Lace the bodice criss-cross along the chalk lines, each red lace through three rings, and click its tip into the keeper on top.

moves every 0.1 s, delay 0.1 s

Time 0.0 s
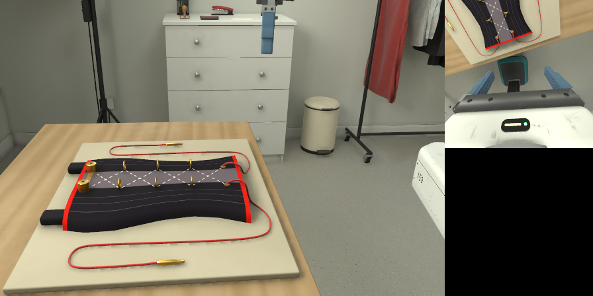C523 R522533454501600500513500599110e600438419

hold
B504500500
B513500500
B523500500
B526500500
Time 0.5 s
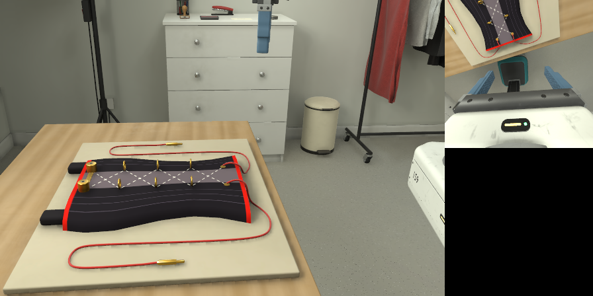C523 R519533454501600500513500599110e598438419

B521500500
B511500500
hold
hold
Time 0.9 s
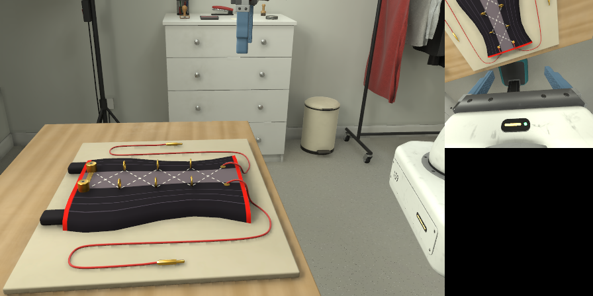C523 R511533455501600500513500599110e590438420

hold
hold
hold
hold
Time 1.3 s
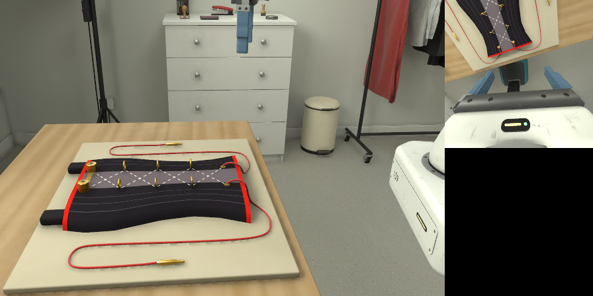C523 R511533455501600500513500599110e589438420

R496505504500507500496
R491511508500515500487
R483520515500527500500
R477527520500538500479
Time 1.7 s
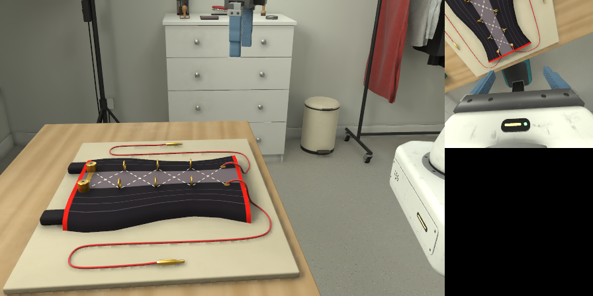C523 R508537458501600500528500596101e587439422

R472533525500546500500
R470536527500551501485
R469537527500553501500
R468537527500553501486
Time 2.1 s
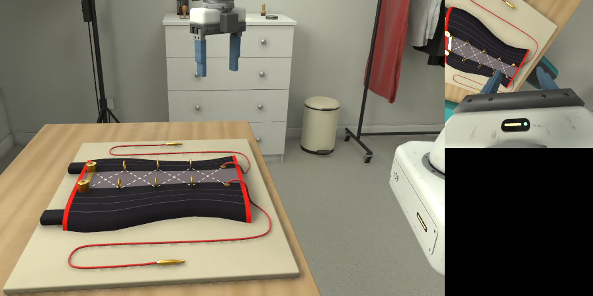C523 R496551468501600499584500555073e571446430

R468537528500552501500
R468537528500552501485
R469537528500553500500
R469537528500553500485
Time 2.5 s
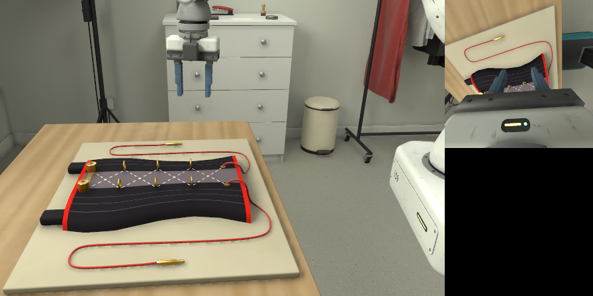C523 R484566479500600499599500489053e555458441

R469537528501553501500
R470536527501551501491
R474536522500547501500
R479536518500541501500
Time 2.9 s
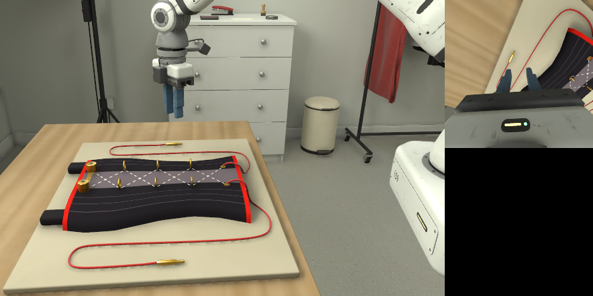C523 R470584492500600500555499417031e541475451

R487533511501532500500
R494529506501523500500
R498520502500514501500
R500512501500507501500
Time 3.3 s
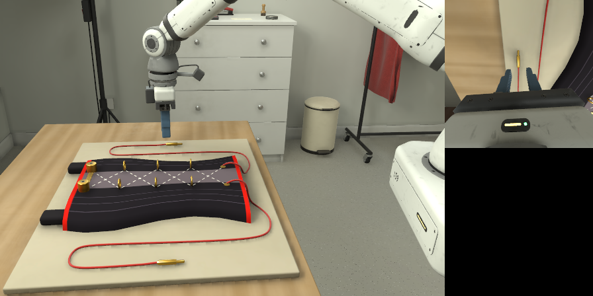C523 R465598496501600500515500401031e533489455

R500505500500503501500
R500502499500501500500
R500501500
hold
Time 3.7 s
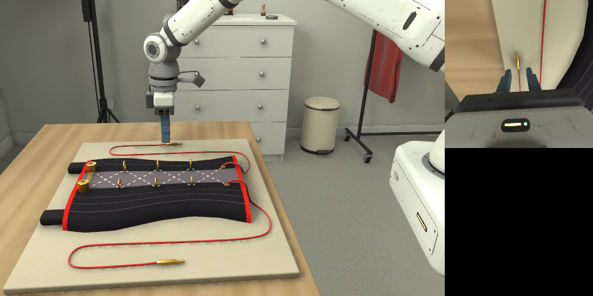C523 R465600496500600500510500401031e533491456

hold
hold
R501502500500500500497
R501506500500501500495
R502509501
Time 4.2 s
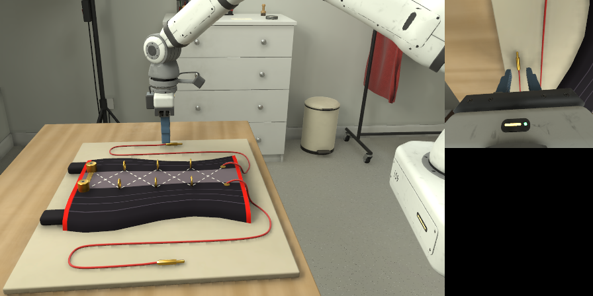C523 R465601496500600500510500401030e533491456

R502510501
R501508500
R500505500
R500502500
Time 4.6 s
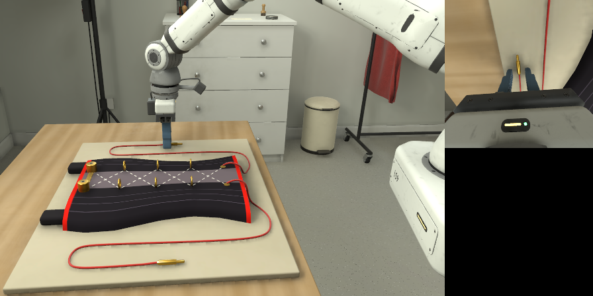C523 R465605496500600500510500400026e532493457

hold
R500501500500500500473
hold
hold
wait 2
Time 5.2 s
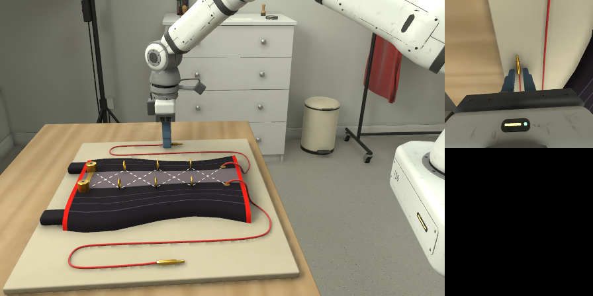C523 R465605496500600500510500400013e532493457

hold
hold
hold
R501498500
R503494499501498500500
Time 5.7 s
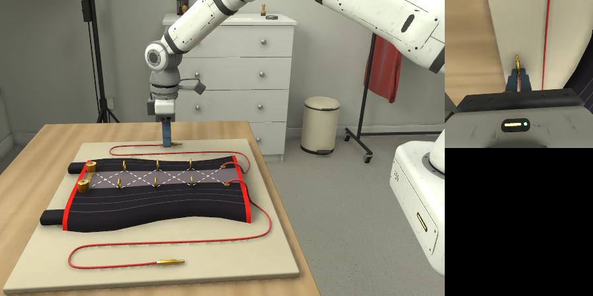C523 R465605496500600500510500400006e532493457

R508488496501490500500
R515484491500481500500
R523483484500469500500
R529485478500459500500
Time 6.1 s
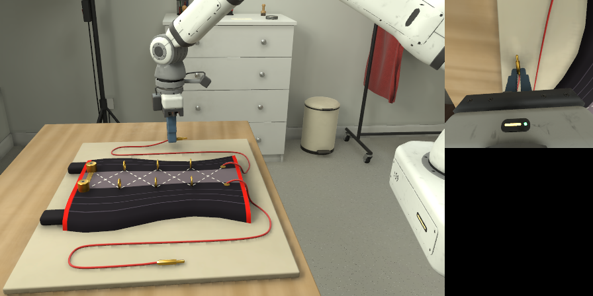C523 R470600493500600500530500405006e534487455

R531487474500452499500
R531490471500448499500
R528494467500447499500
R525496463500447499500
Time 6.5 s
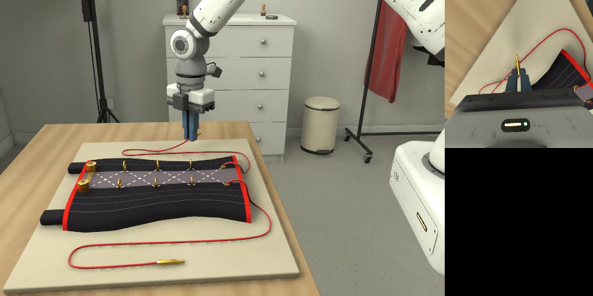C523 R483595482500600500586501449006e542473449

R522497462500447499500
R521498461500447500500
R519499460500447500500
R516500458500447499500
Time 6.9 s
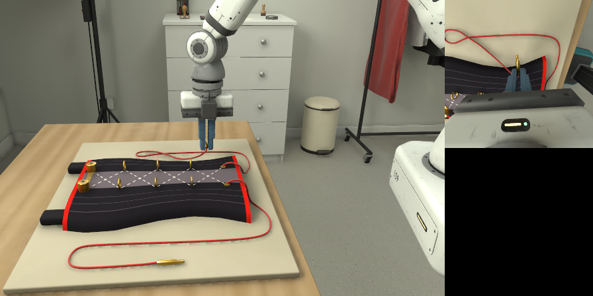C523 R493594465499600500597500525006e547464441

R511501457500447499500
R508501457500447500500
R505501457500449500500
R504502458500452500500
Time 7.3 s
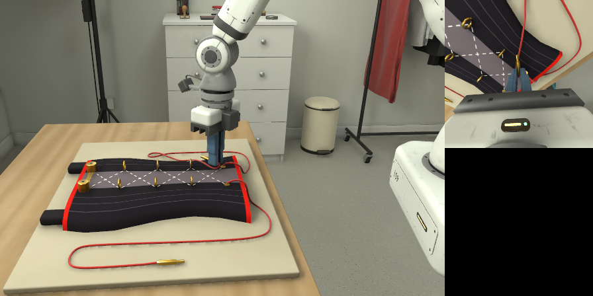C523 R498594447500600500550500587006e549459431

R503504463500459500500
R502504471500469500500
R501503481500481499500
R500503490500490500500
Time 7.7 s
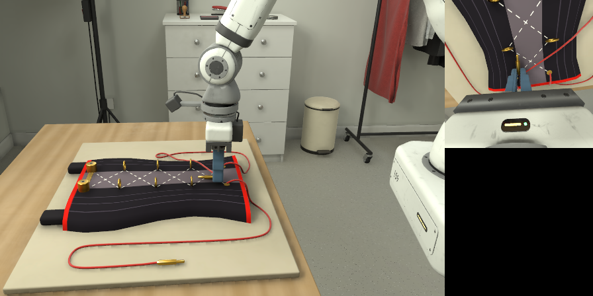C523 R499595432500600500497500600006e549458423

R500502496500496500500
hold
R500500499
hold
R500500500500499500500
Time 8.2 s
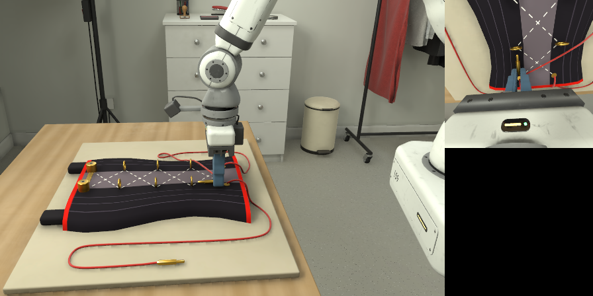C523 R499596430500600500491500600006e548458421

hold
hold
R498499500
R495497500
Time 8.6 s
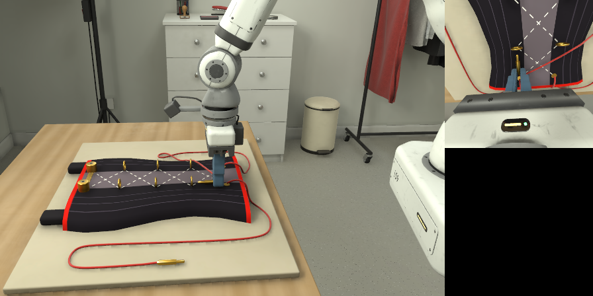C523 R499596430500600500490500600006e548458421

R492498499499500500500
R490499499
R486499499
R484499499
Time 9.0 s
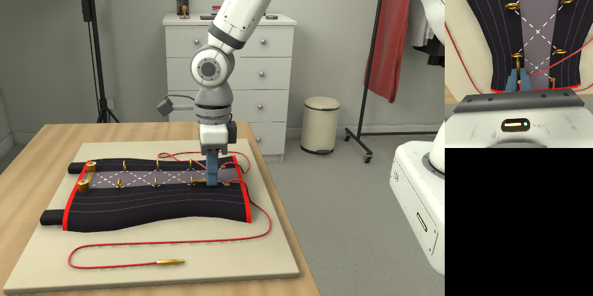C523 R495595430500600500490500600006e547459421

R486500499
R490501499
R494501499
R497501500500500500526
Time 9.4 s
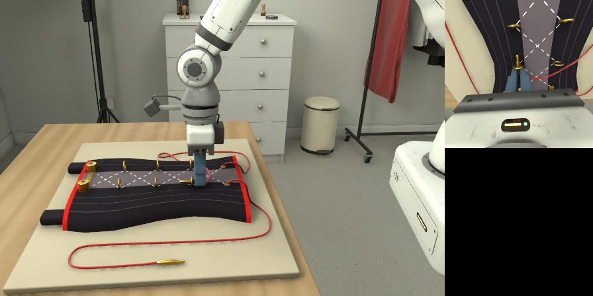C523 R490596429500600500490500600006e544461421

hold
R500500500
hold
hold
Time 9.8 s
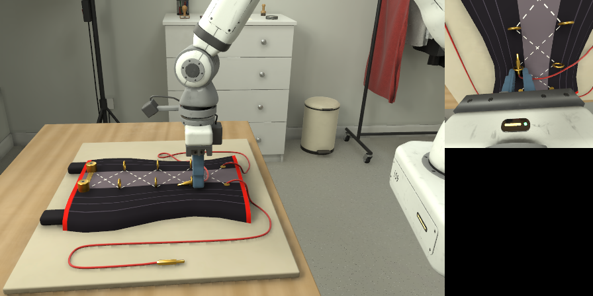C523 R489596429500600500490500600020e544462421

hold
hold
hold
R495501500
R490501500
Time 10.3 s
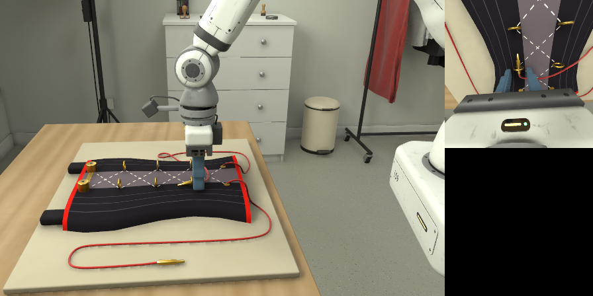C523 R489596429500600500490500600032e544462421

R487502499
R486502499
R490501499
R495500499
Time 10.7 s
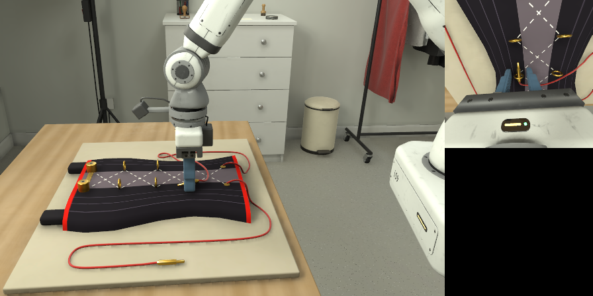C523 R484597429500600500490500600032e541464421

hold
hold
R500500500500501501467
hold
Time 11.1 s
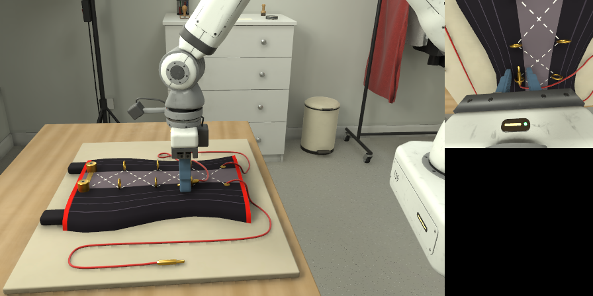C523 R483597429500600500490500600032e540465421

R500500500500500500500
hold
hold
hold
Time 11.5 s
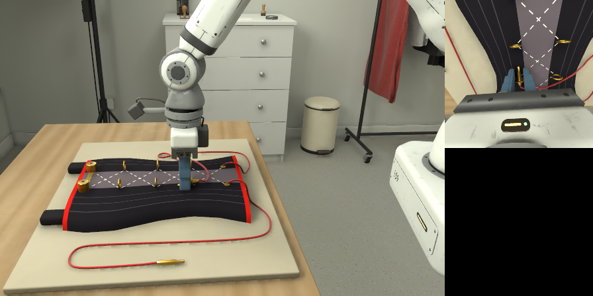C523 R483597429500600500491500600014e540465421

hold
hold
R499499500
R494499500
R488499499
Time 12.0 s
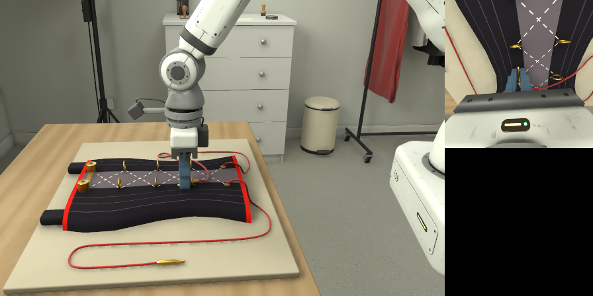C523 R482597429500600500491500600006e540465421

R485500499
R486500499
R490500499
R494500499500500500512
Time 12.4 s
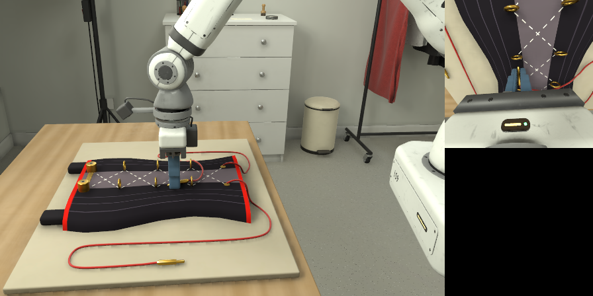C523 R477597428500600500491500600006e538467420

hold
hold
hold
hold
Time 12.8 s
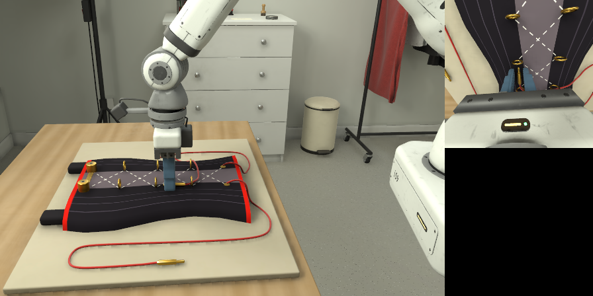C523 R475597428500600500491500600018e537468420

hold
R508500501
R516500501
R516499501
R512500501
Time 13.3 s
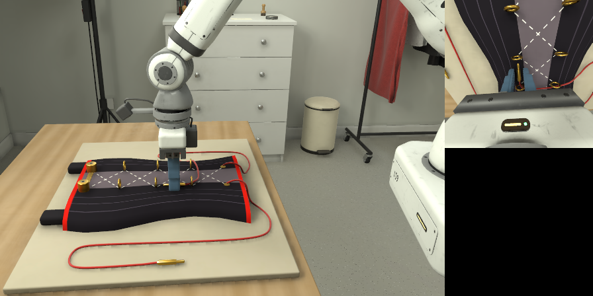C523 R479597428500600500491500600018e538467420

R507501501
hold
R501500500
R501500500501500500482
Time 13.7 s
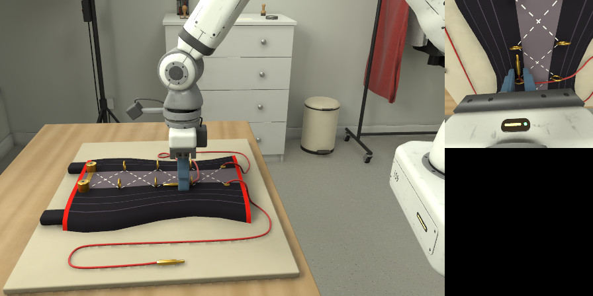C523 R482597429500600500491500600018e540465421

hold
hold
hold
hold
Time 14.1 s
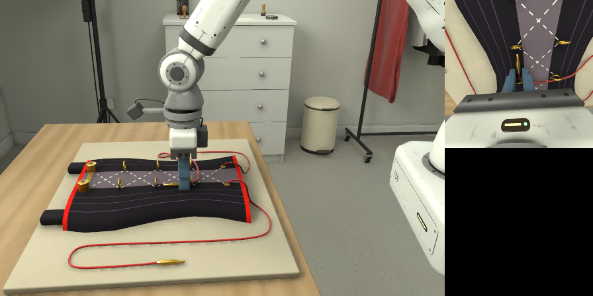C523 R482597429500600500491500600010e540465420

hold
R500499501
R499497503
R497495508
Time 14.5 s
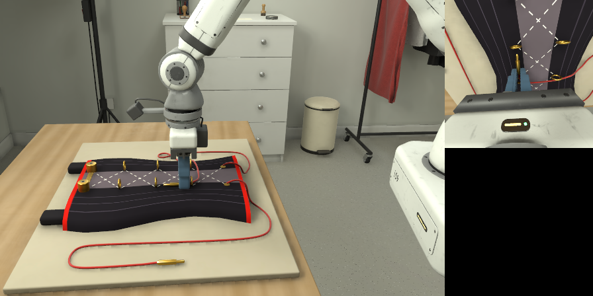C523 R482597429500600500491500600006e540465421

R496495519
R496496530
R495498536
R495499535
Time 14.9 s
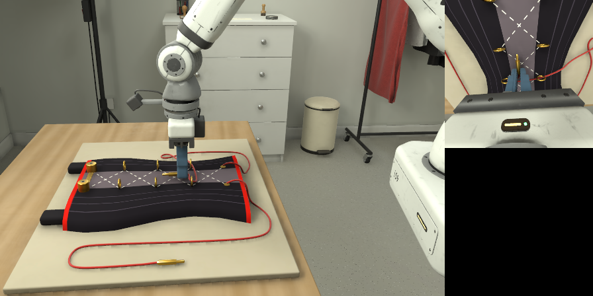C523 R480595439500600500491500600006e540465425

R496500526
R498501516
R498501507
R499500502
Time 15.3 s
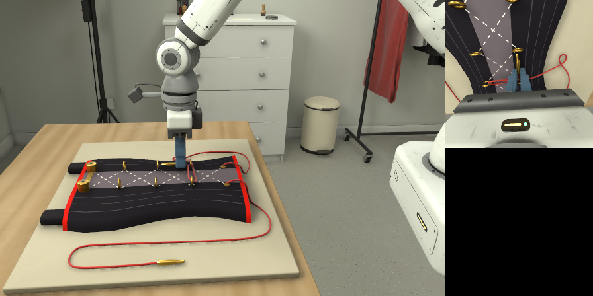C523 R479595448500600500491500600006e540467431

hold
hold
R500500502
R498500503
R494500502
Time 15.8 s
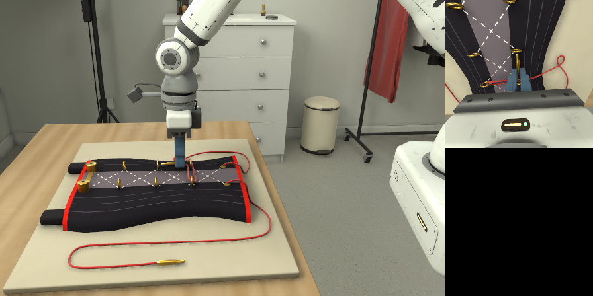C523 R478595449500600500491500600006e540468431

R490500499
R486500498
R484500498
R486500499
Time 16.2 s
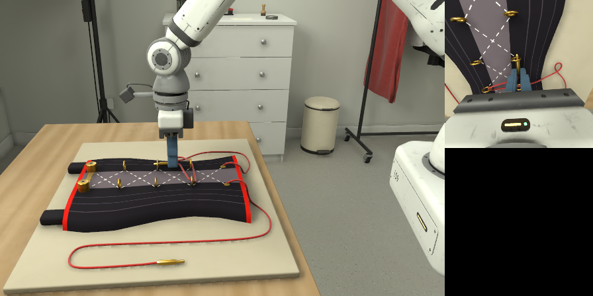C523 R474596449501600500491500600006e538470431

R485500499
R485500499500499503500
R491501499500499502525
hold
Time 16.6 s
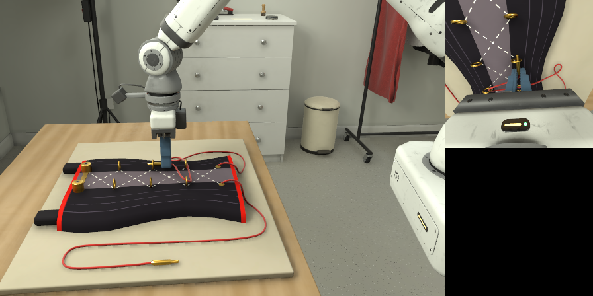C523 R471596449501600500491500600006e535472431

R494500500500500502500
hold
hold
hold
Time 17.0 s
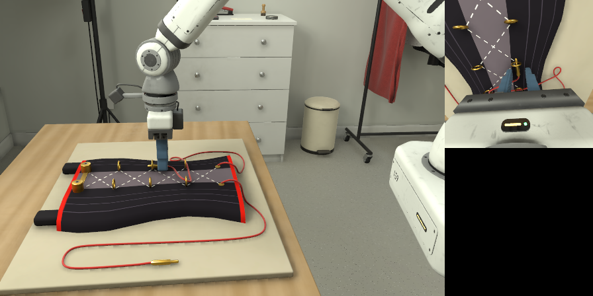C523 R469596449500600500491500600031e535473431

hold
hold
R501500499
hold
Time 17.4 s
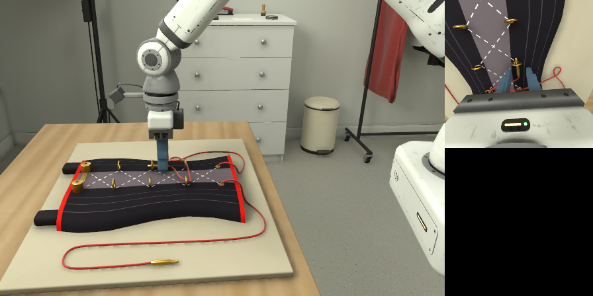C523 R469596449500600500491500600031e535472431

R500500500
hold
hold
R504501499500500500494
R507503498500499500490
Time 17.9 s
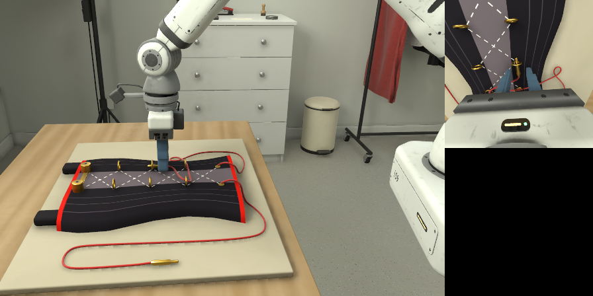C523 R470596449500600500491500600031e535472431

R506503499
R504502500
hold
R501500500
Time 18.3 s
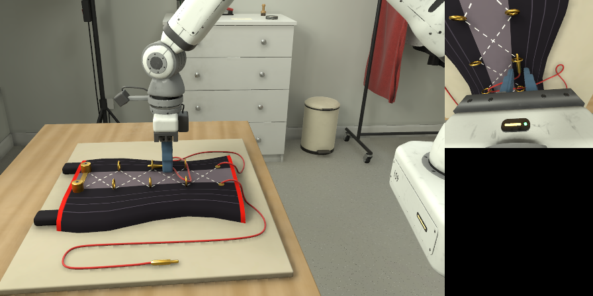C523 R472597448500600500490500599021e536472431

R500500500500500500478
hold
hold
hold
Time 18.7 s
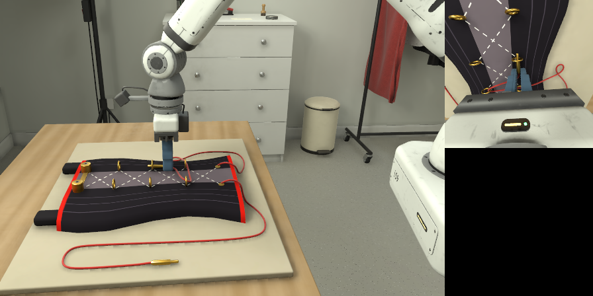C523 R472597448500600500490500599007e536472431

hold
R502497500
R502495499
R499495499
R495498499
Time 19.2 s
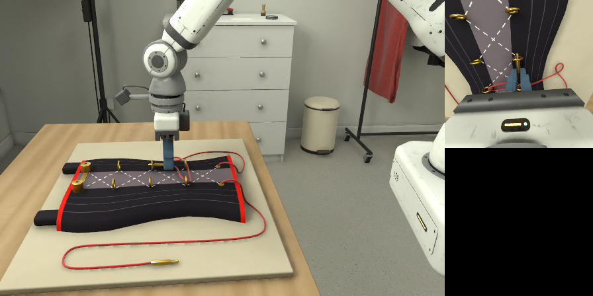C523 R472596448499600500490500599007e537471431

R490500499
R487500499
R489500499
R494500499500500500525
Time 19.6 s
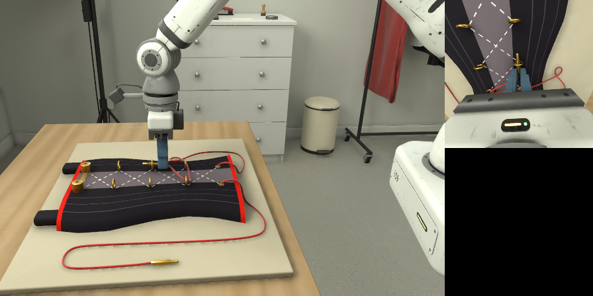C523 R469596448500600500490500599007e535473430

hold
hold
hold
hold
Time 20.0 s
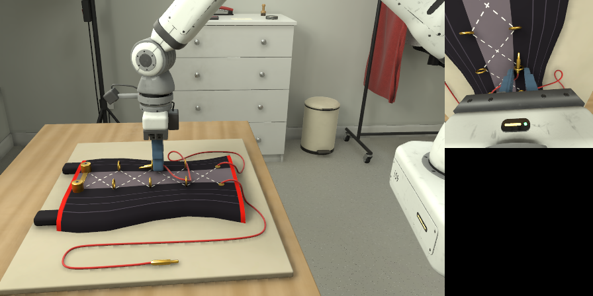C523 R467596447500600500490500599023e534473430

R500500500
hold
hold
R496501500
R490502500
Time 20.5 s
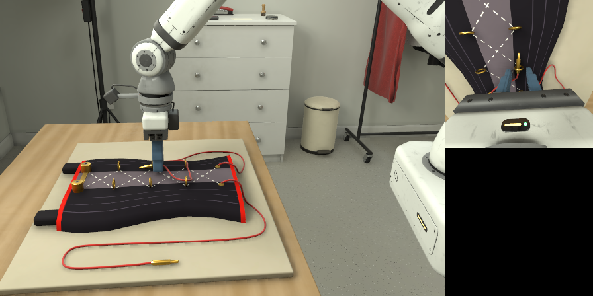C523 R467596447500600500490500599032e534474430

R486503499
R486502499
R490501499
R494500499
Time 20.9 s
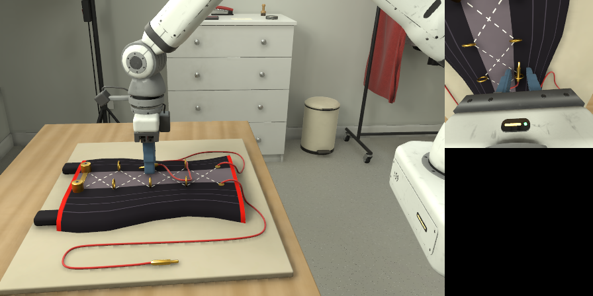C523 R462597447500600500490500599032e531477430

hold
hold
R500500500499500500468
hold
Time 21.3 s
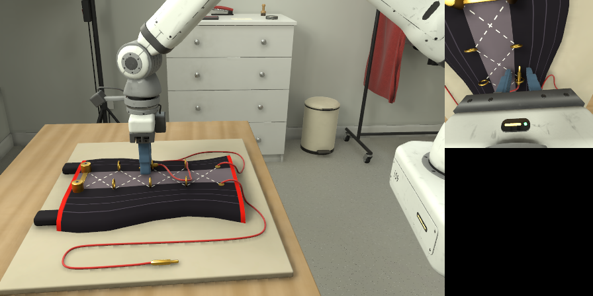C523 R460597447500600500490500599032e530478430

hold
hold
hold
hold
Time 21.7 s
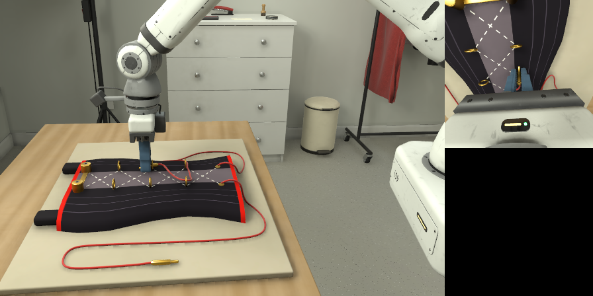C523 R460597447500600499490501599009e530478430

hold
R495499500
R489499499
R486500498
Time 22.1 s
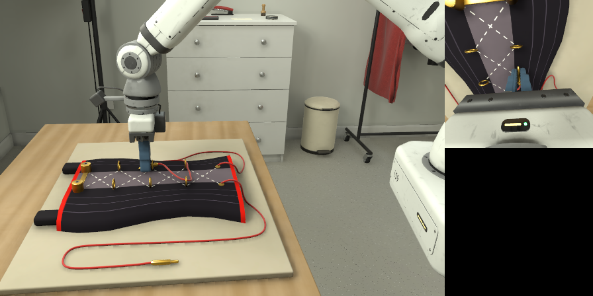C523 R460597447500600499490501599007e530479430

R486500499
R491499499
R495500499500500500511
hold
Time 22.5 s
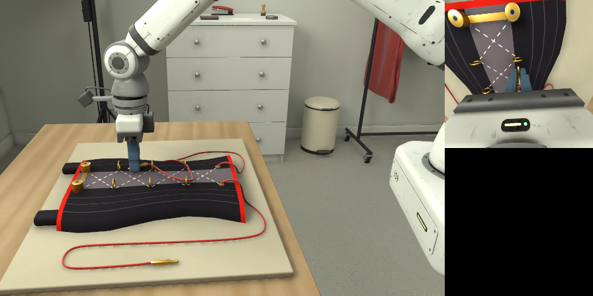C523 R454597446500600499490501599007e528482430

hold
hold
hold
hold
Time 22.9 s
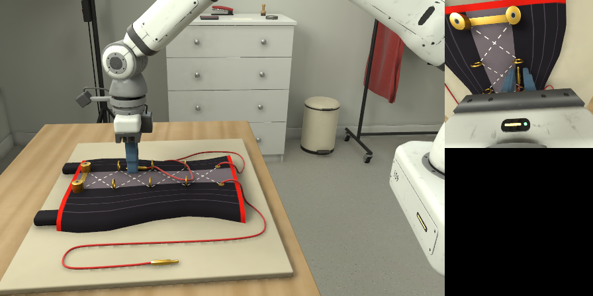C523 R454597446500600499490501599018e527483430

R508499501
R515499501
R515499501
R511501501501500500500
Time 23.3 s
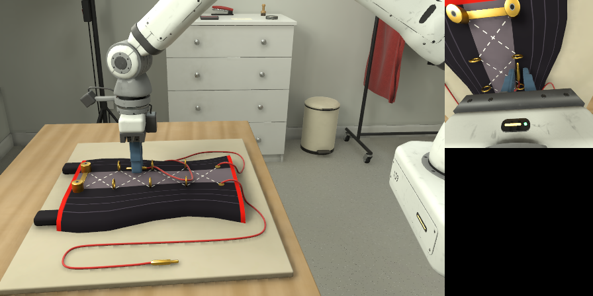C523 R457597446500600499490501599018e529480430

R506501500
R504500500
hold
hold
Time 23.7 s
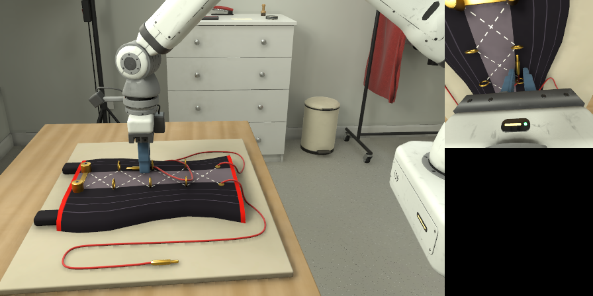C523 R460597447500600500490500599018e530478430

R500499500500500500482
hold
hold
hold
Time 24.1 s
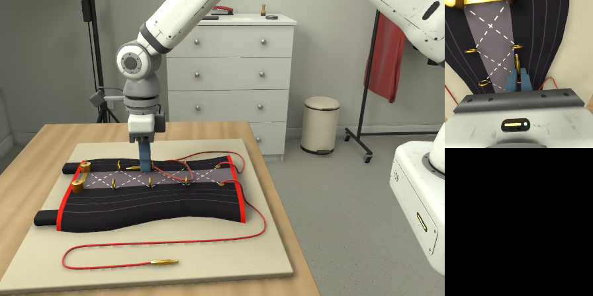C523 R460597447500600500490500599007e530478430

R500500499
R499498496
R499495492
R500494481
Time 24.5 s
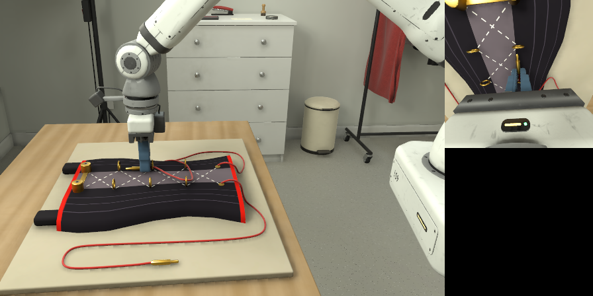C523 R460597446500600500490500599006e530478429

R501495470
R501498465
R501500466499500500500
R501501474
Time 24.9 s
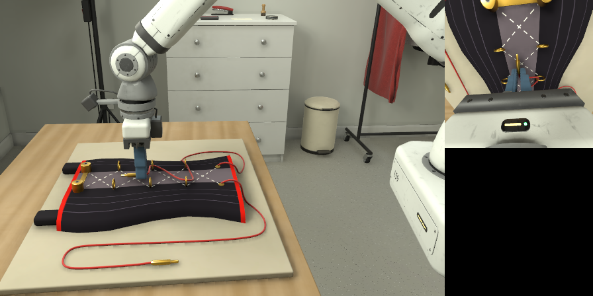C523 R460595435500600501490499599006e531476423

R500501484
R500500493
hold
hold
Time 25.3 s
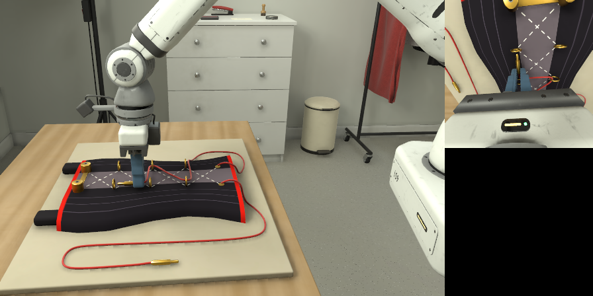C523 R460595427500600500490500599006e531475419

hold
R500500500
hold
R498500499
R493500499
R489500499
R485500499
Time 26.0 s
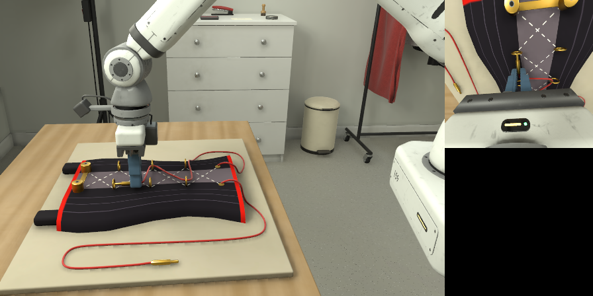C523 R458596427500600500490500599006e530476419

R484500498
R487500498
R491501499
R495500500
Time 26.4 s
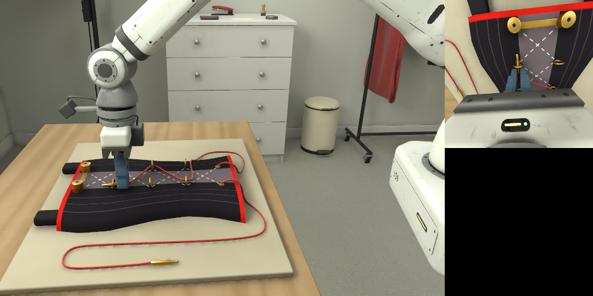C523 R452596426500600500490500599006e527480419

R498501500500500500526
hold
hold
hold
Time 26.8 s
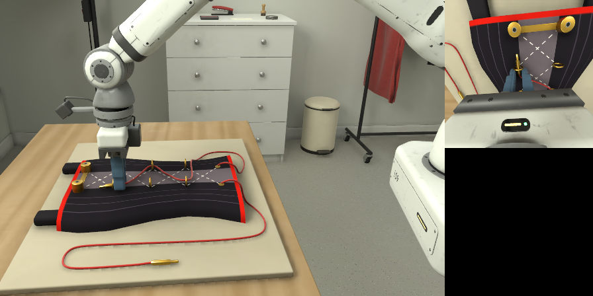C523 R451596426500600500490500599017e526481419

hold
hold
hold
hold
R495501500
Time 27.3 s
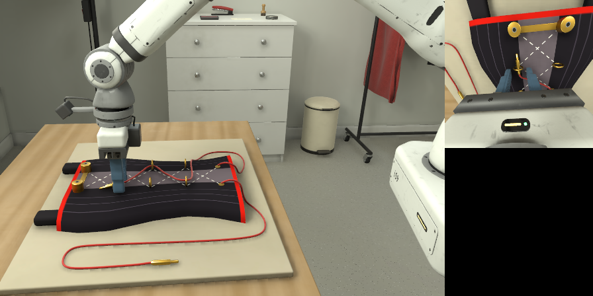C523 R451596426500600500490500599032e526481419

R491502499
R487503499
R486501499
R490501499
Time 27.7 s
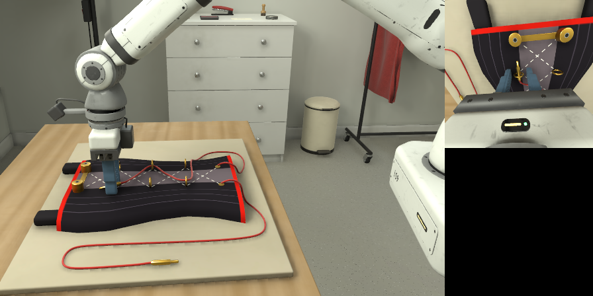C523 R448597426500600500490500599032e524484419

R495500499501500500467
hold
hold
hold
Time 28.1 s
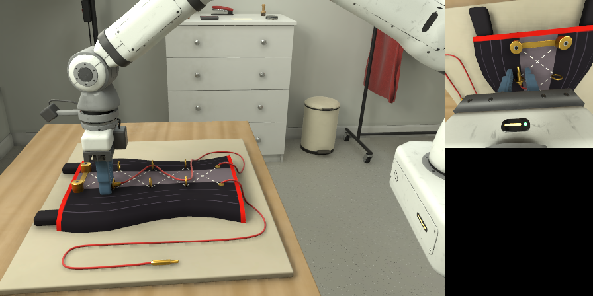C523 R445597425500600501490499599026e523487418

hold
R500500500
R499500500
R496499500
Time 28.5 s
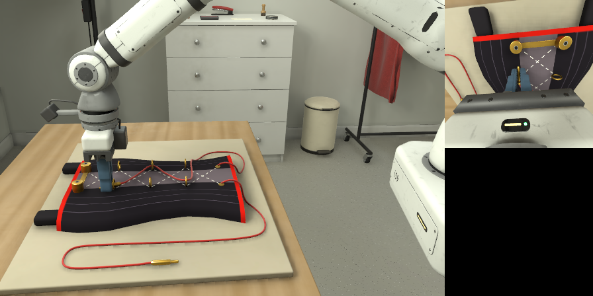C523 R445597425500600501490499599006e523487418

R493498500500501500500
R492497500500503500500
R491496501500508501500
R492492508499522501500
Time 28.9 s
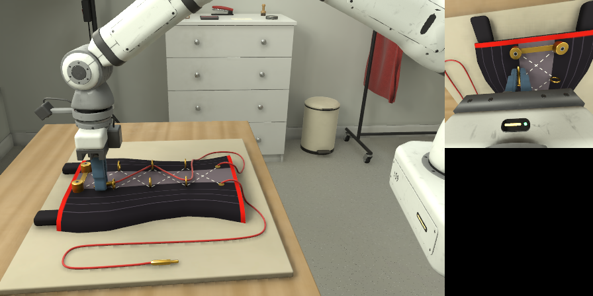C523 R442597425500600501492499600006e522489418

R492487516499537500500
R494488527499546500500
R497493534500548500500
R498497540500547500500
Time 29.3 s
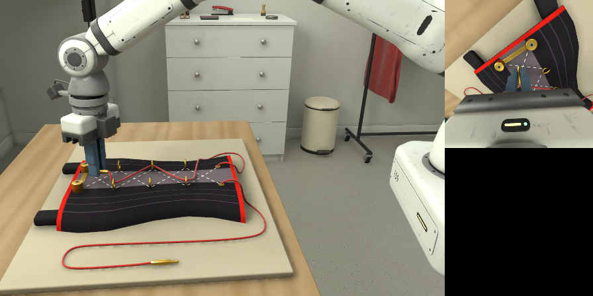C523 R439592434500600500548500588006e521490422

R498499544500544500500
R500503550500535500500
R501506555500526500500
R502508558500522501500
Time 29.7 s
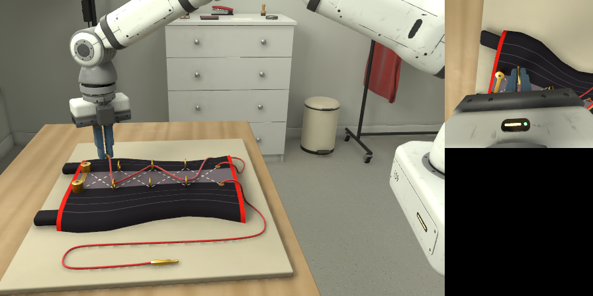C523 R438593454500600500588500547006e521495431

R502508558500521501500
R502510554500519500500
R501513547500516500500
R500518533501511500500
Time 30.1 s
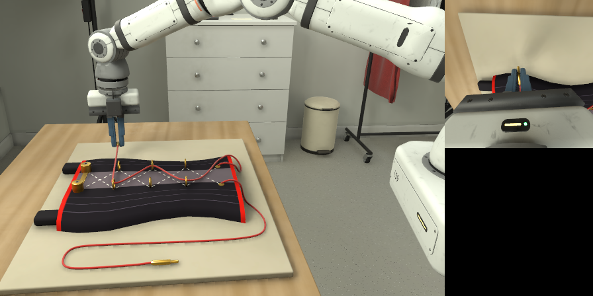C523 R439597478500600500598500518006e521505444

R499519520501506500500
R499515509
R500508503500501500515
hold
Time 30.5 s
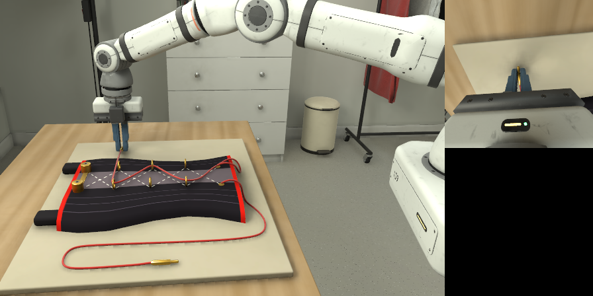C523 R439604486500600500599500510006e520516450

hold
R500500500
hold
hold
R500499498506500501500
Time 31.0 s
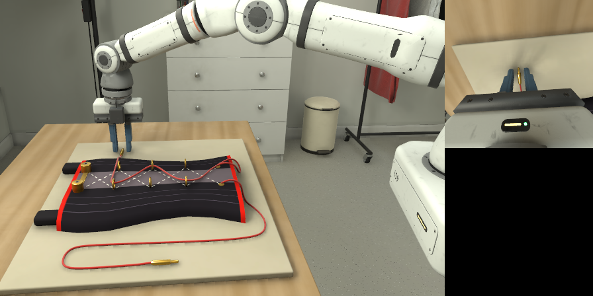C523 R439604486500600500600500510021e520516450

R501499496512500501500
R501497494519500502500
R501497494523501502500
R500497494521500502500
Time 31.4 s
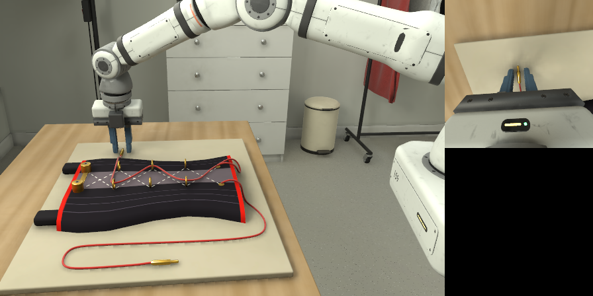C523 R439604485498599517600500510021e520508445

R500499494517500502500
R500501497511500501500
R500502497505500500478
hold
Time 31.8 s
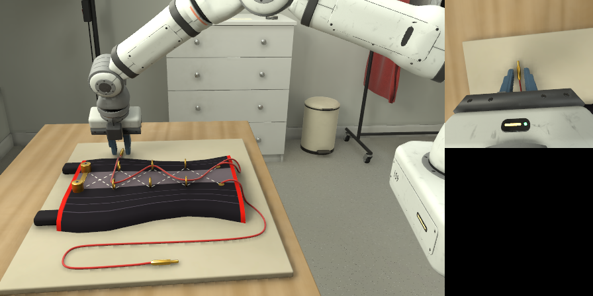C523 R439604482496591541600500510021e519503436

hold
hold
hold
hold
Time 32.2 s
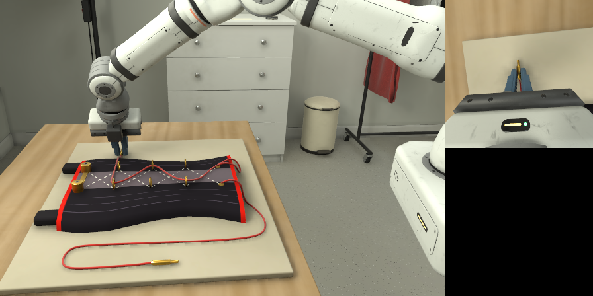C523 R439604482496591542600500510007e519503436

hold
hold
R498495501501499501500
R496487502502497501500
R493475503503494500500
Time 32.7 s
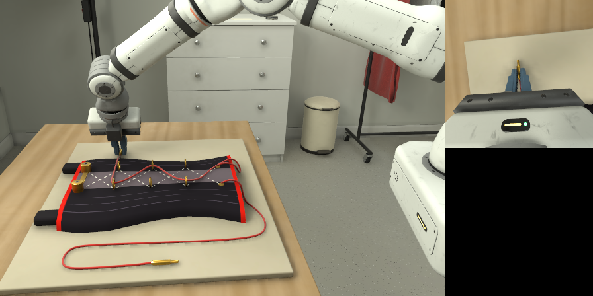C523 R438603482495590543599500511006e519502436

R489464503504492500500
R483455505505489501500
R479448506506487502500
R478446507507485502500
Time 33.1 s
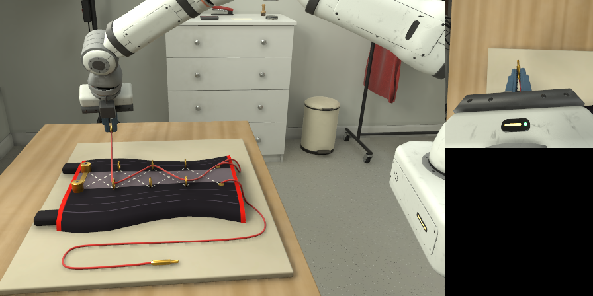C523 R432586484488587547597500525006e521496435

R477445507508485503500
R476444506508485503500
R476444506508485503500
R476444506507484504500
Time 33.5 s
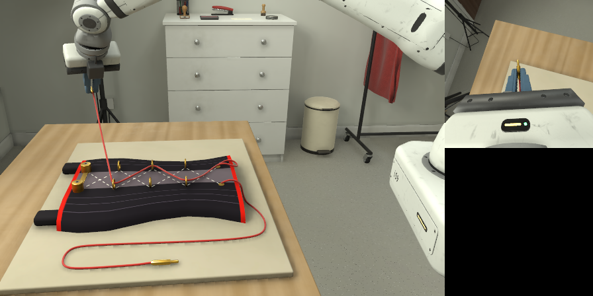C523 R423565486475582552590500543006e524489433

R477445506506484505500
R477446506506485505500
R479451505506487505500
R484463504505490504500
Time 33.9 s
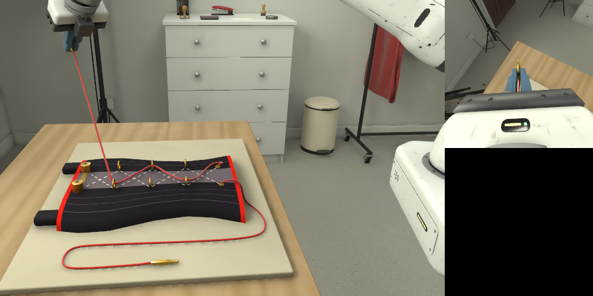C523 R412539489456574551576500565006e527485434

R490476502503493502500
R495496501500497500500
R499514499498501499500
R502534498496504497500
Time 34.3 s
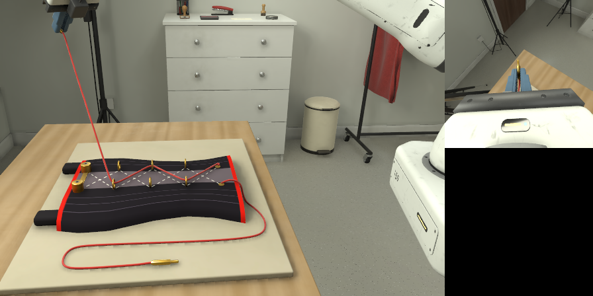C523 R408532490451572549570500571006e527486435

R504548495494506494500
R507556494491508492500
R512557492488510490500
R526549488482514488500
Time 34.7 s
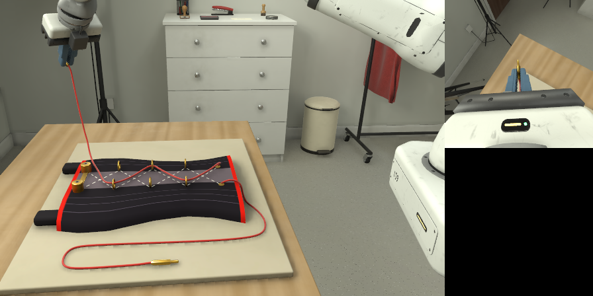C523 R409550488460579547576500565006e522494435

R541539483476519485500
R551528479469523484500
R553522476464525484500
R546517476461526487500
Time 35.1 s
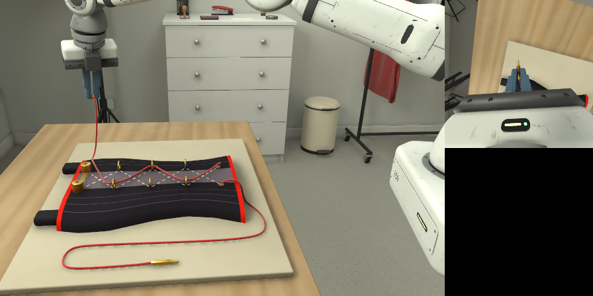C523 R428569480492598517593501537006e520501439

R535514477459527491500
R518512476458527496500
R502511473458527500500
R491509463459527504500
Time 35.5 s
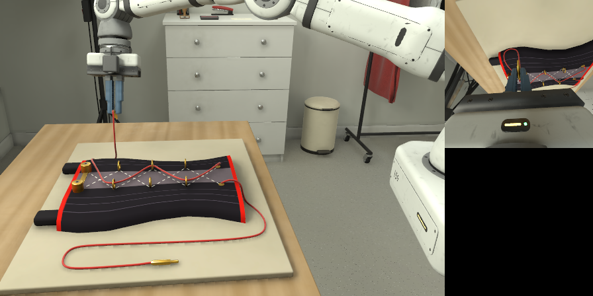C523 R440575470498592460600501497006e523506451

R486507456461527508500
R484506457466525511500
R483508463472521511500
R486511474481514508500
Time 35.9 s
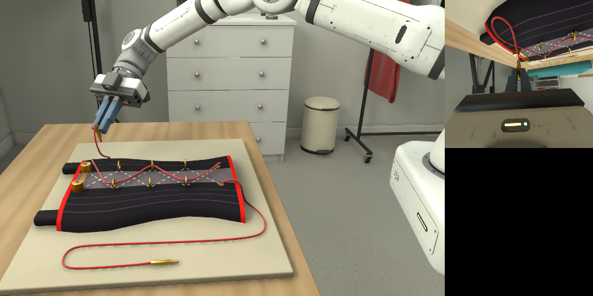C523 R435579454471562427593500464006e526504456

R490513482489507506500
R495510490495503504500
R497506495498501502500
R499503497
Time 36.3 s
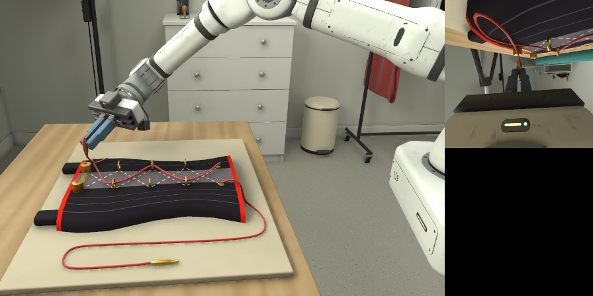C523 R430584445456543421587501451006e525506455

hold
hold
R500500500
hold
hold
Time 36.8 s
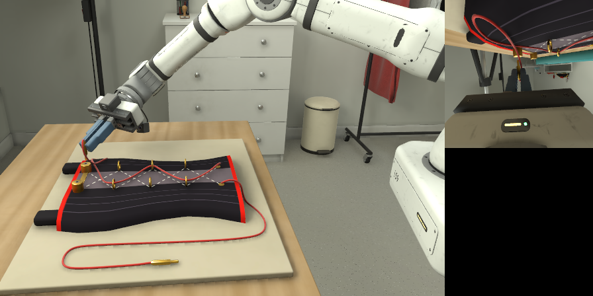C523 R430585445456542421587501451006e525507455

R501501500499500500500
R501503500
R500505499
R499505497
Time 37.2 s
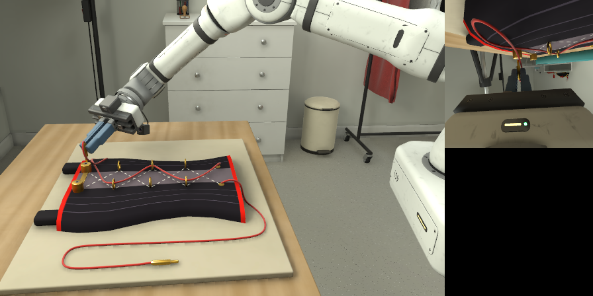C523 R430586445456542421587500451006e525508455

R499505498
R499504500
R500503501
hold
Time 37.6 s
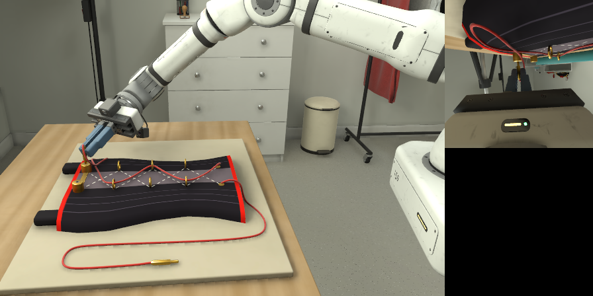C523 R430587444456541421587500451006e524510455

hold
hold
R500505500
R500508500
R500509501
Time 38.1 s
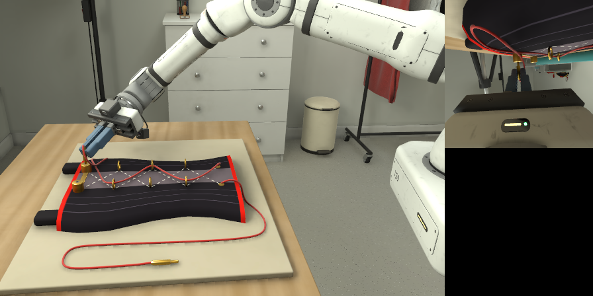C523 R430588444455541421587500451006e524510455

R500509501
R500511500
R500512500
R500513500
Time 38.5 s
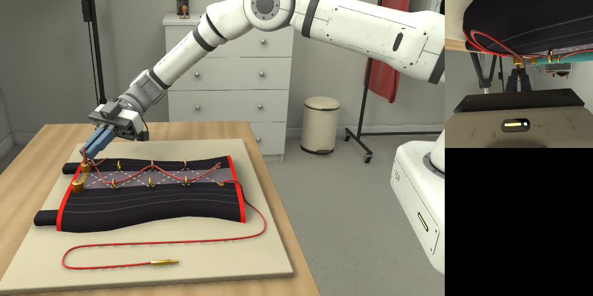C523 R430588444455540420587501451006e524512456

R500514500
R500515500
hold
hold
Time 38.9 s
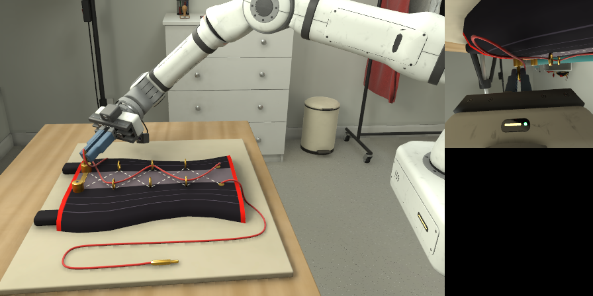C523 R430590444455540420587501451006e523513456

R500507500
R500504500502500498519
R500503500502500498500
hold
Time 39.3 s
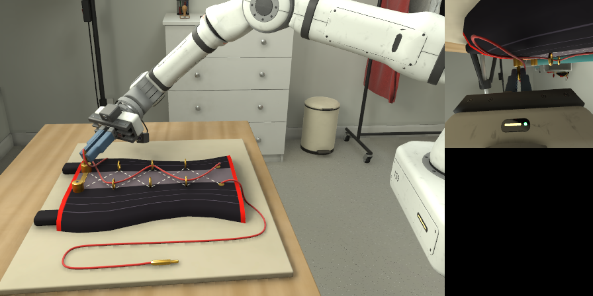C523 R430590444455540420587500451006e523512456

hold
hold
hold
R501499501
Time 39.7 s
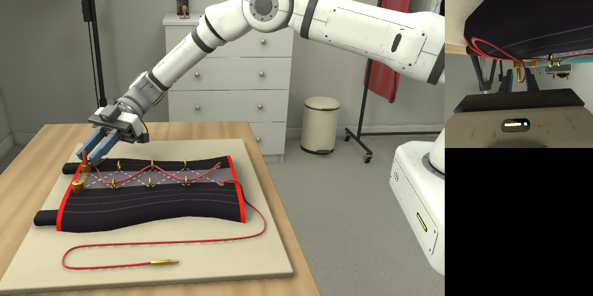C523 R430590444456542421587500451025e523512455

R502497504
R504493507500500500503
R509487510502498499500
R513483509504493498503
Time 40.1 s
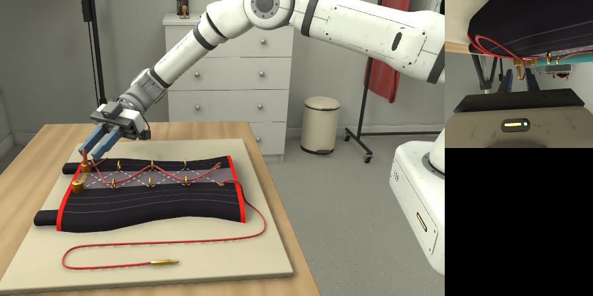C523 R431589446456542421587500451028e524511456

R517482501509483497500
R521484491515472495500
R524486480522462496500
R526489473526455498500
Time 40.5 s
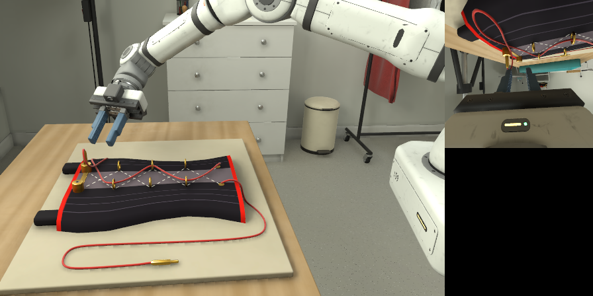C523 R437582446477554419596501474030e525507455

R524489472528452502500
R521488473528451507500
R519486474526451512500
R516486474524450516500
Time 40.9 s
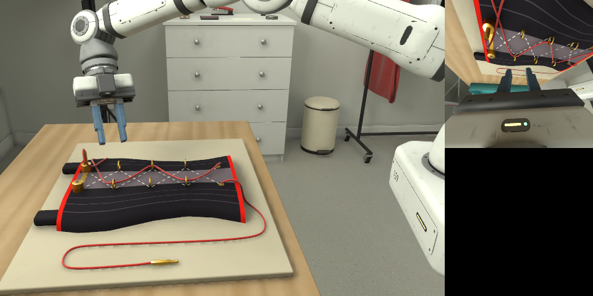C523 R448576434525585454587502550030e520502439

R514486473520450520500
R512486473515451523500
R511489473509450522500
R511494472504448517500
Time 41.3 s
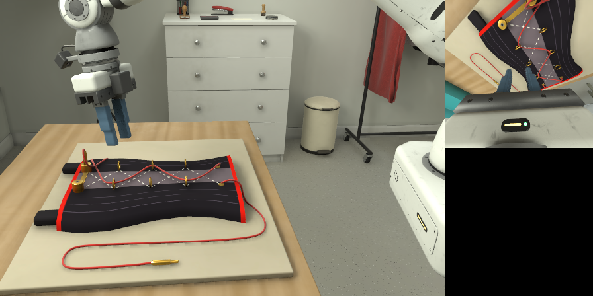C523 R454571422513599495529501596030e530477419

R510502472501447510500
R510508473500445505500
R511512474499444502500
R512513474500444500500
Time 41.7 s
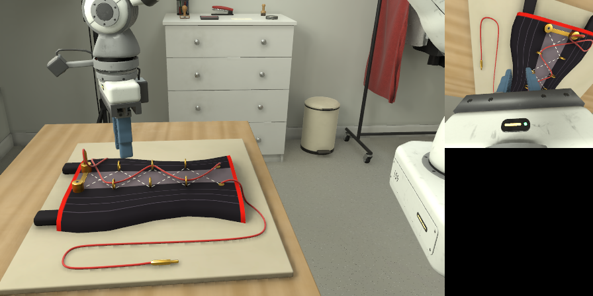C523 R458571412500600500460500592030e539465411

R512513475500444500500
R512514475500443500500
R511514475500443500500
R511513474500444500500
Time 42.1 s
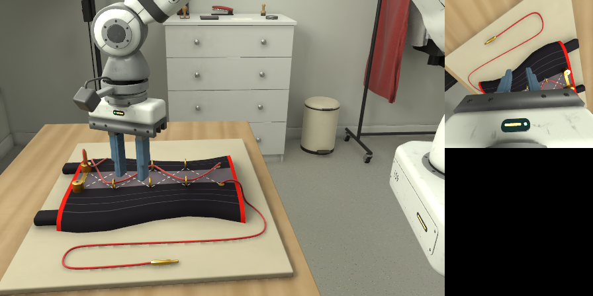C523 R464578400500600500402500521030e540465406

R512513474500444500500
R512513475500443501500
R512514475500443500500
R511514475501445500500
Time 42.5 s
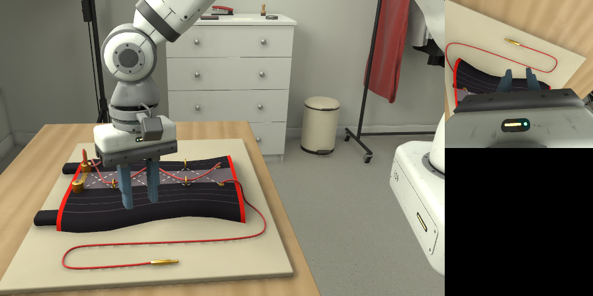C523 R469584389500600500420500440030e540465401

R509517479501449500500
R508521483500454500500
R505525489499464500500
R503526494500475500500
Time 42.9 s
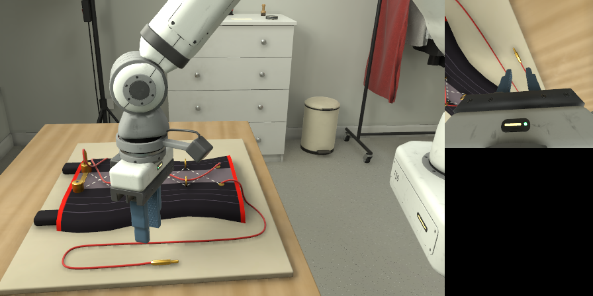C523 R473592380500600500480500402030e539467395

R501520498500485500500
R500512499500492501500
R500506500500496501500
R500503500500498500500
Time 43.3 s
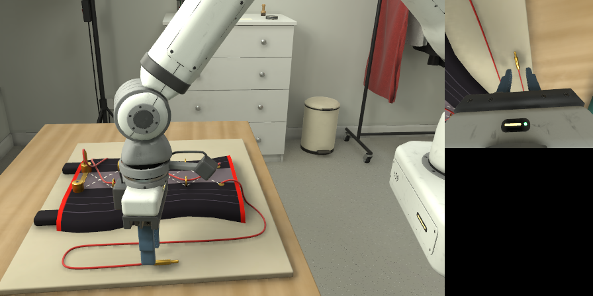C523 R473600379500600500501500400030e535472393

hold
hold
hold
R501502501
R501506501499500500497
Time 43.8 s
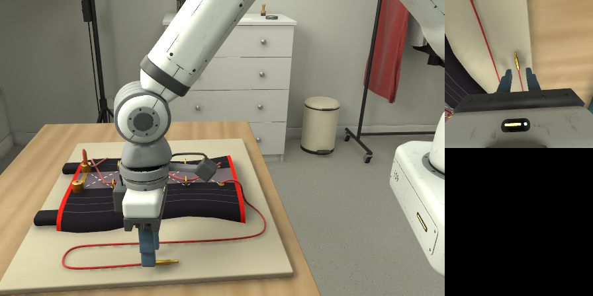C523 R473600379500600500502500400030e535472393

R500509501
R500509501500500500496
R500507500
R500504500
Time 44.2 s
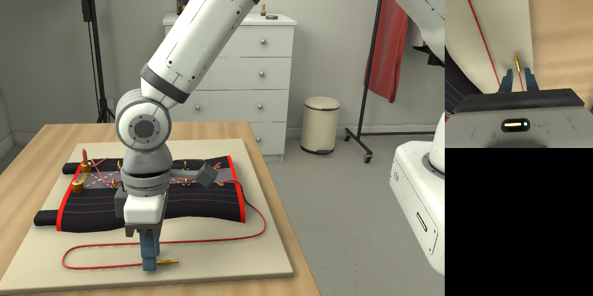C523 R473604380500600499502499400025e533474393

R500502500
hold
R500501500500500500475
hold
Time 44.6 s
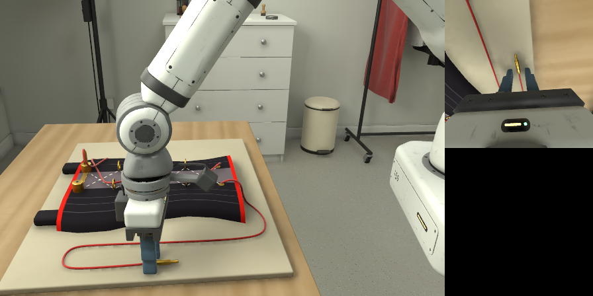C523 R473605379500600500502500400025e533475393

hold
hold
hold
hold
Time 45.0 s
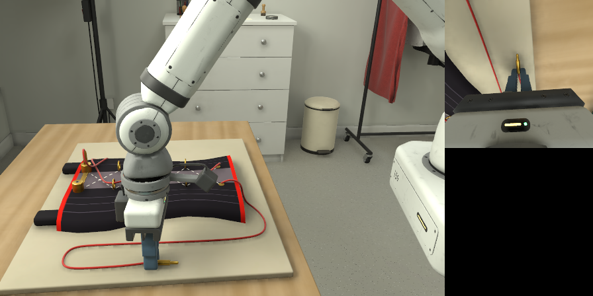C523 R473605380500600500502500400006e533475393

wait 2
R501497500500501500500
R503493501500502500500
R507488506500509500500
R513485512500518500500
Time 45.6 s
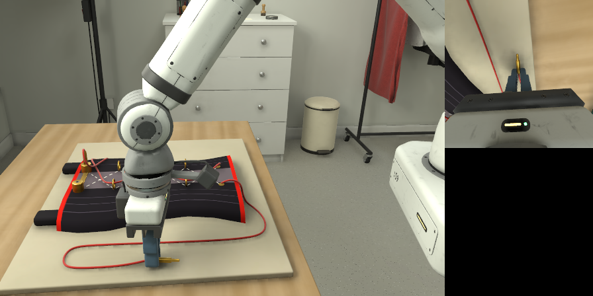C523 R474603380500600500500500400006e534474393

R519484520500530500500
R524485526499541500500
R526488531499547500500
R525490534500550499500
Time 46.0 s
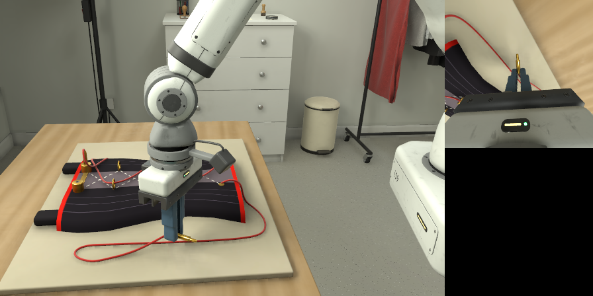C523 R483596389499600499451499413006e540465398

R522493537500551499500
R518496539500551499500
R516498541500551499500
R514499542500551499500
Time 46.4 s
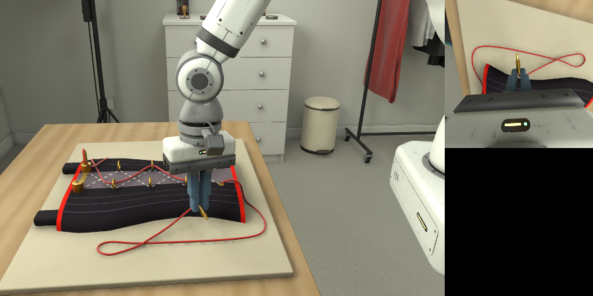C523 R491594403500600499407499462006e546459407

R511498543500552500500
R508498544500552500500
R504498544500551499500
R500498544500551499500
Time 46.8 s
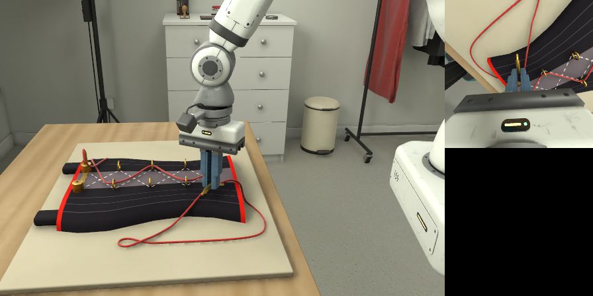C523 R496593424500600499412500547006e549457417

R498498543500550500500
R497498541500547500500
R496498536500540500500
R497499530500531500500
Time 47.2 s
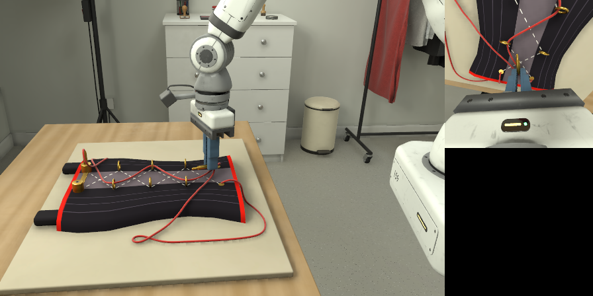C523 R495592442500600499464501593006e549458427

R498499519500519500500
R499500510500510500500
R499500504501504500500
R499500502
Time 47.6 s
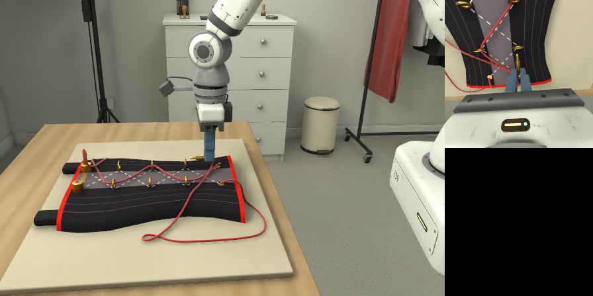C523 R494592449500600499489501599006e549459431

R500500501500500500500
R500500500
hold
hold
R500505500
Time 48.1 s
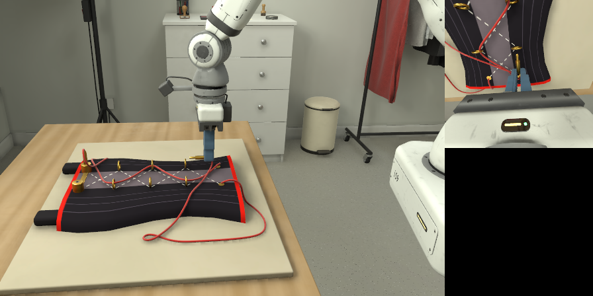C523 R494592450500600500490500599006e549460432

R499510500
R495508500
R490503499
R486500499
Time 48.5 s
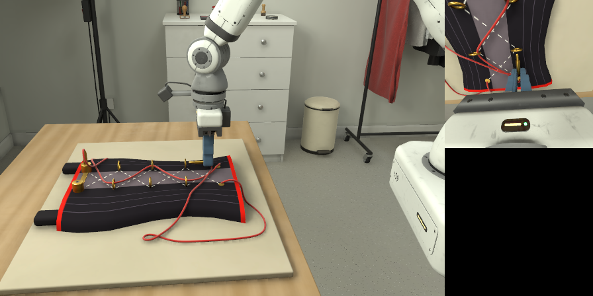C523 R493595450500600500490500599006e546461432

R483500499
R486500499
R490500499
R494501499
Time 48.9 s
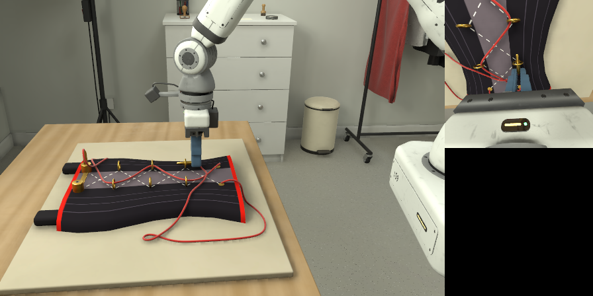C523 R487595450500600500490500599006e543464432

R497501499500500500526
hold
hold
hold
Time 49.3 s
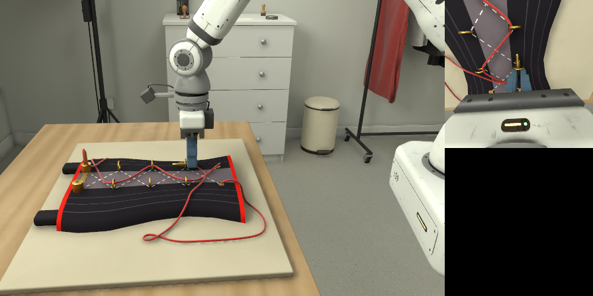C523 R485596449500600500490500599011e542465432

hold
hold
hold
hold
R495501500
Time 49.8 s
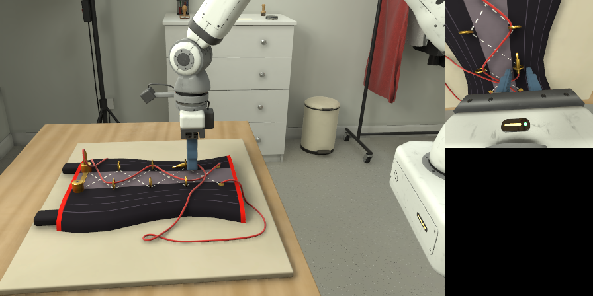C523 R485596449500600500490500599032e542465432

R490503499
R486503498
R486503498
R490501499
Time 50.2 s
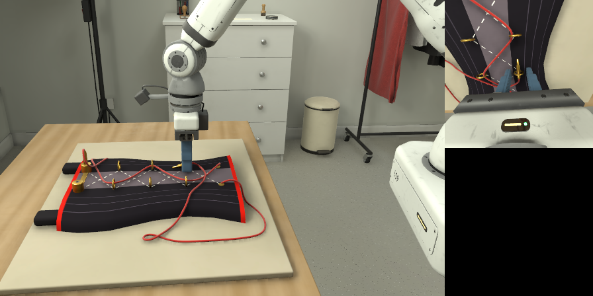C523 R481597449500600500490500599032e540467431

R495500500
hold
hold
R500500500500501500468
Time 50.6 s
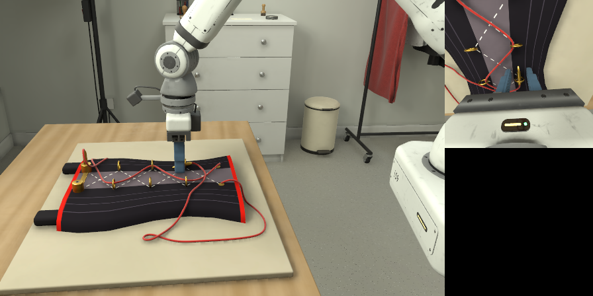C523 R478597448500600500490500599032e539469431

hold
hold
hold
hold
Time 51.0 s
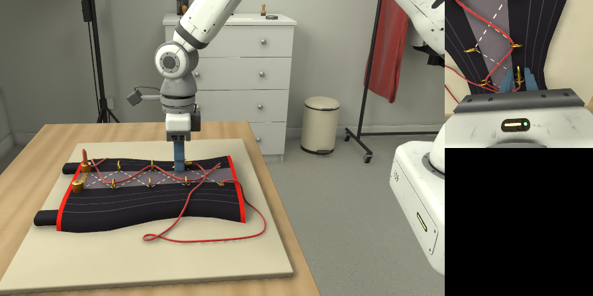C523 R478597448500600500491500600023e539469431

hold
hold
hold
R499500500
R494500500
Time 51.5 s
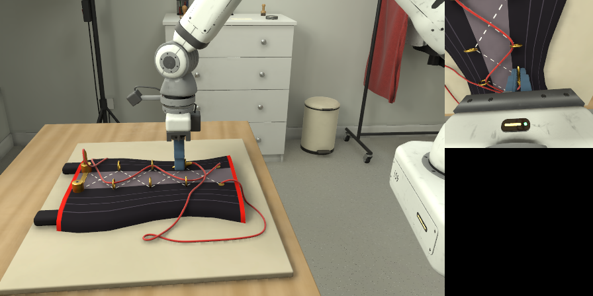C523 R478597448500600500491500600006e539469431

R488499499
R485499498
R486500498
R490500499
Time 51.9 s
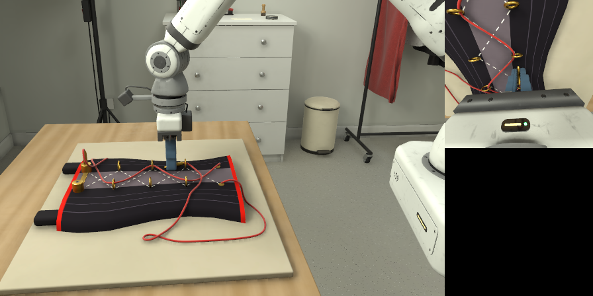C523 R473597448500600500491500600006e537471431

R494500500500500500512
hold
hold
hold
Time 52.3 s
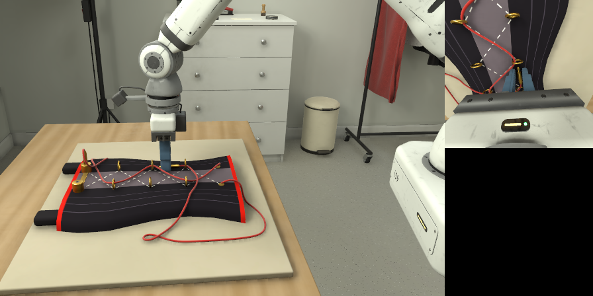C523 R471597448500600500491500600018e535472431

hold
hold
R508500501
R515500502500499500500
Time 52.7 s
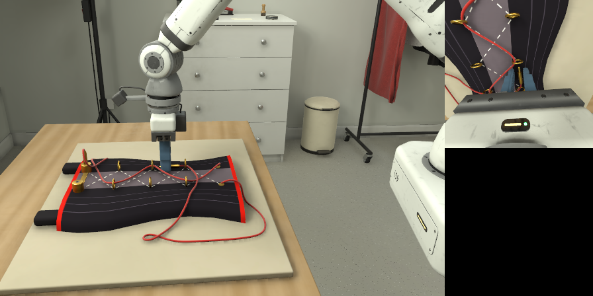C523 R471597448500600500491500600018e535472431

R515499503
R511500502
R507501501
hold
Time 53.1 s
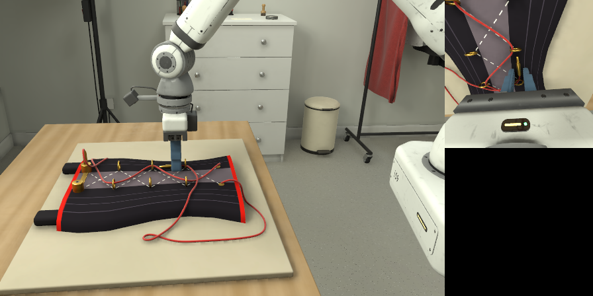C523 R477597449500600500490500599018e538470431

hold
R500500500500500500481
hold
hold
hold
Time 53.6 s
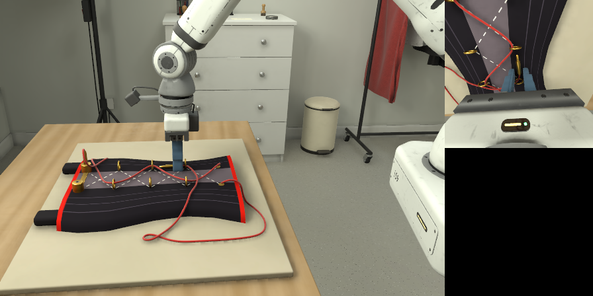C523 R477597449500600500490500599013e538469431

hold
hold
R500498500
R500493500
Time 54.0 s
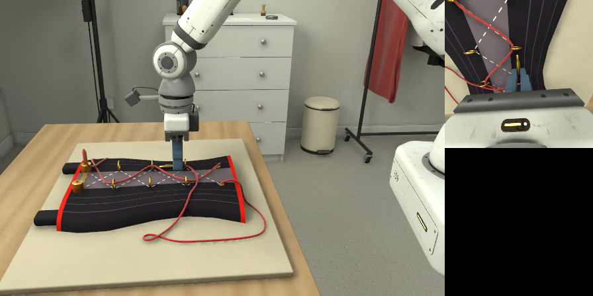C523 R477597449500600500490500599006e538469431

R500487499
R500486496
R499489490
R499493478
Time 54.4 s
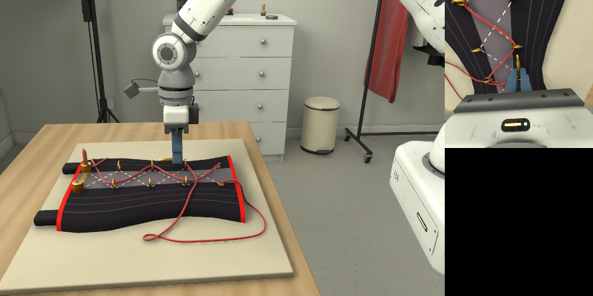C523 R477593448500600500490500599006e540467431

R500497467
R502500463
R503501465
R502501475
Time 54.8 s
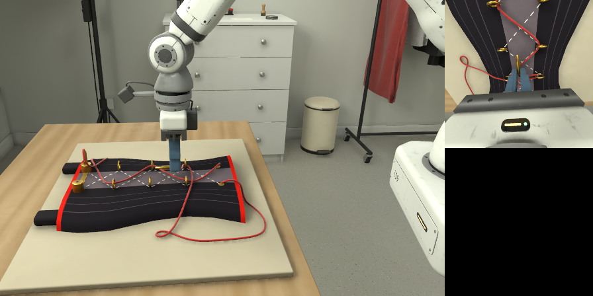C523 R477591434500600500490500599006e541465424

R501501486
R500501495
hold
hold
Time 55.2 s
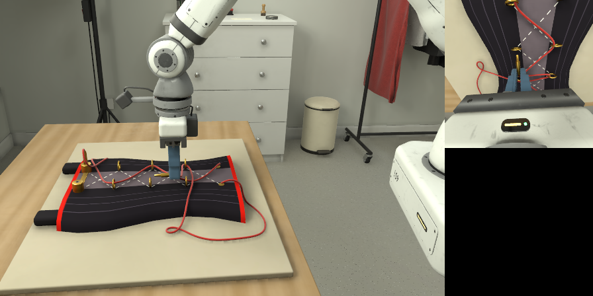C523 R478592429500600500490500599006e541464420

R501500500
R501501500
R500506499
R499511498
R495510498
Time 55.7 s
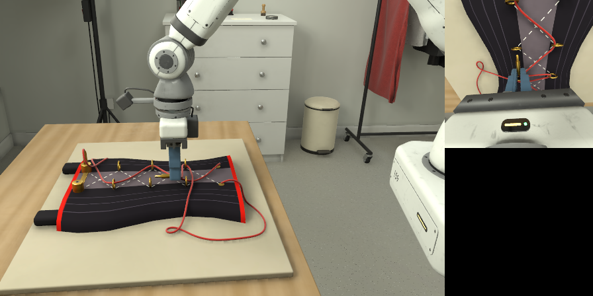C523 R478592429500600500490500599006e540465420

R490504499
R486501499
R484500499
R486500499
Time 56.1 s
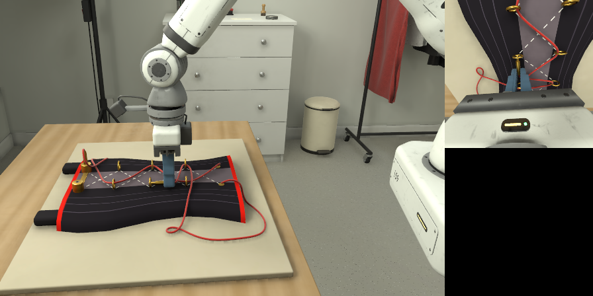C523 R475596428500600500490500599006e537468420

R490500499
R494500499
R497501499500500500525
R499501500
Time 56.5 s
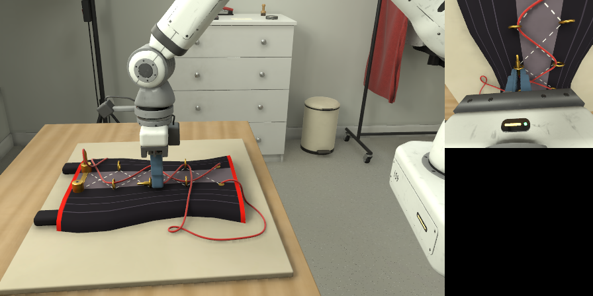C523 R469596427500600500490500599006e535470420

hold
hold
hold
hold
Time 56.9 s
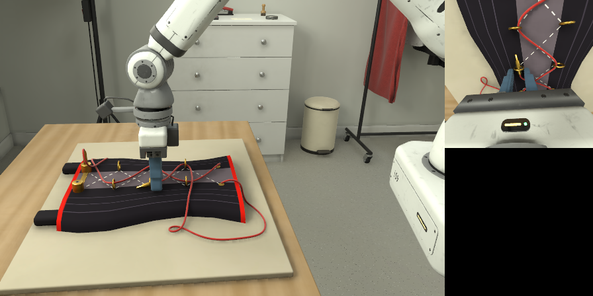C523 R469596427500600500490500599027e534471420

hold
hold
R495500500
R490501500
R487502499
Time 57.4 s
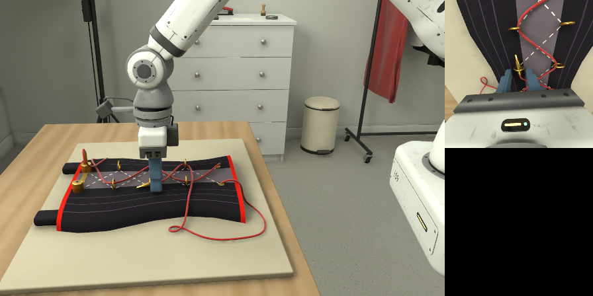C523 R468596427500600500490500599031e534471420

R486502499500500501500
R490501499
R495501500
hold
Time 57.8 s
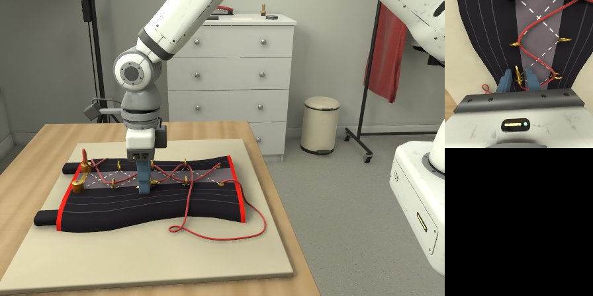C523 R463597427500600500490500599031e531474419

hold
R500500500500500500468
hold
hold
hold
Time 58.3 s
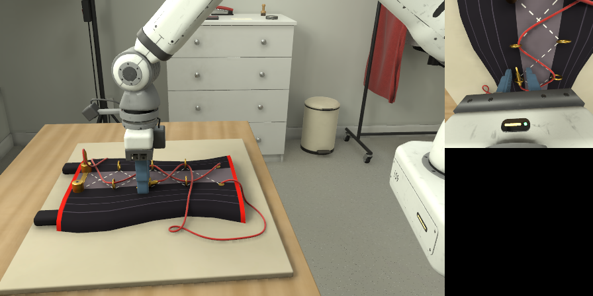C523 R463597427500600500490500599026e531475420

hold
hold
R499499500
R494499499
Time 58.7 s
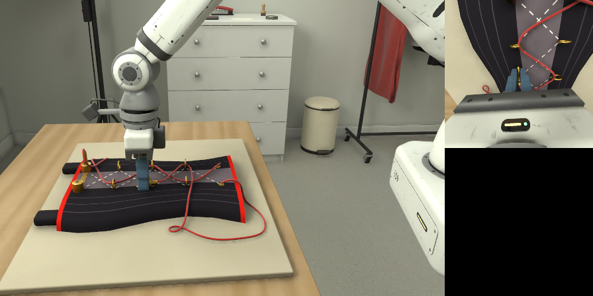C523 R462597427500600500490500599006e531475420

R488499498
R485500498
R486500499
R490500499
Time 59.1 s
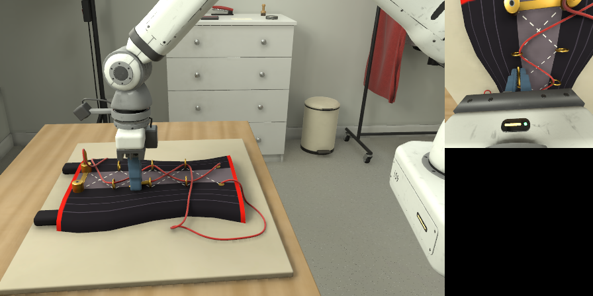C523 R459597427500600500490500599006e529477419

R495500499500500500512
R498500500
hold
hold
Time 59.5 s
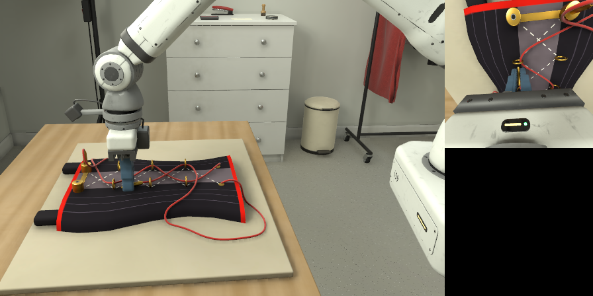C523 R455597426500600500490500599010e528479419

hold
hold
R507500501
R514500502
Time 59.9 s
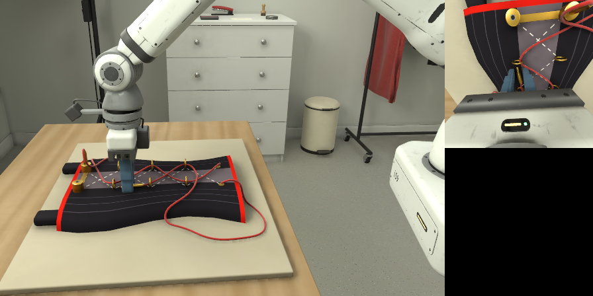C523 R455597426500600500490500599018e528479419

R515500502
R511500501
R506500500
R504500500
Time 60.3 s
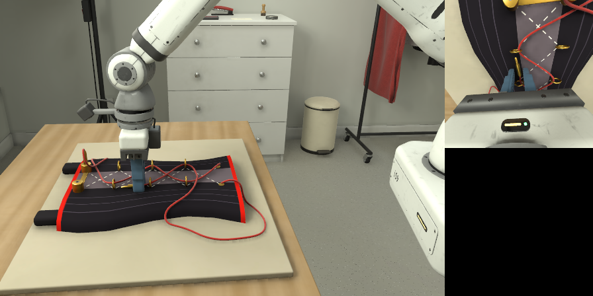C523 R461597427500600500490500599018e530476419

hold
hold
R500500500500501500481
hold
hold
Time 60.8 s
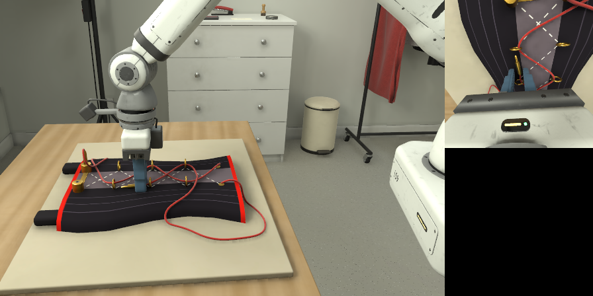C523 R461597427500600500490500599018e531476419

hold
hold
hold
R500499500
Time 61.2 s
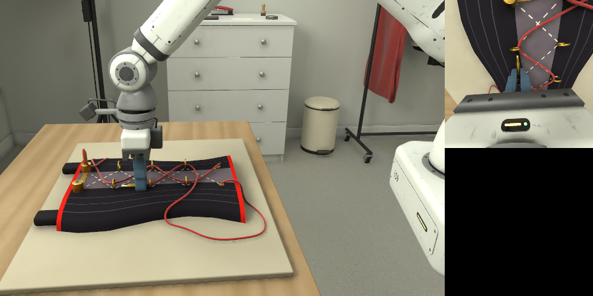C523 R461597427500600500491500600006e531476419

R500493500
R499487500
R498486504
R497488510
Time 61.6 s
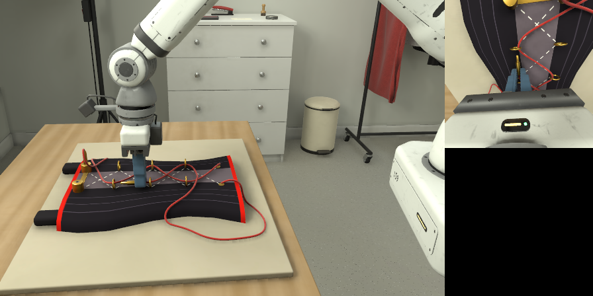C523 R461595427500600500491500600006e532474419

R496493521
R496497531
R496500536
R496500535
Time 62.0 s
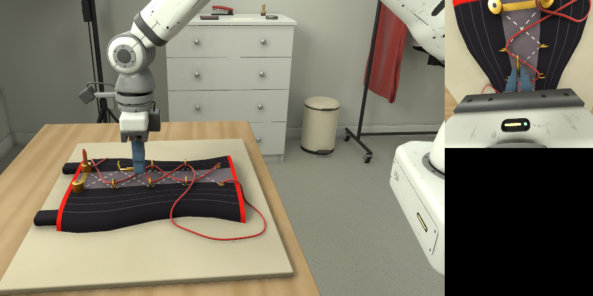C523 R459591435500600500491500600006e532474424

R498501524
R499502513
R499501506
R500500502
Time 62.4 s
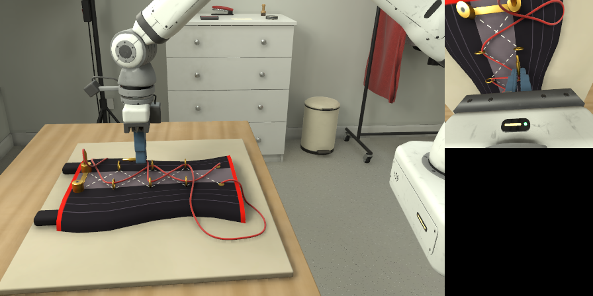C523 R458592446500600499491501600006e531477429

hold
hold
hold
hold
R501505499
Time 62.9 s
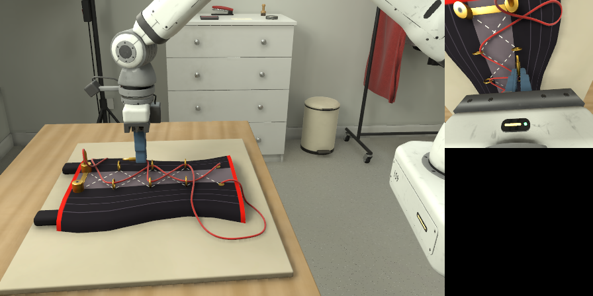C523 R458592447500600500491500600006e531477429

R500510499500499500500
R496509499
R491504499
R487501499
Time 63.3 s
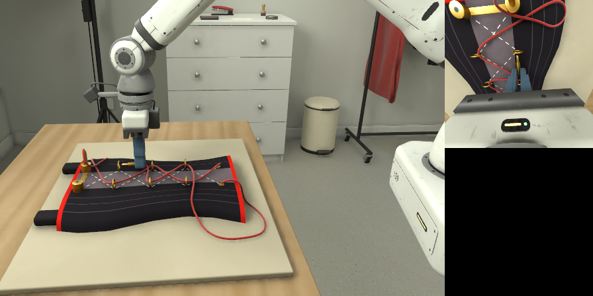C523 R457595446500600500490500599006e530479430

R484500499
R486500499
R490500499
R494500499
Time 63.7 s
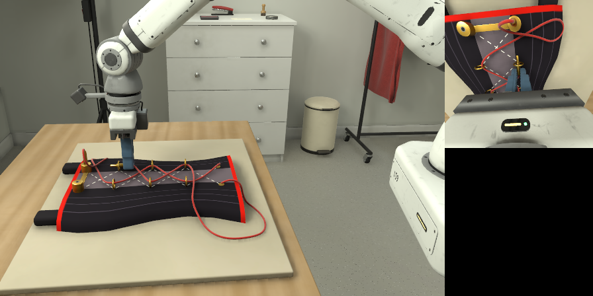C523 R451595446500600500490500599006e527483429

R497501500500500500526
R499501500
hold
hold
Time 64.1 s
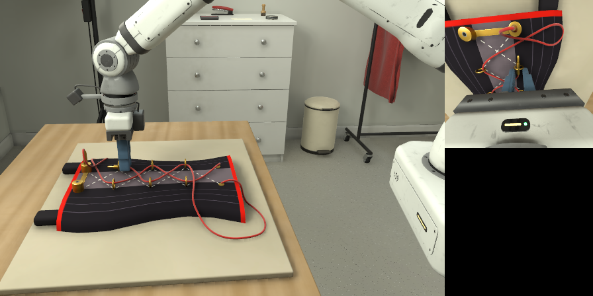C523 R450596446500600500490500599020e526485429

hold
hold
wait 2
R495501500
R490502500
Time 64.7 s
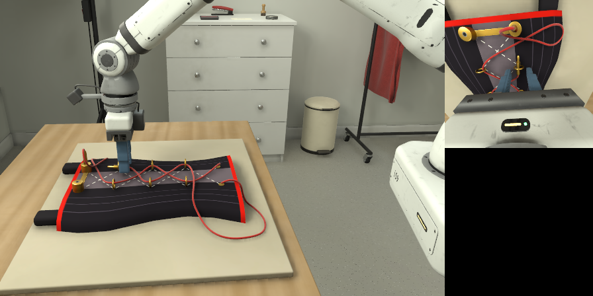C523 R450596446500600500490500599032e526485429

R486503499
R486502498
R489501499
R495501499500500500467
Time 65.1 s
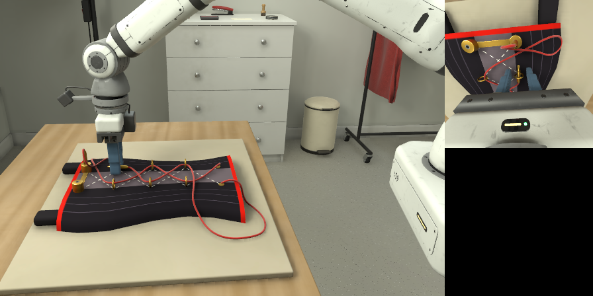C523 R445597445500600500490500599032e523490429

hold
R500499500
hold
hold
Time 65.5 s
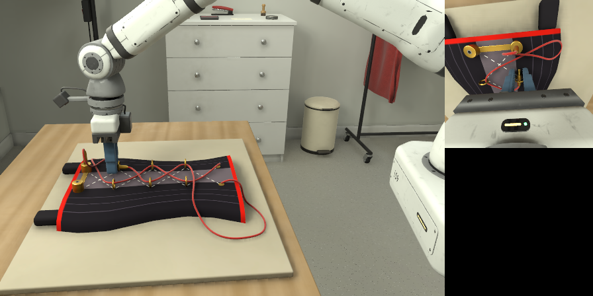C523 R443597445500600500490500599016e522491429

R500500500
R499500500
R495499499
R491498498
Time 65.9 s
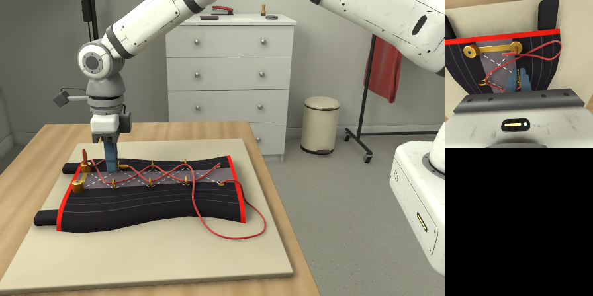C523 R443597445500600500490500599006e522491429

R490498498500499500500
R491498498500496500500
R493493495501485501500
R497489489501472501500
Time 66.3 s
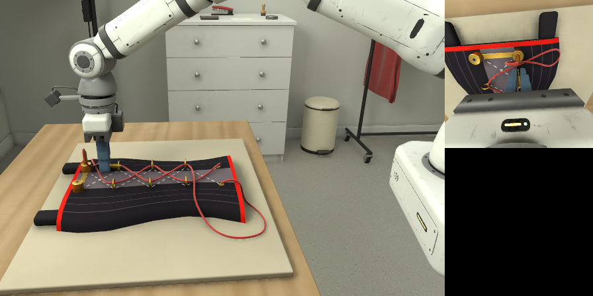C523 R439596444500600500487500599006e520495428

R501489480500462500500
R503491472500456499500
R505493466501454499500
R505497463501456500500
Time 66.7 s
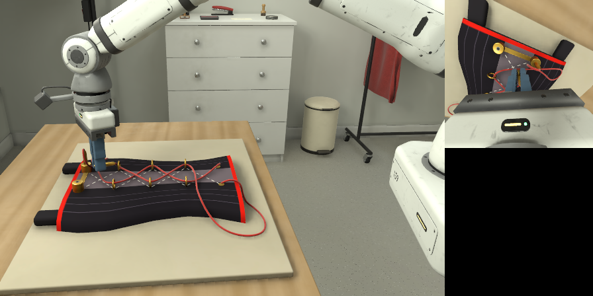C523 R438592437500600500439500579006e521491424

R504500459500462500500
R504503454500469500500
R504506450500476500500
R503507447500480500500
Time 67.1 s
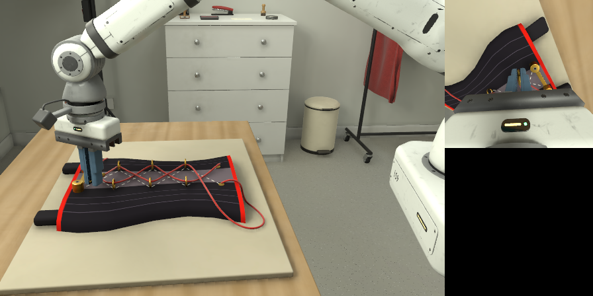C523 R440592422500600500407500538006e522488415

R503507447499482500500
R503508448499483500500
R503510452500484500500
R502514459500487500500
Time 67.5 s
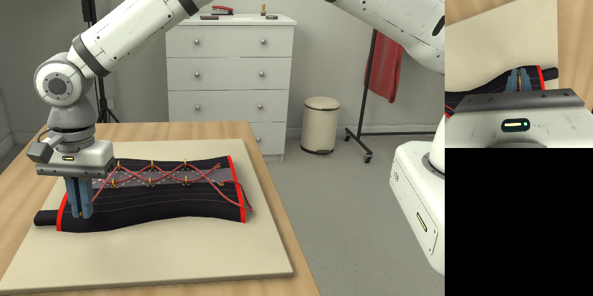C523 R442595399500600500400500508006e522489403

R502517473500491500500
R501518485500495500500
R501513494
R500507498500500500515
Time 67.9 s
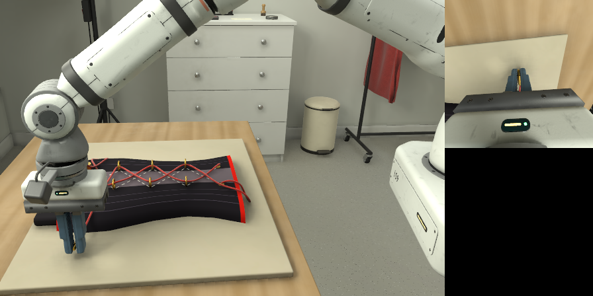C523 R443603383500600501400500490006e521493396

R500502500
hold
hold
hold
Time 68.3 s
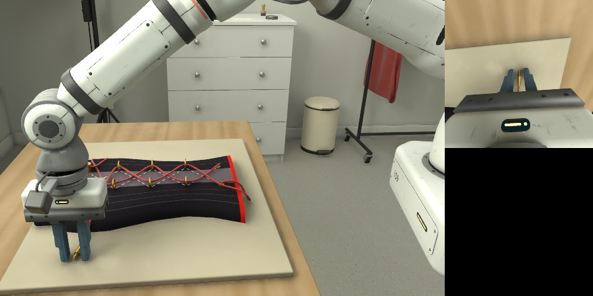C523 R443605383500600501400500490021e520495395

hold
R500499502494501500500
R500498505488503499500
R500497508481506499500
R500497508476507499500
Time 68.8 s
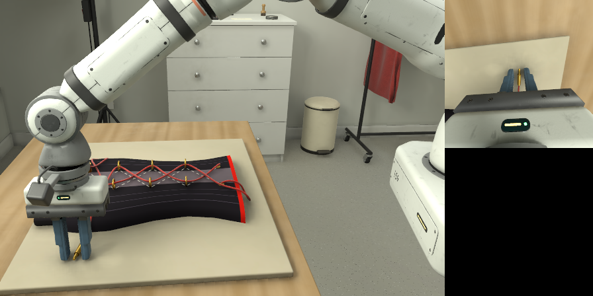C523 R443604384500600492400500492021e520494399

R500497508478506500500
R500499508483504500500
R500501504489502500500
R499502502494501500478
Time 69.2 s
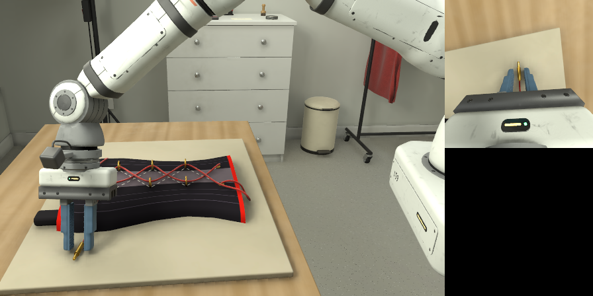C523 R443603387499594465400500501021e519494410

R500501501
hold
R500501500
hold
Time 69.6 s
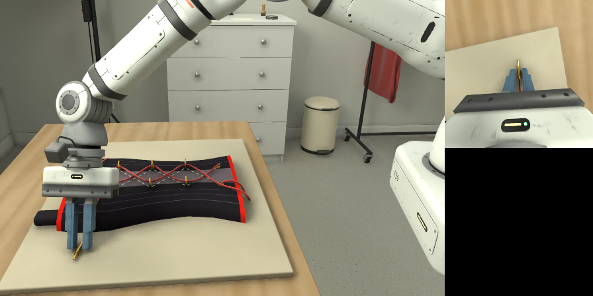C523 R443604388499590457400500502009e519495412

hold
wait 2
R500495497501500500500
R499487493501499500500
R498473485502498500500
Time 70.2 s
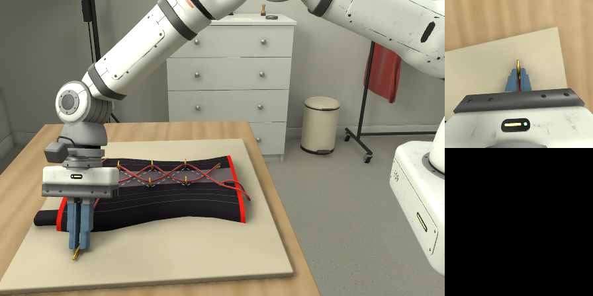C523 R443604388499591458400500502006e519495411

R497461478504498500500
R496453470505497500500
R495449465505496500500
R495447464505496500500
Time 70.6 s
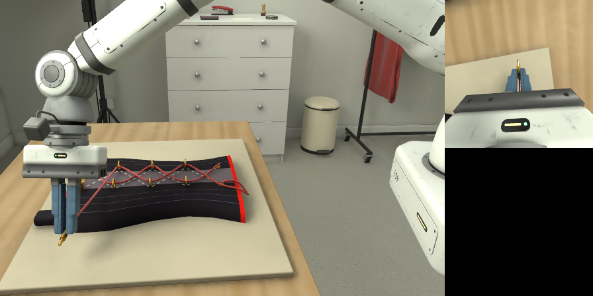C523 R441588378500593463400500499006e522488405

R495447464505496500500
R495449464505496500500
R495454467505496500500
R497465475504497500500
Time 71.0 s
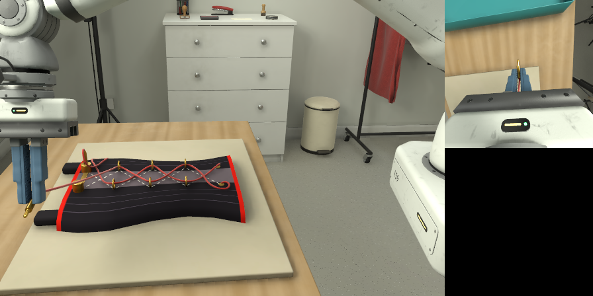C523 R439566363502595470400500493006e526484396

R498478485503498501500
R499497497505498501500
R501514509509498501500
R503532521517496502500
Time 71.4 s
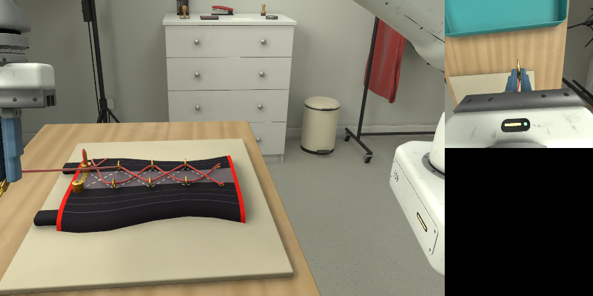C523 R438556356502597477401500489006e526485391

R504542533525493504500
R503542545533491506500
R501534556539490508500
R499520564541489511500
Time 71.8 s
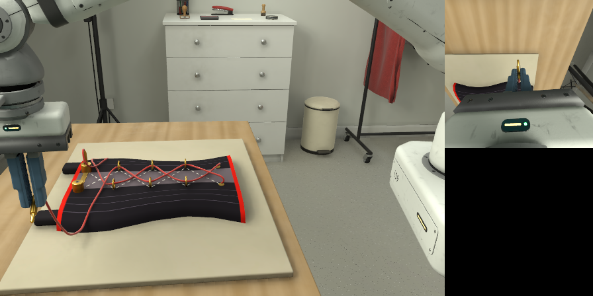C523 R439570367499600504402500482006e526486387

R496507568541489513500
R494501568537489513500
R492502565533490512500
R491506559527492511500
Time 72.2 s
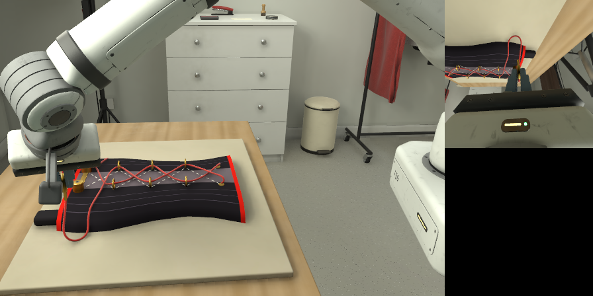C523 R438577394479580557406500466006e528484385

R491509551522493510500
R492512539516495508500
R494514526510498506500
R496511514506499503500
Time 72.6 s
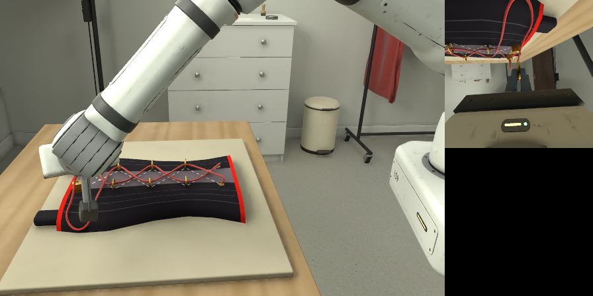C523 R433581419460548578411500454006e524489390

R498506507
R499503503501500501500
R500502502
hold
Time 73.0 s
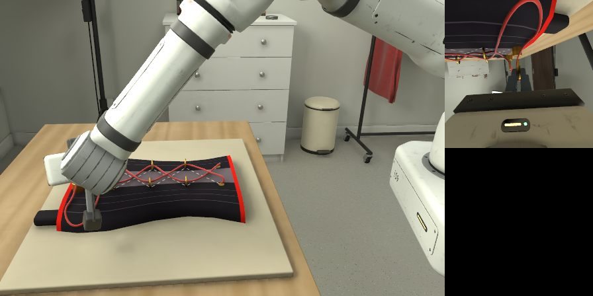C523 R432584423457542580412500453006e522493391

hold
hold
R497500499
R495500497
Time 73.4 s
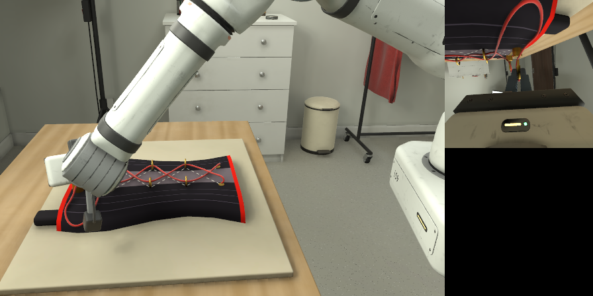C523 R432584423457542580412499453006e522493391

R495502498
R497503499
R501503502
R503502503
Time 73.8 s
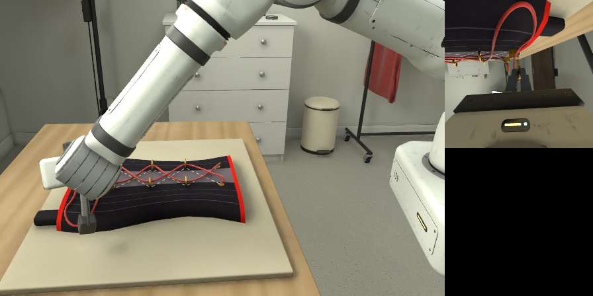C523 R430585423457542580412499453006e521495390

R504500503
R504500502
R503500501
hold
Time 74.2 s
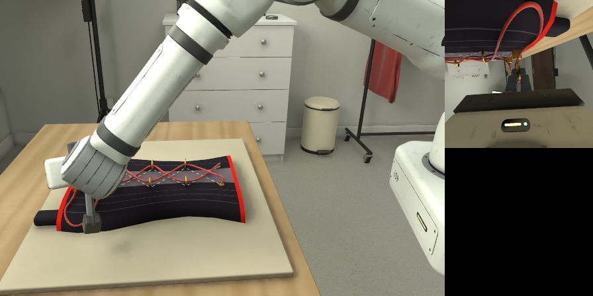C523 R432586424457542580412499453006e521495391

hold
hold
R501500500500500499500
hold
R500501501
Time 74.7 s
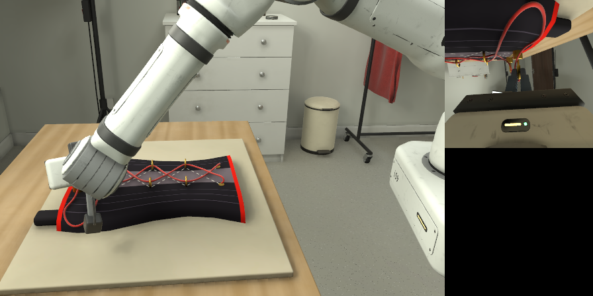C523 R432586424458542580412500453006e521494391

R499503502
R499504501
R500504500
hold
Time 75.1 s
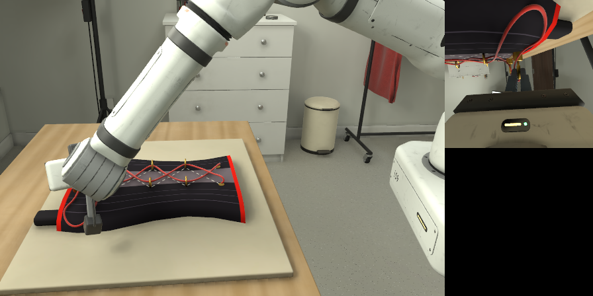C523 R432587424458542580412500453006e521495391

R500502500500500500500
hold
hold
hold
R500504500
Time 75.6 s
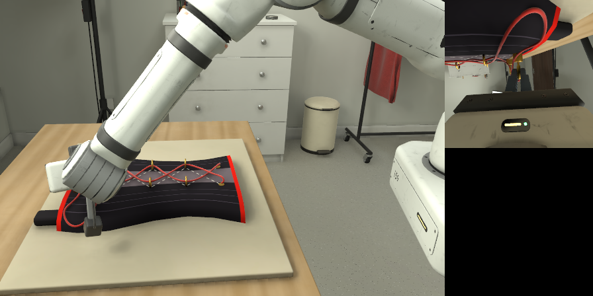C523 R432587424458542580411500453006e520496391

R500507500
R500508500
R500509500
R500510500
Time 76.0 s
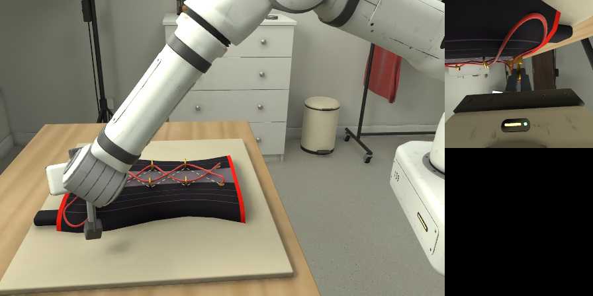C523 R432589424458541581411500454006e520497391

R500510500
R500511500
R500512500
R500514500
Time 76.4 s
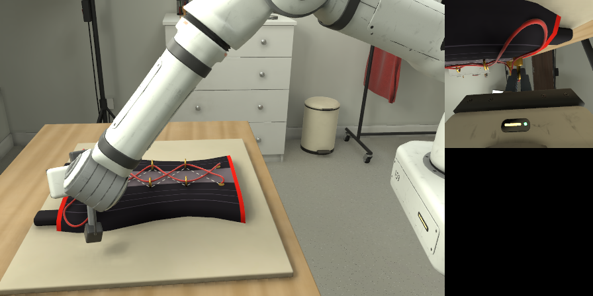C523 R432589424457540581411500454006e519498390

hold
hold
hold
R500507501
R500503501498500498519
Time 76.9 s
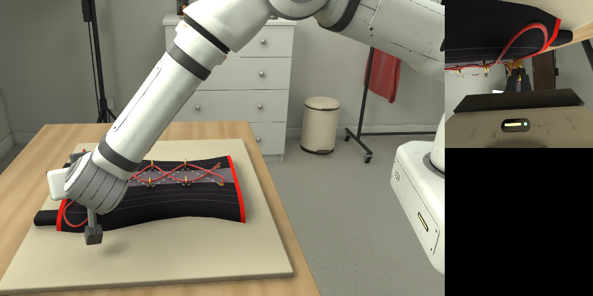C523 R432590424457539581411500454006e519499390

R500502500
hold
hold
hold
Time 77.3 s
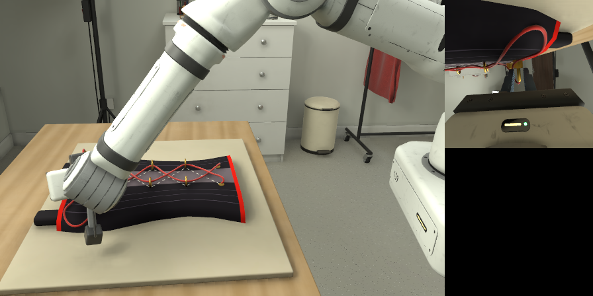C523 R432591424458541581411501454019e519499390

hold
hold
R502497498
R504494494499500500504
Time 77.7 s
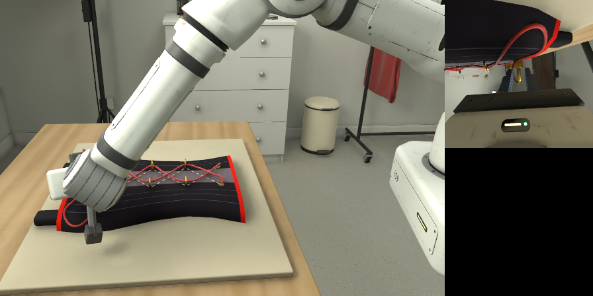C523 R432590424458541581411500454025e519498391

R507488488
R510483484499500499516
R513477482497500498500
R516474481495500497520
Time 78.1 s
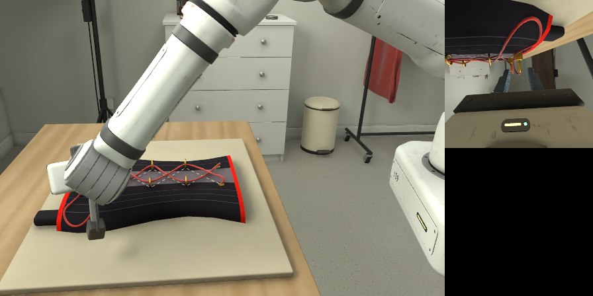C523 R435585418458543580412501453042e522493388

R518471483492500496500
R518472485491500496514
R514479490493500496500
R509487493495500497500
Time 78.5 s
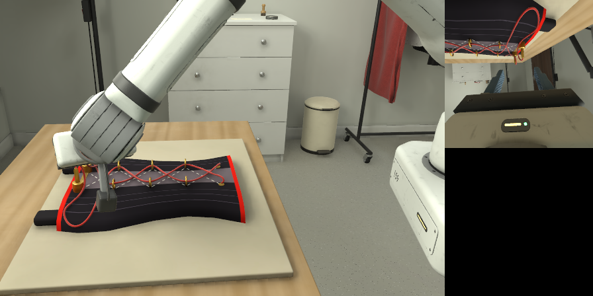C523 R442573411460554574412500453065e531479387

R504494497
hold
hold
R500500500
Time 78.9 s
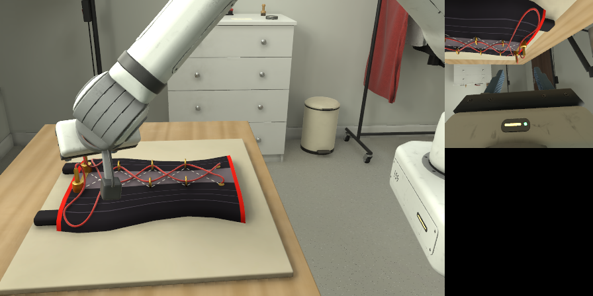C523 R444570410462557573412500453065e534475388

hold
hold
hold
hold
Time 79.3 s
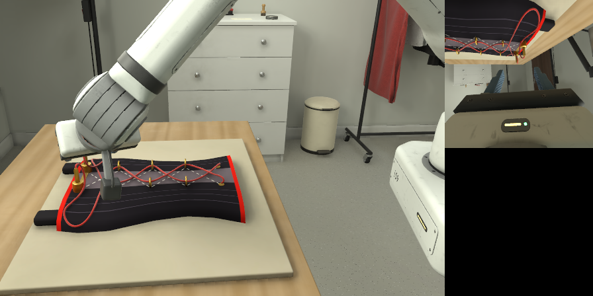C523 R444570410462557573412500453065e534475388

hold
hold
hold
hold
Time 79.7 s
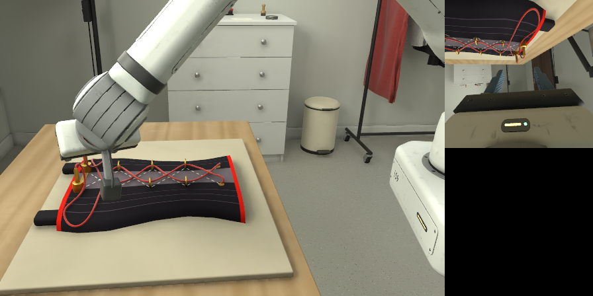C523 R444570410462557573412500453065e534475388

done
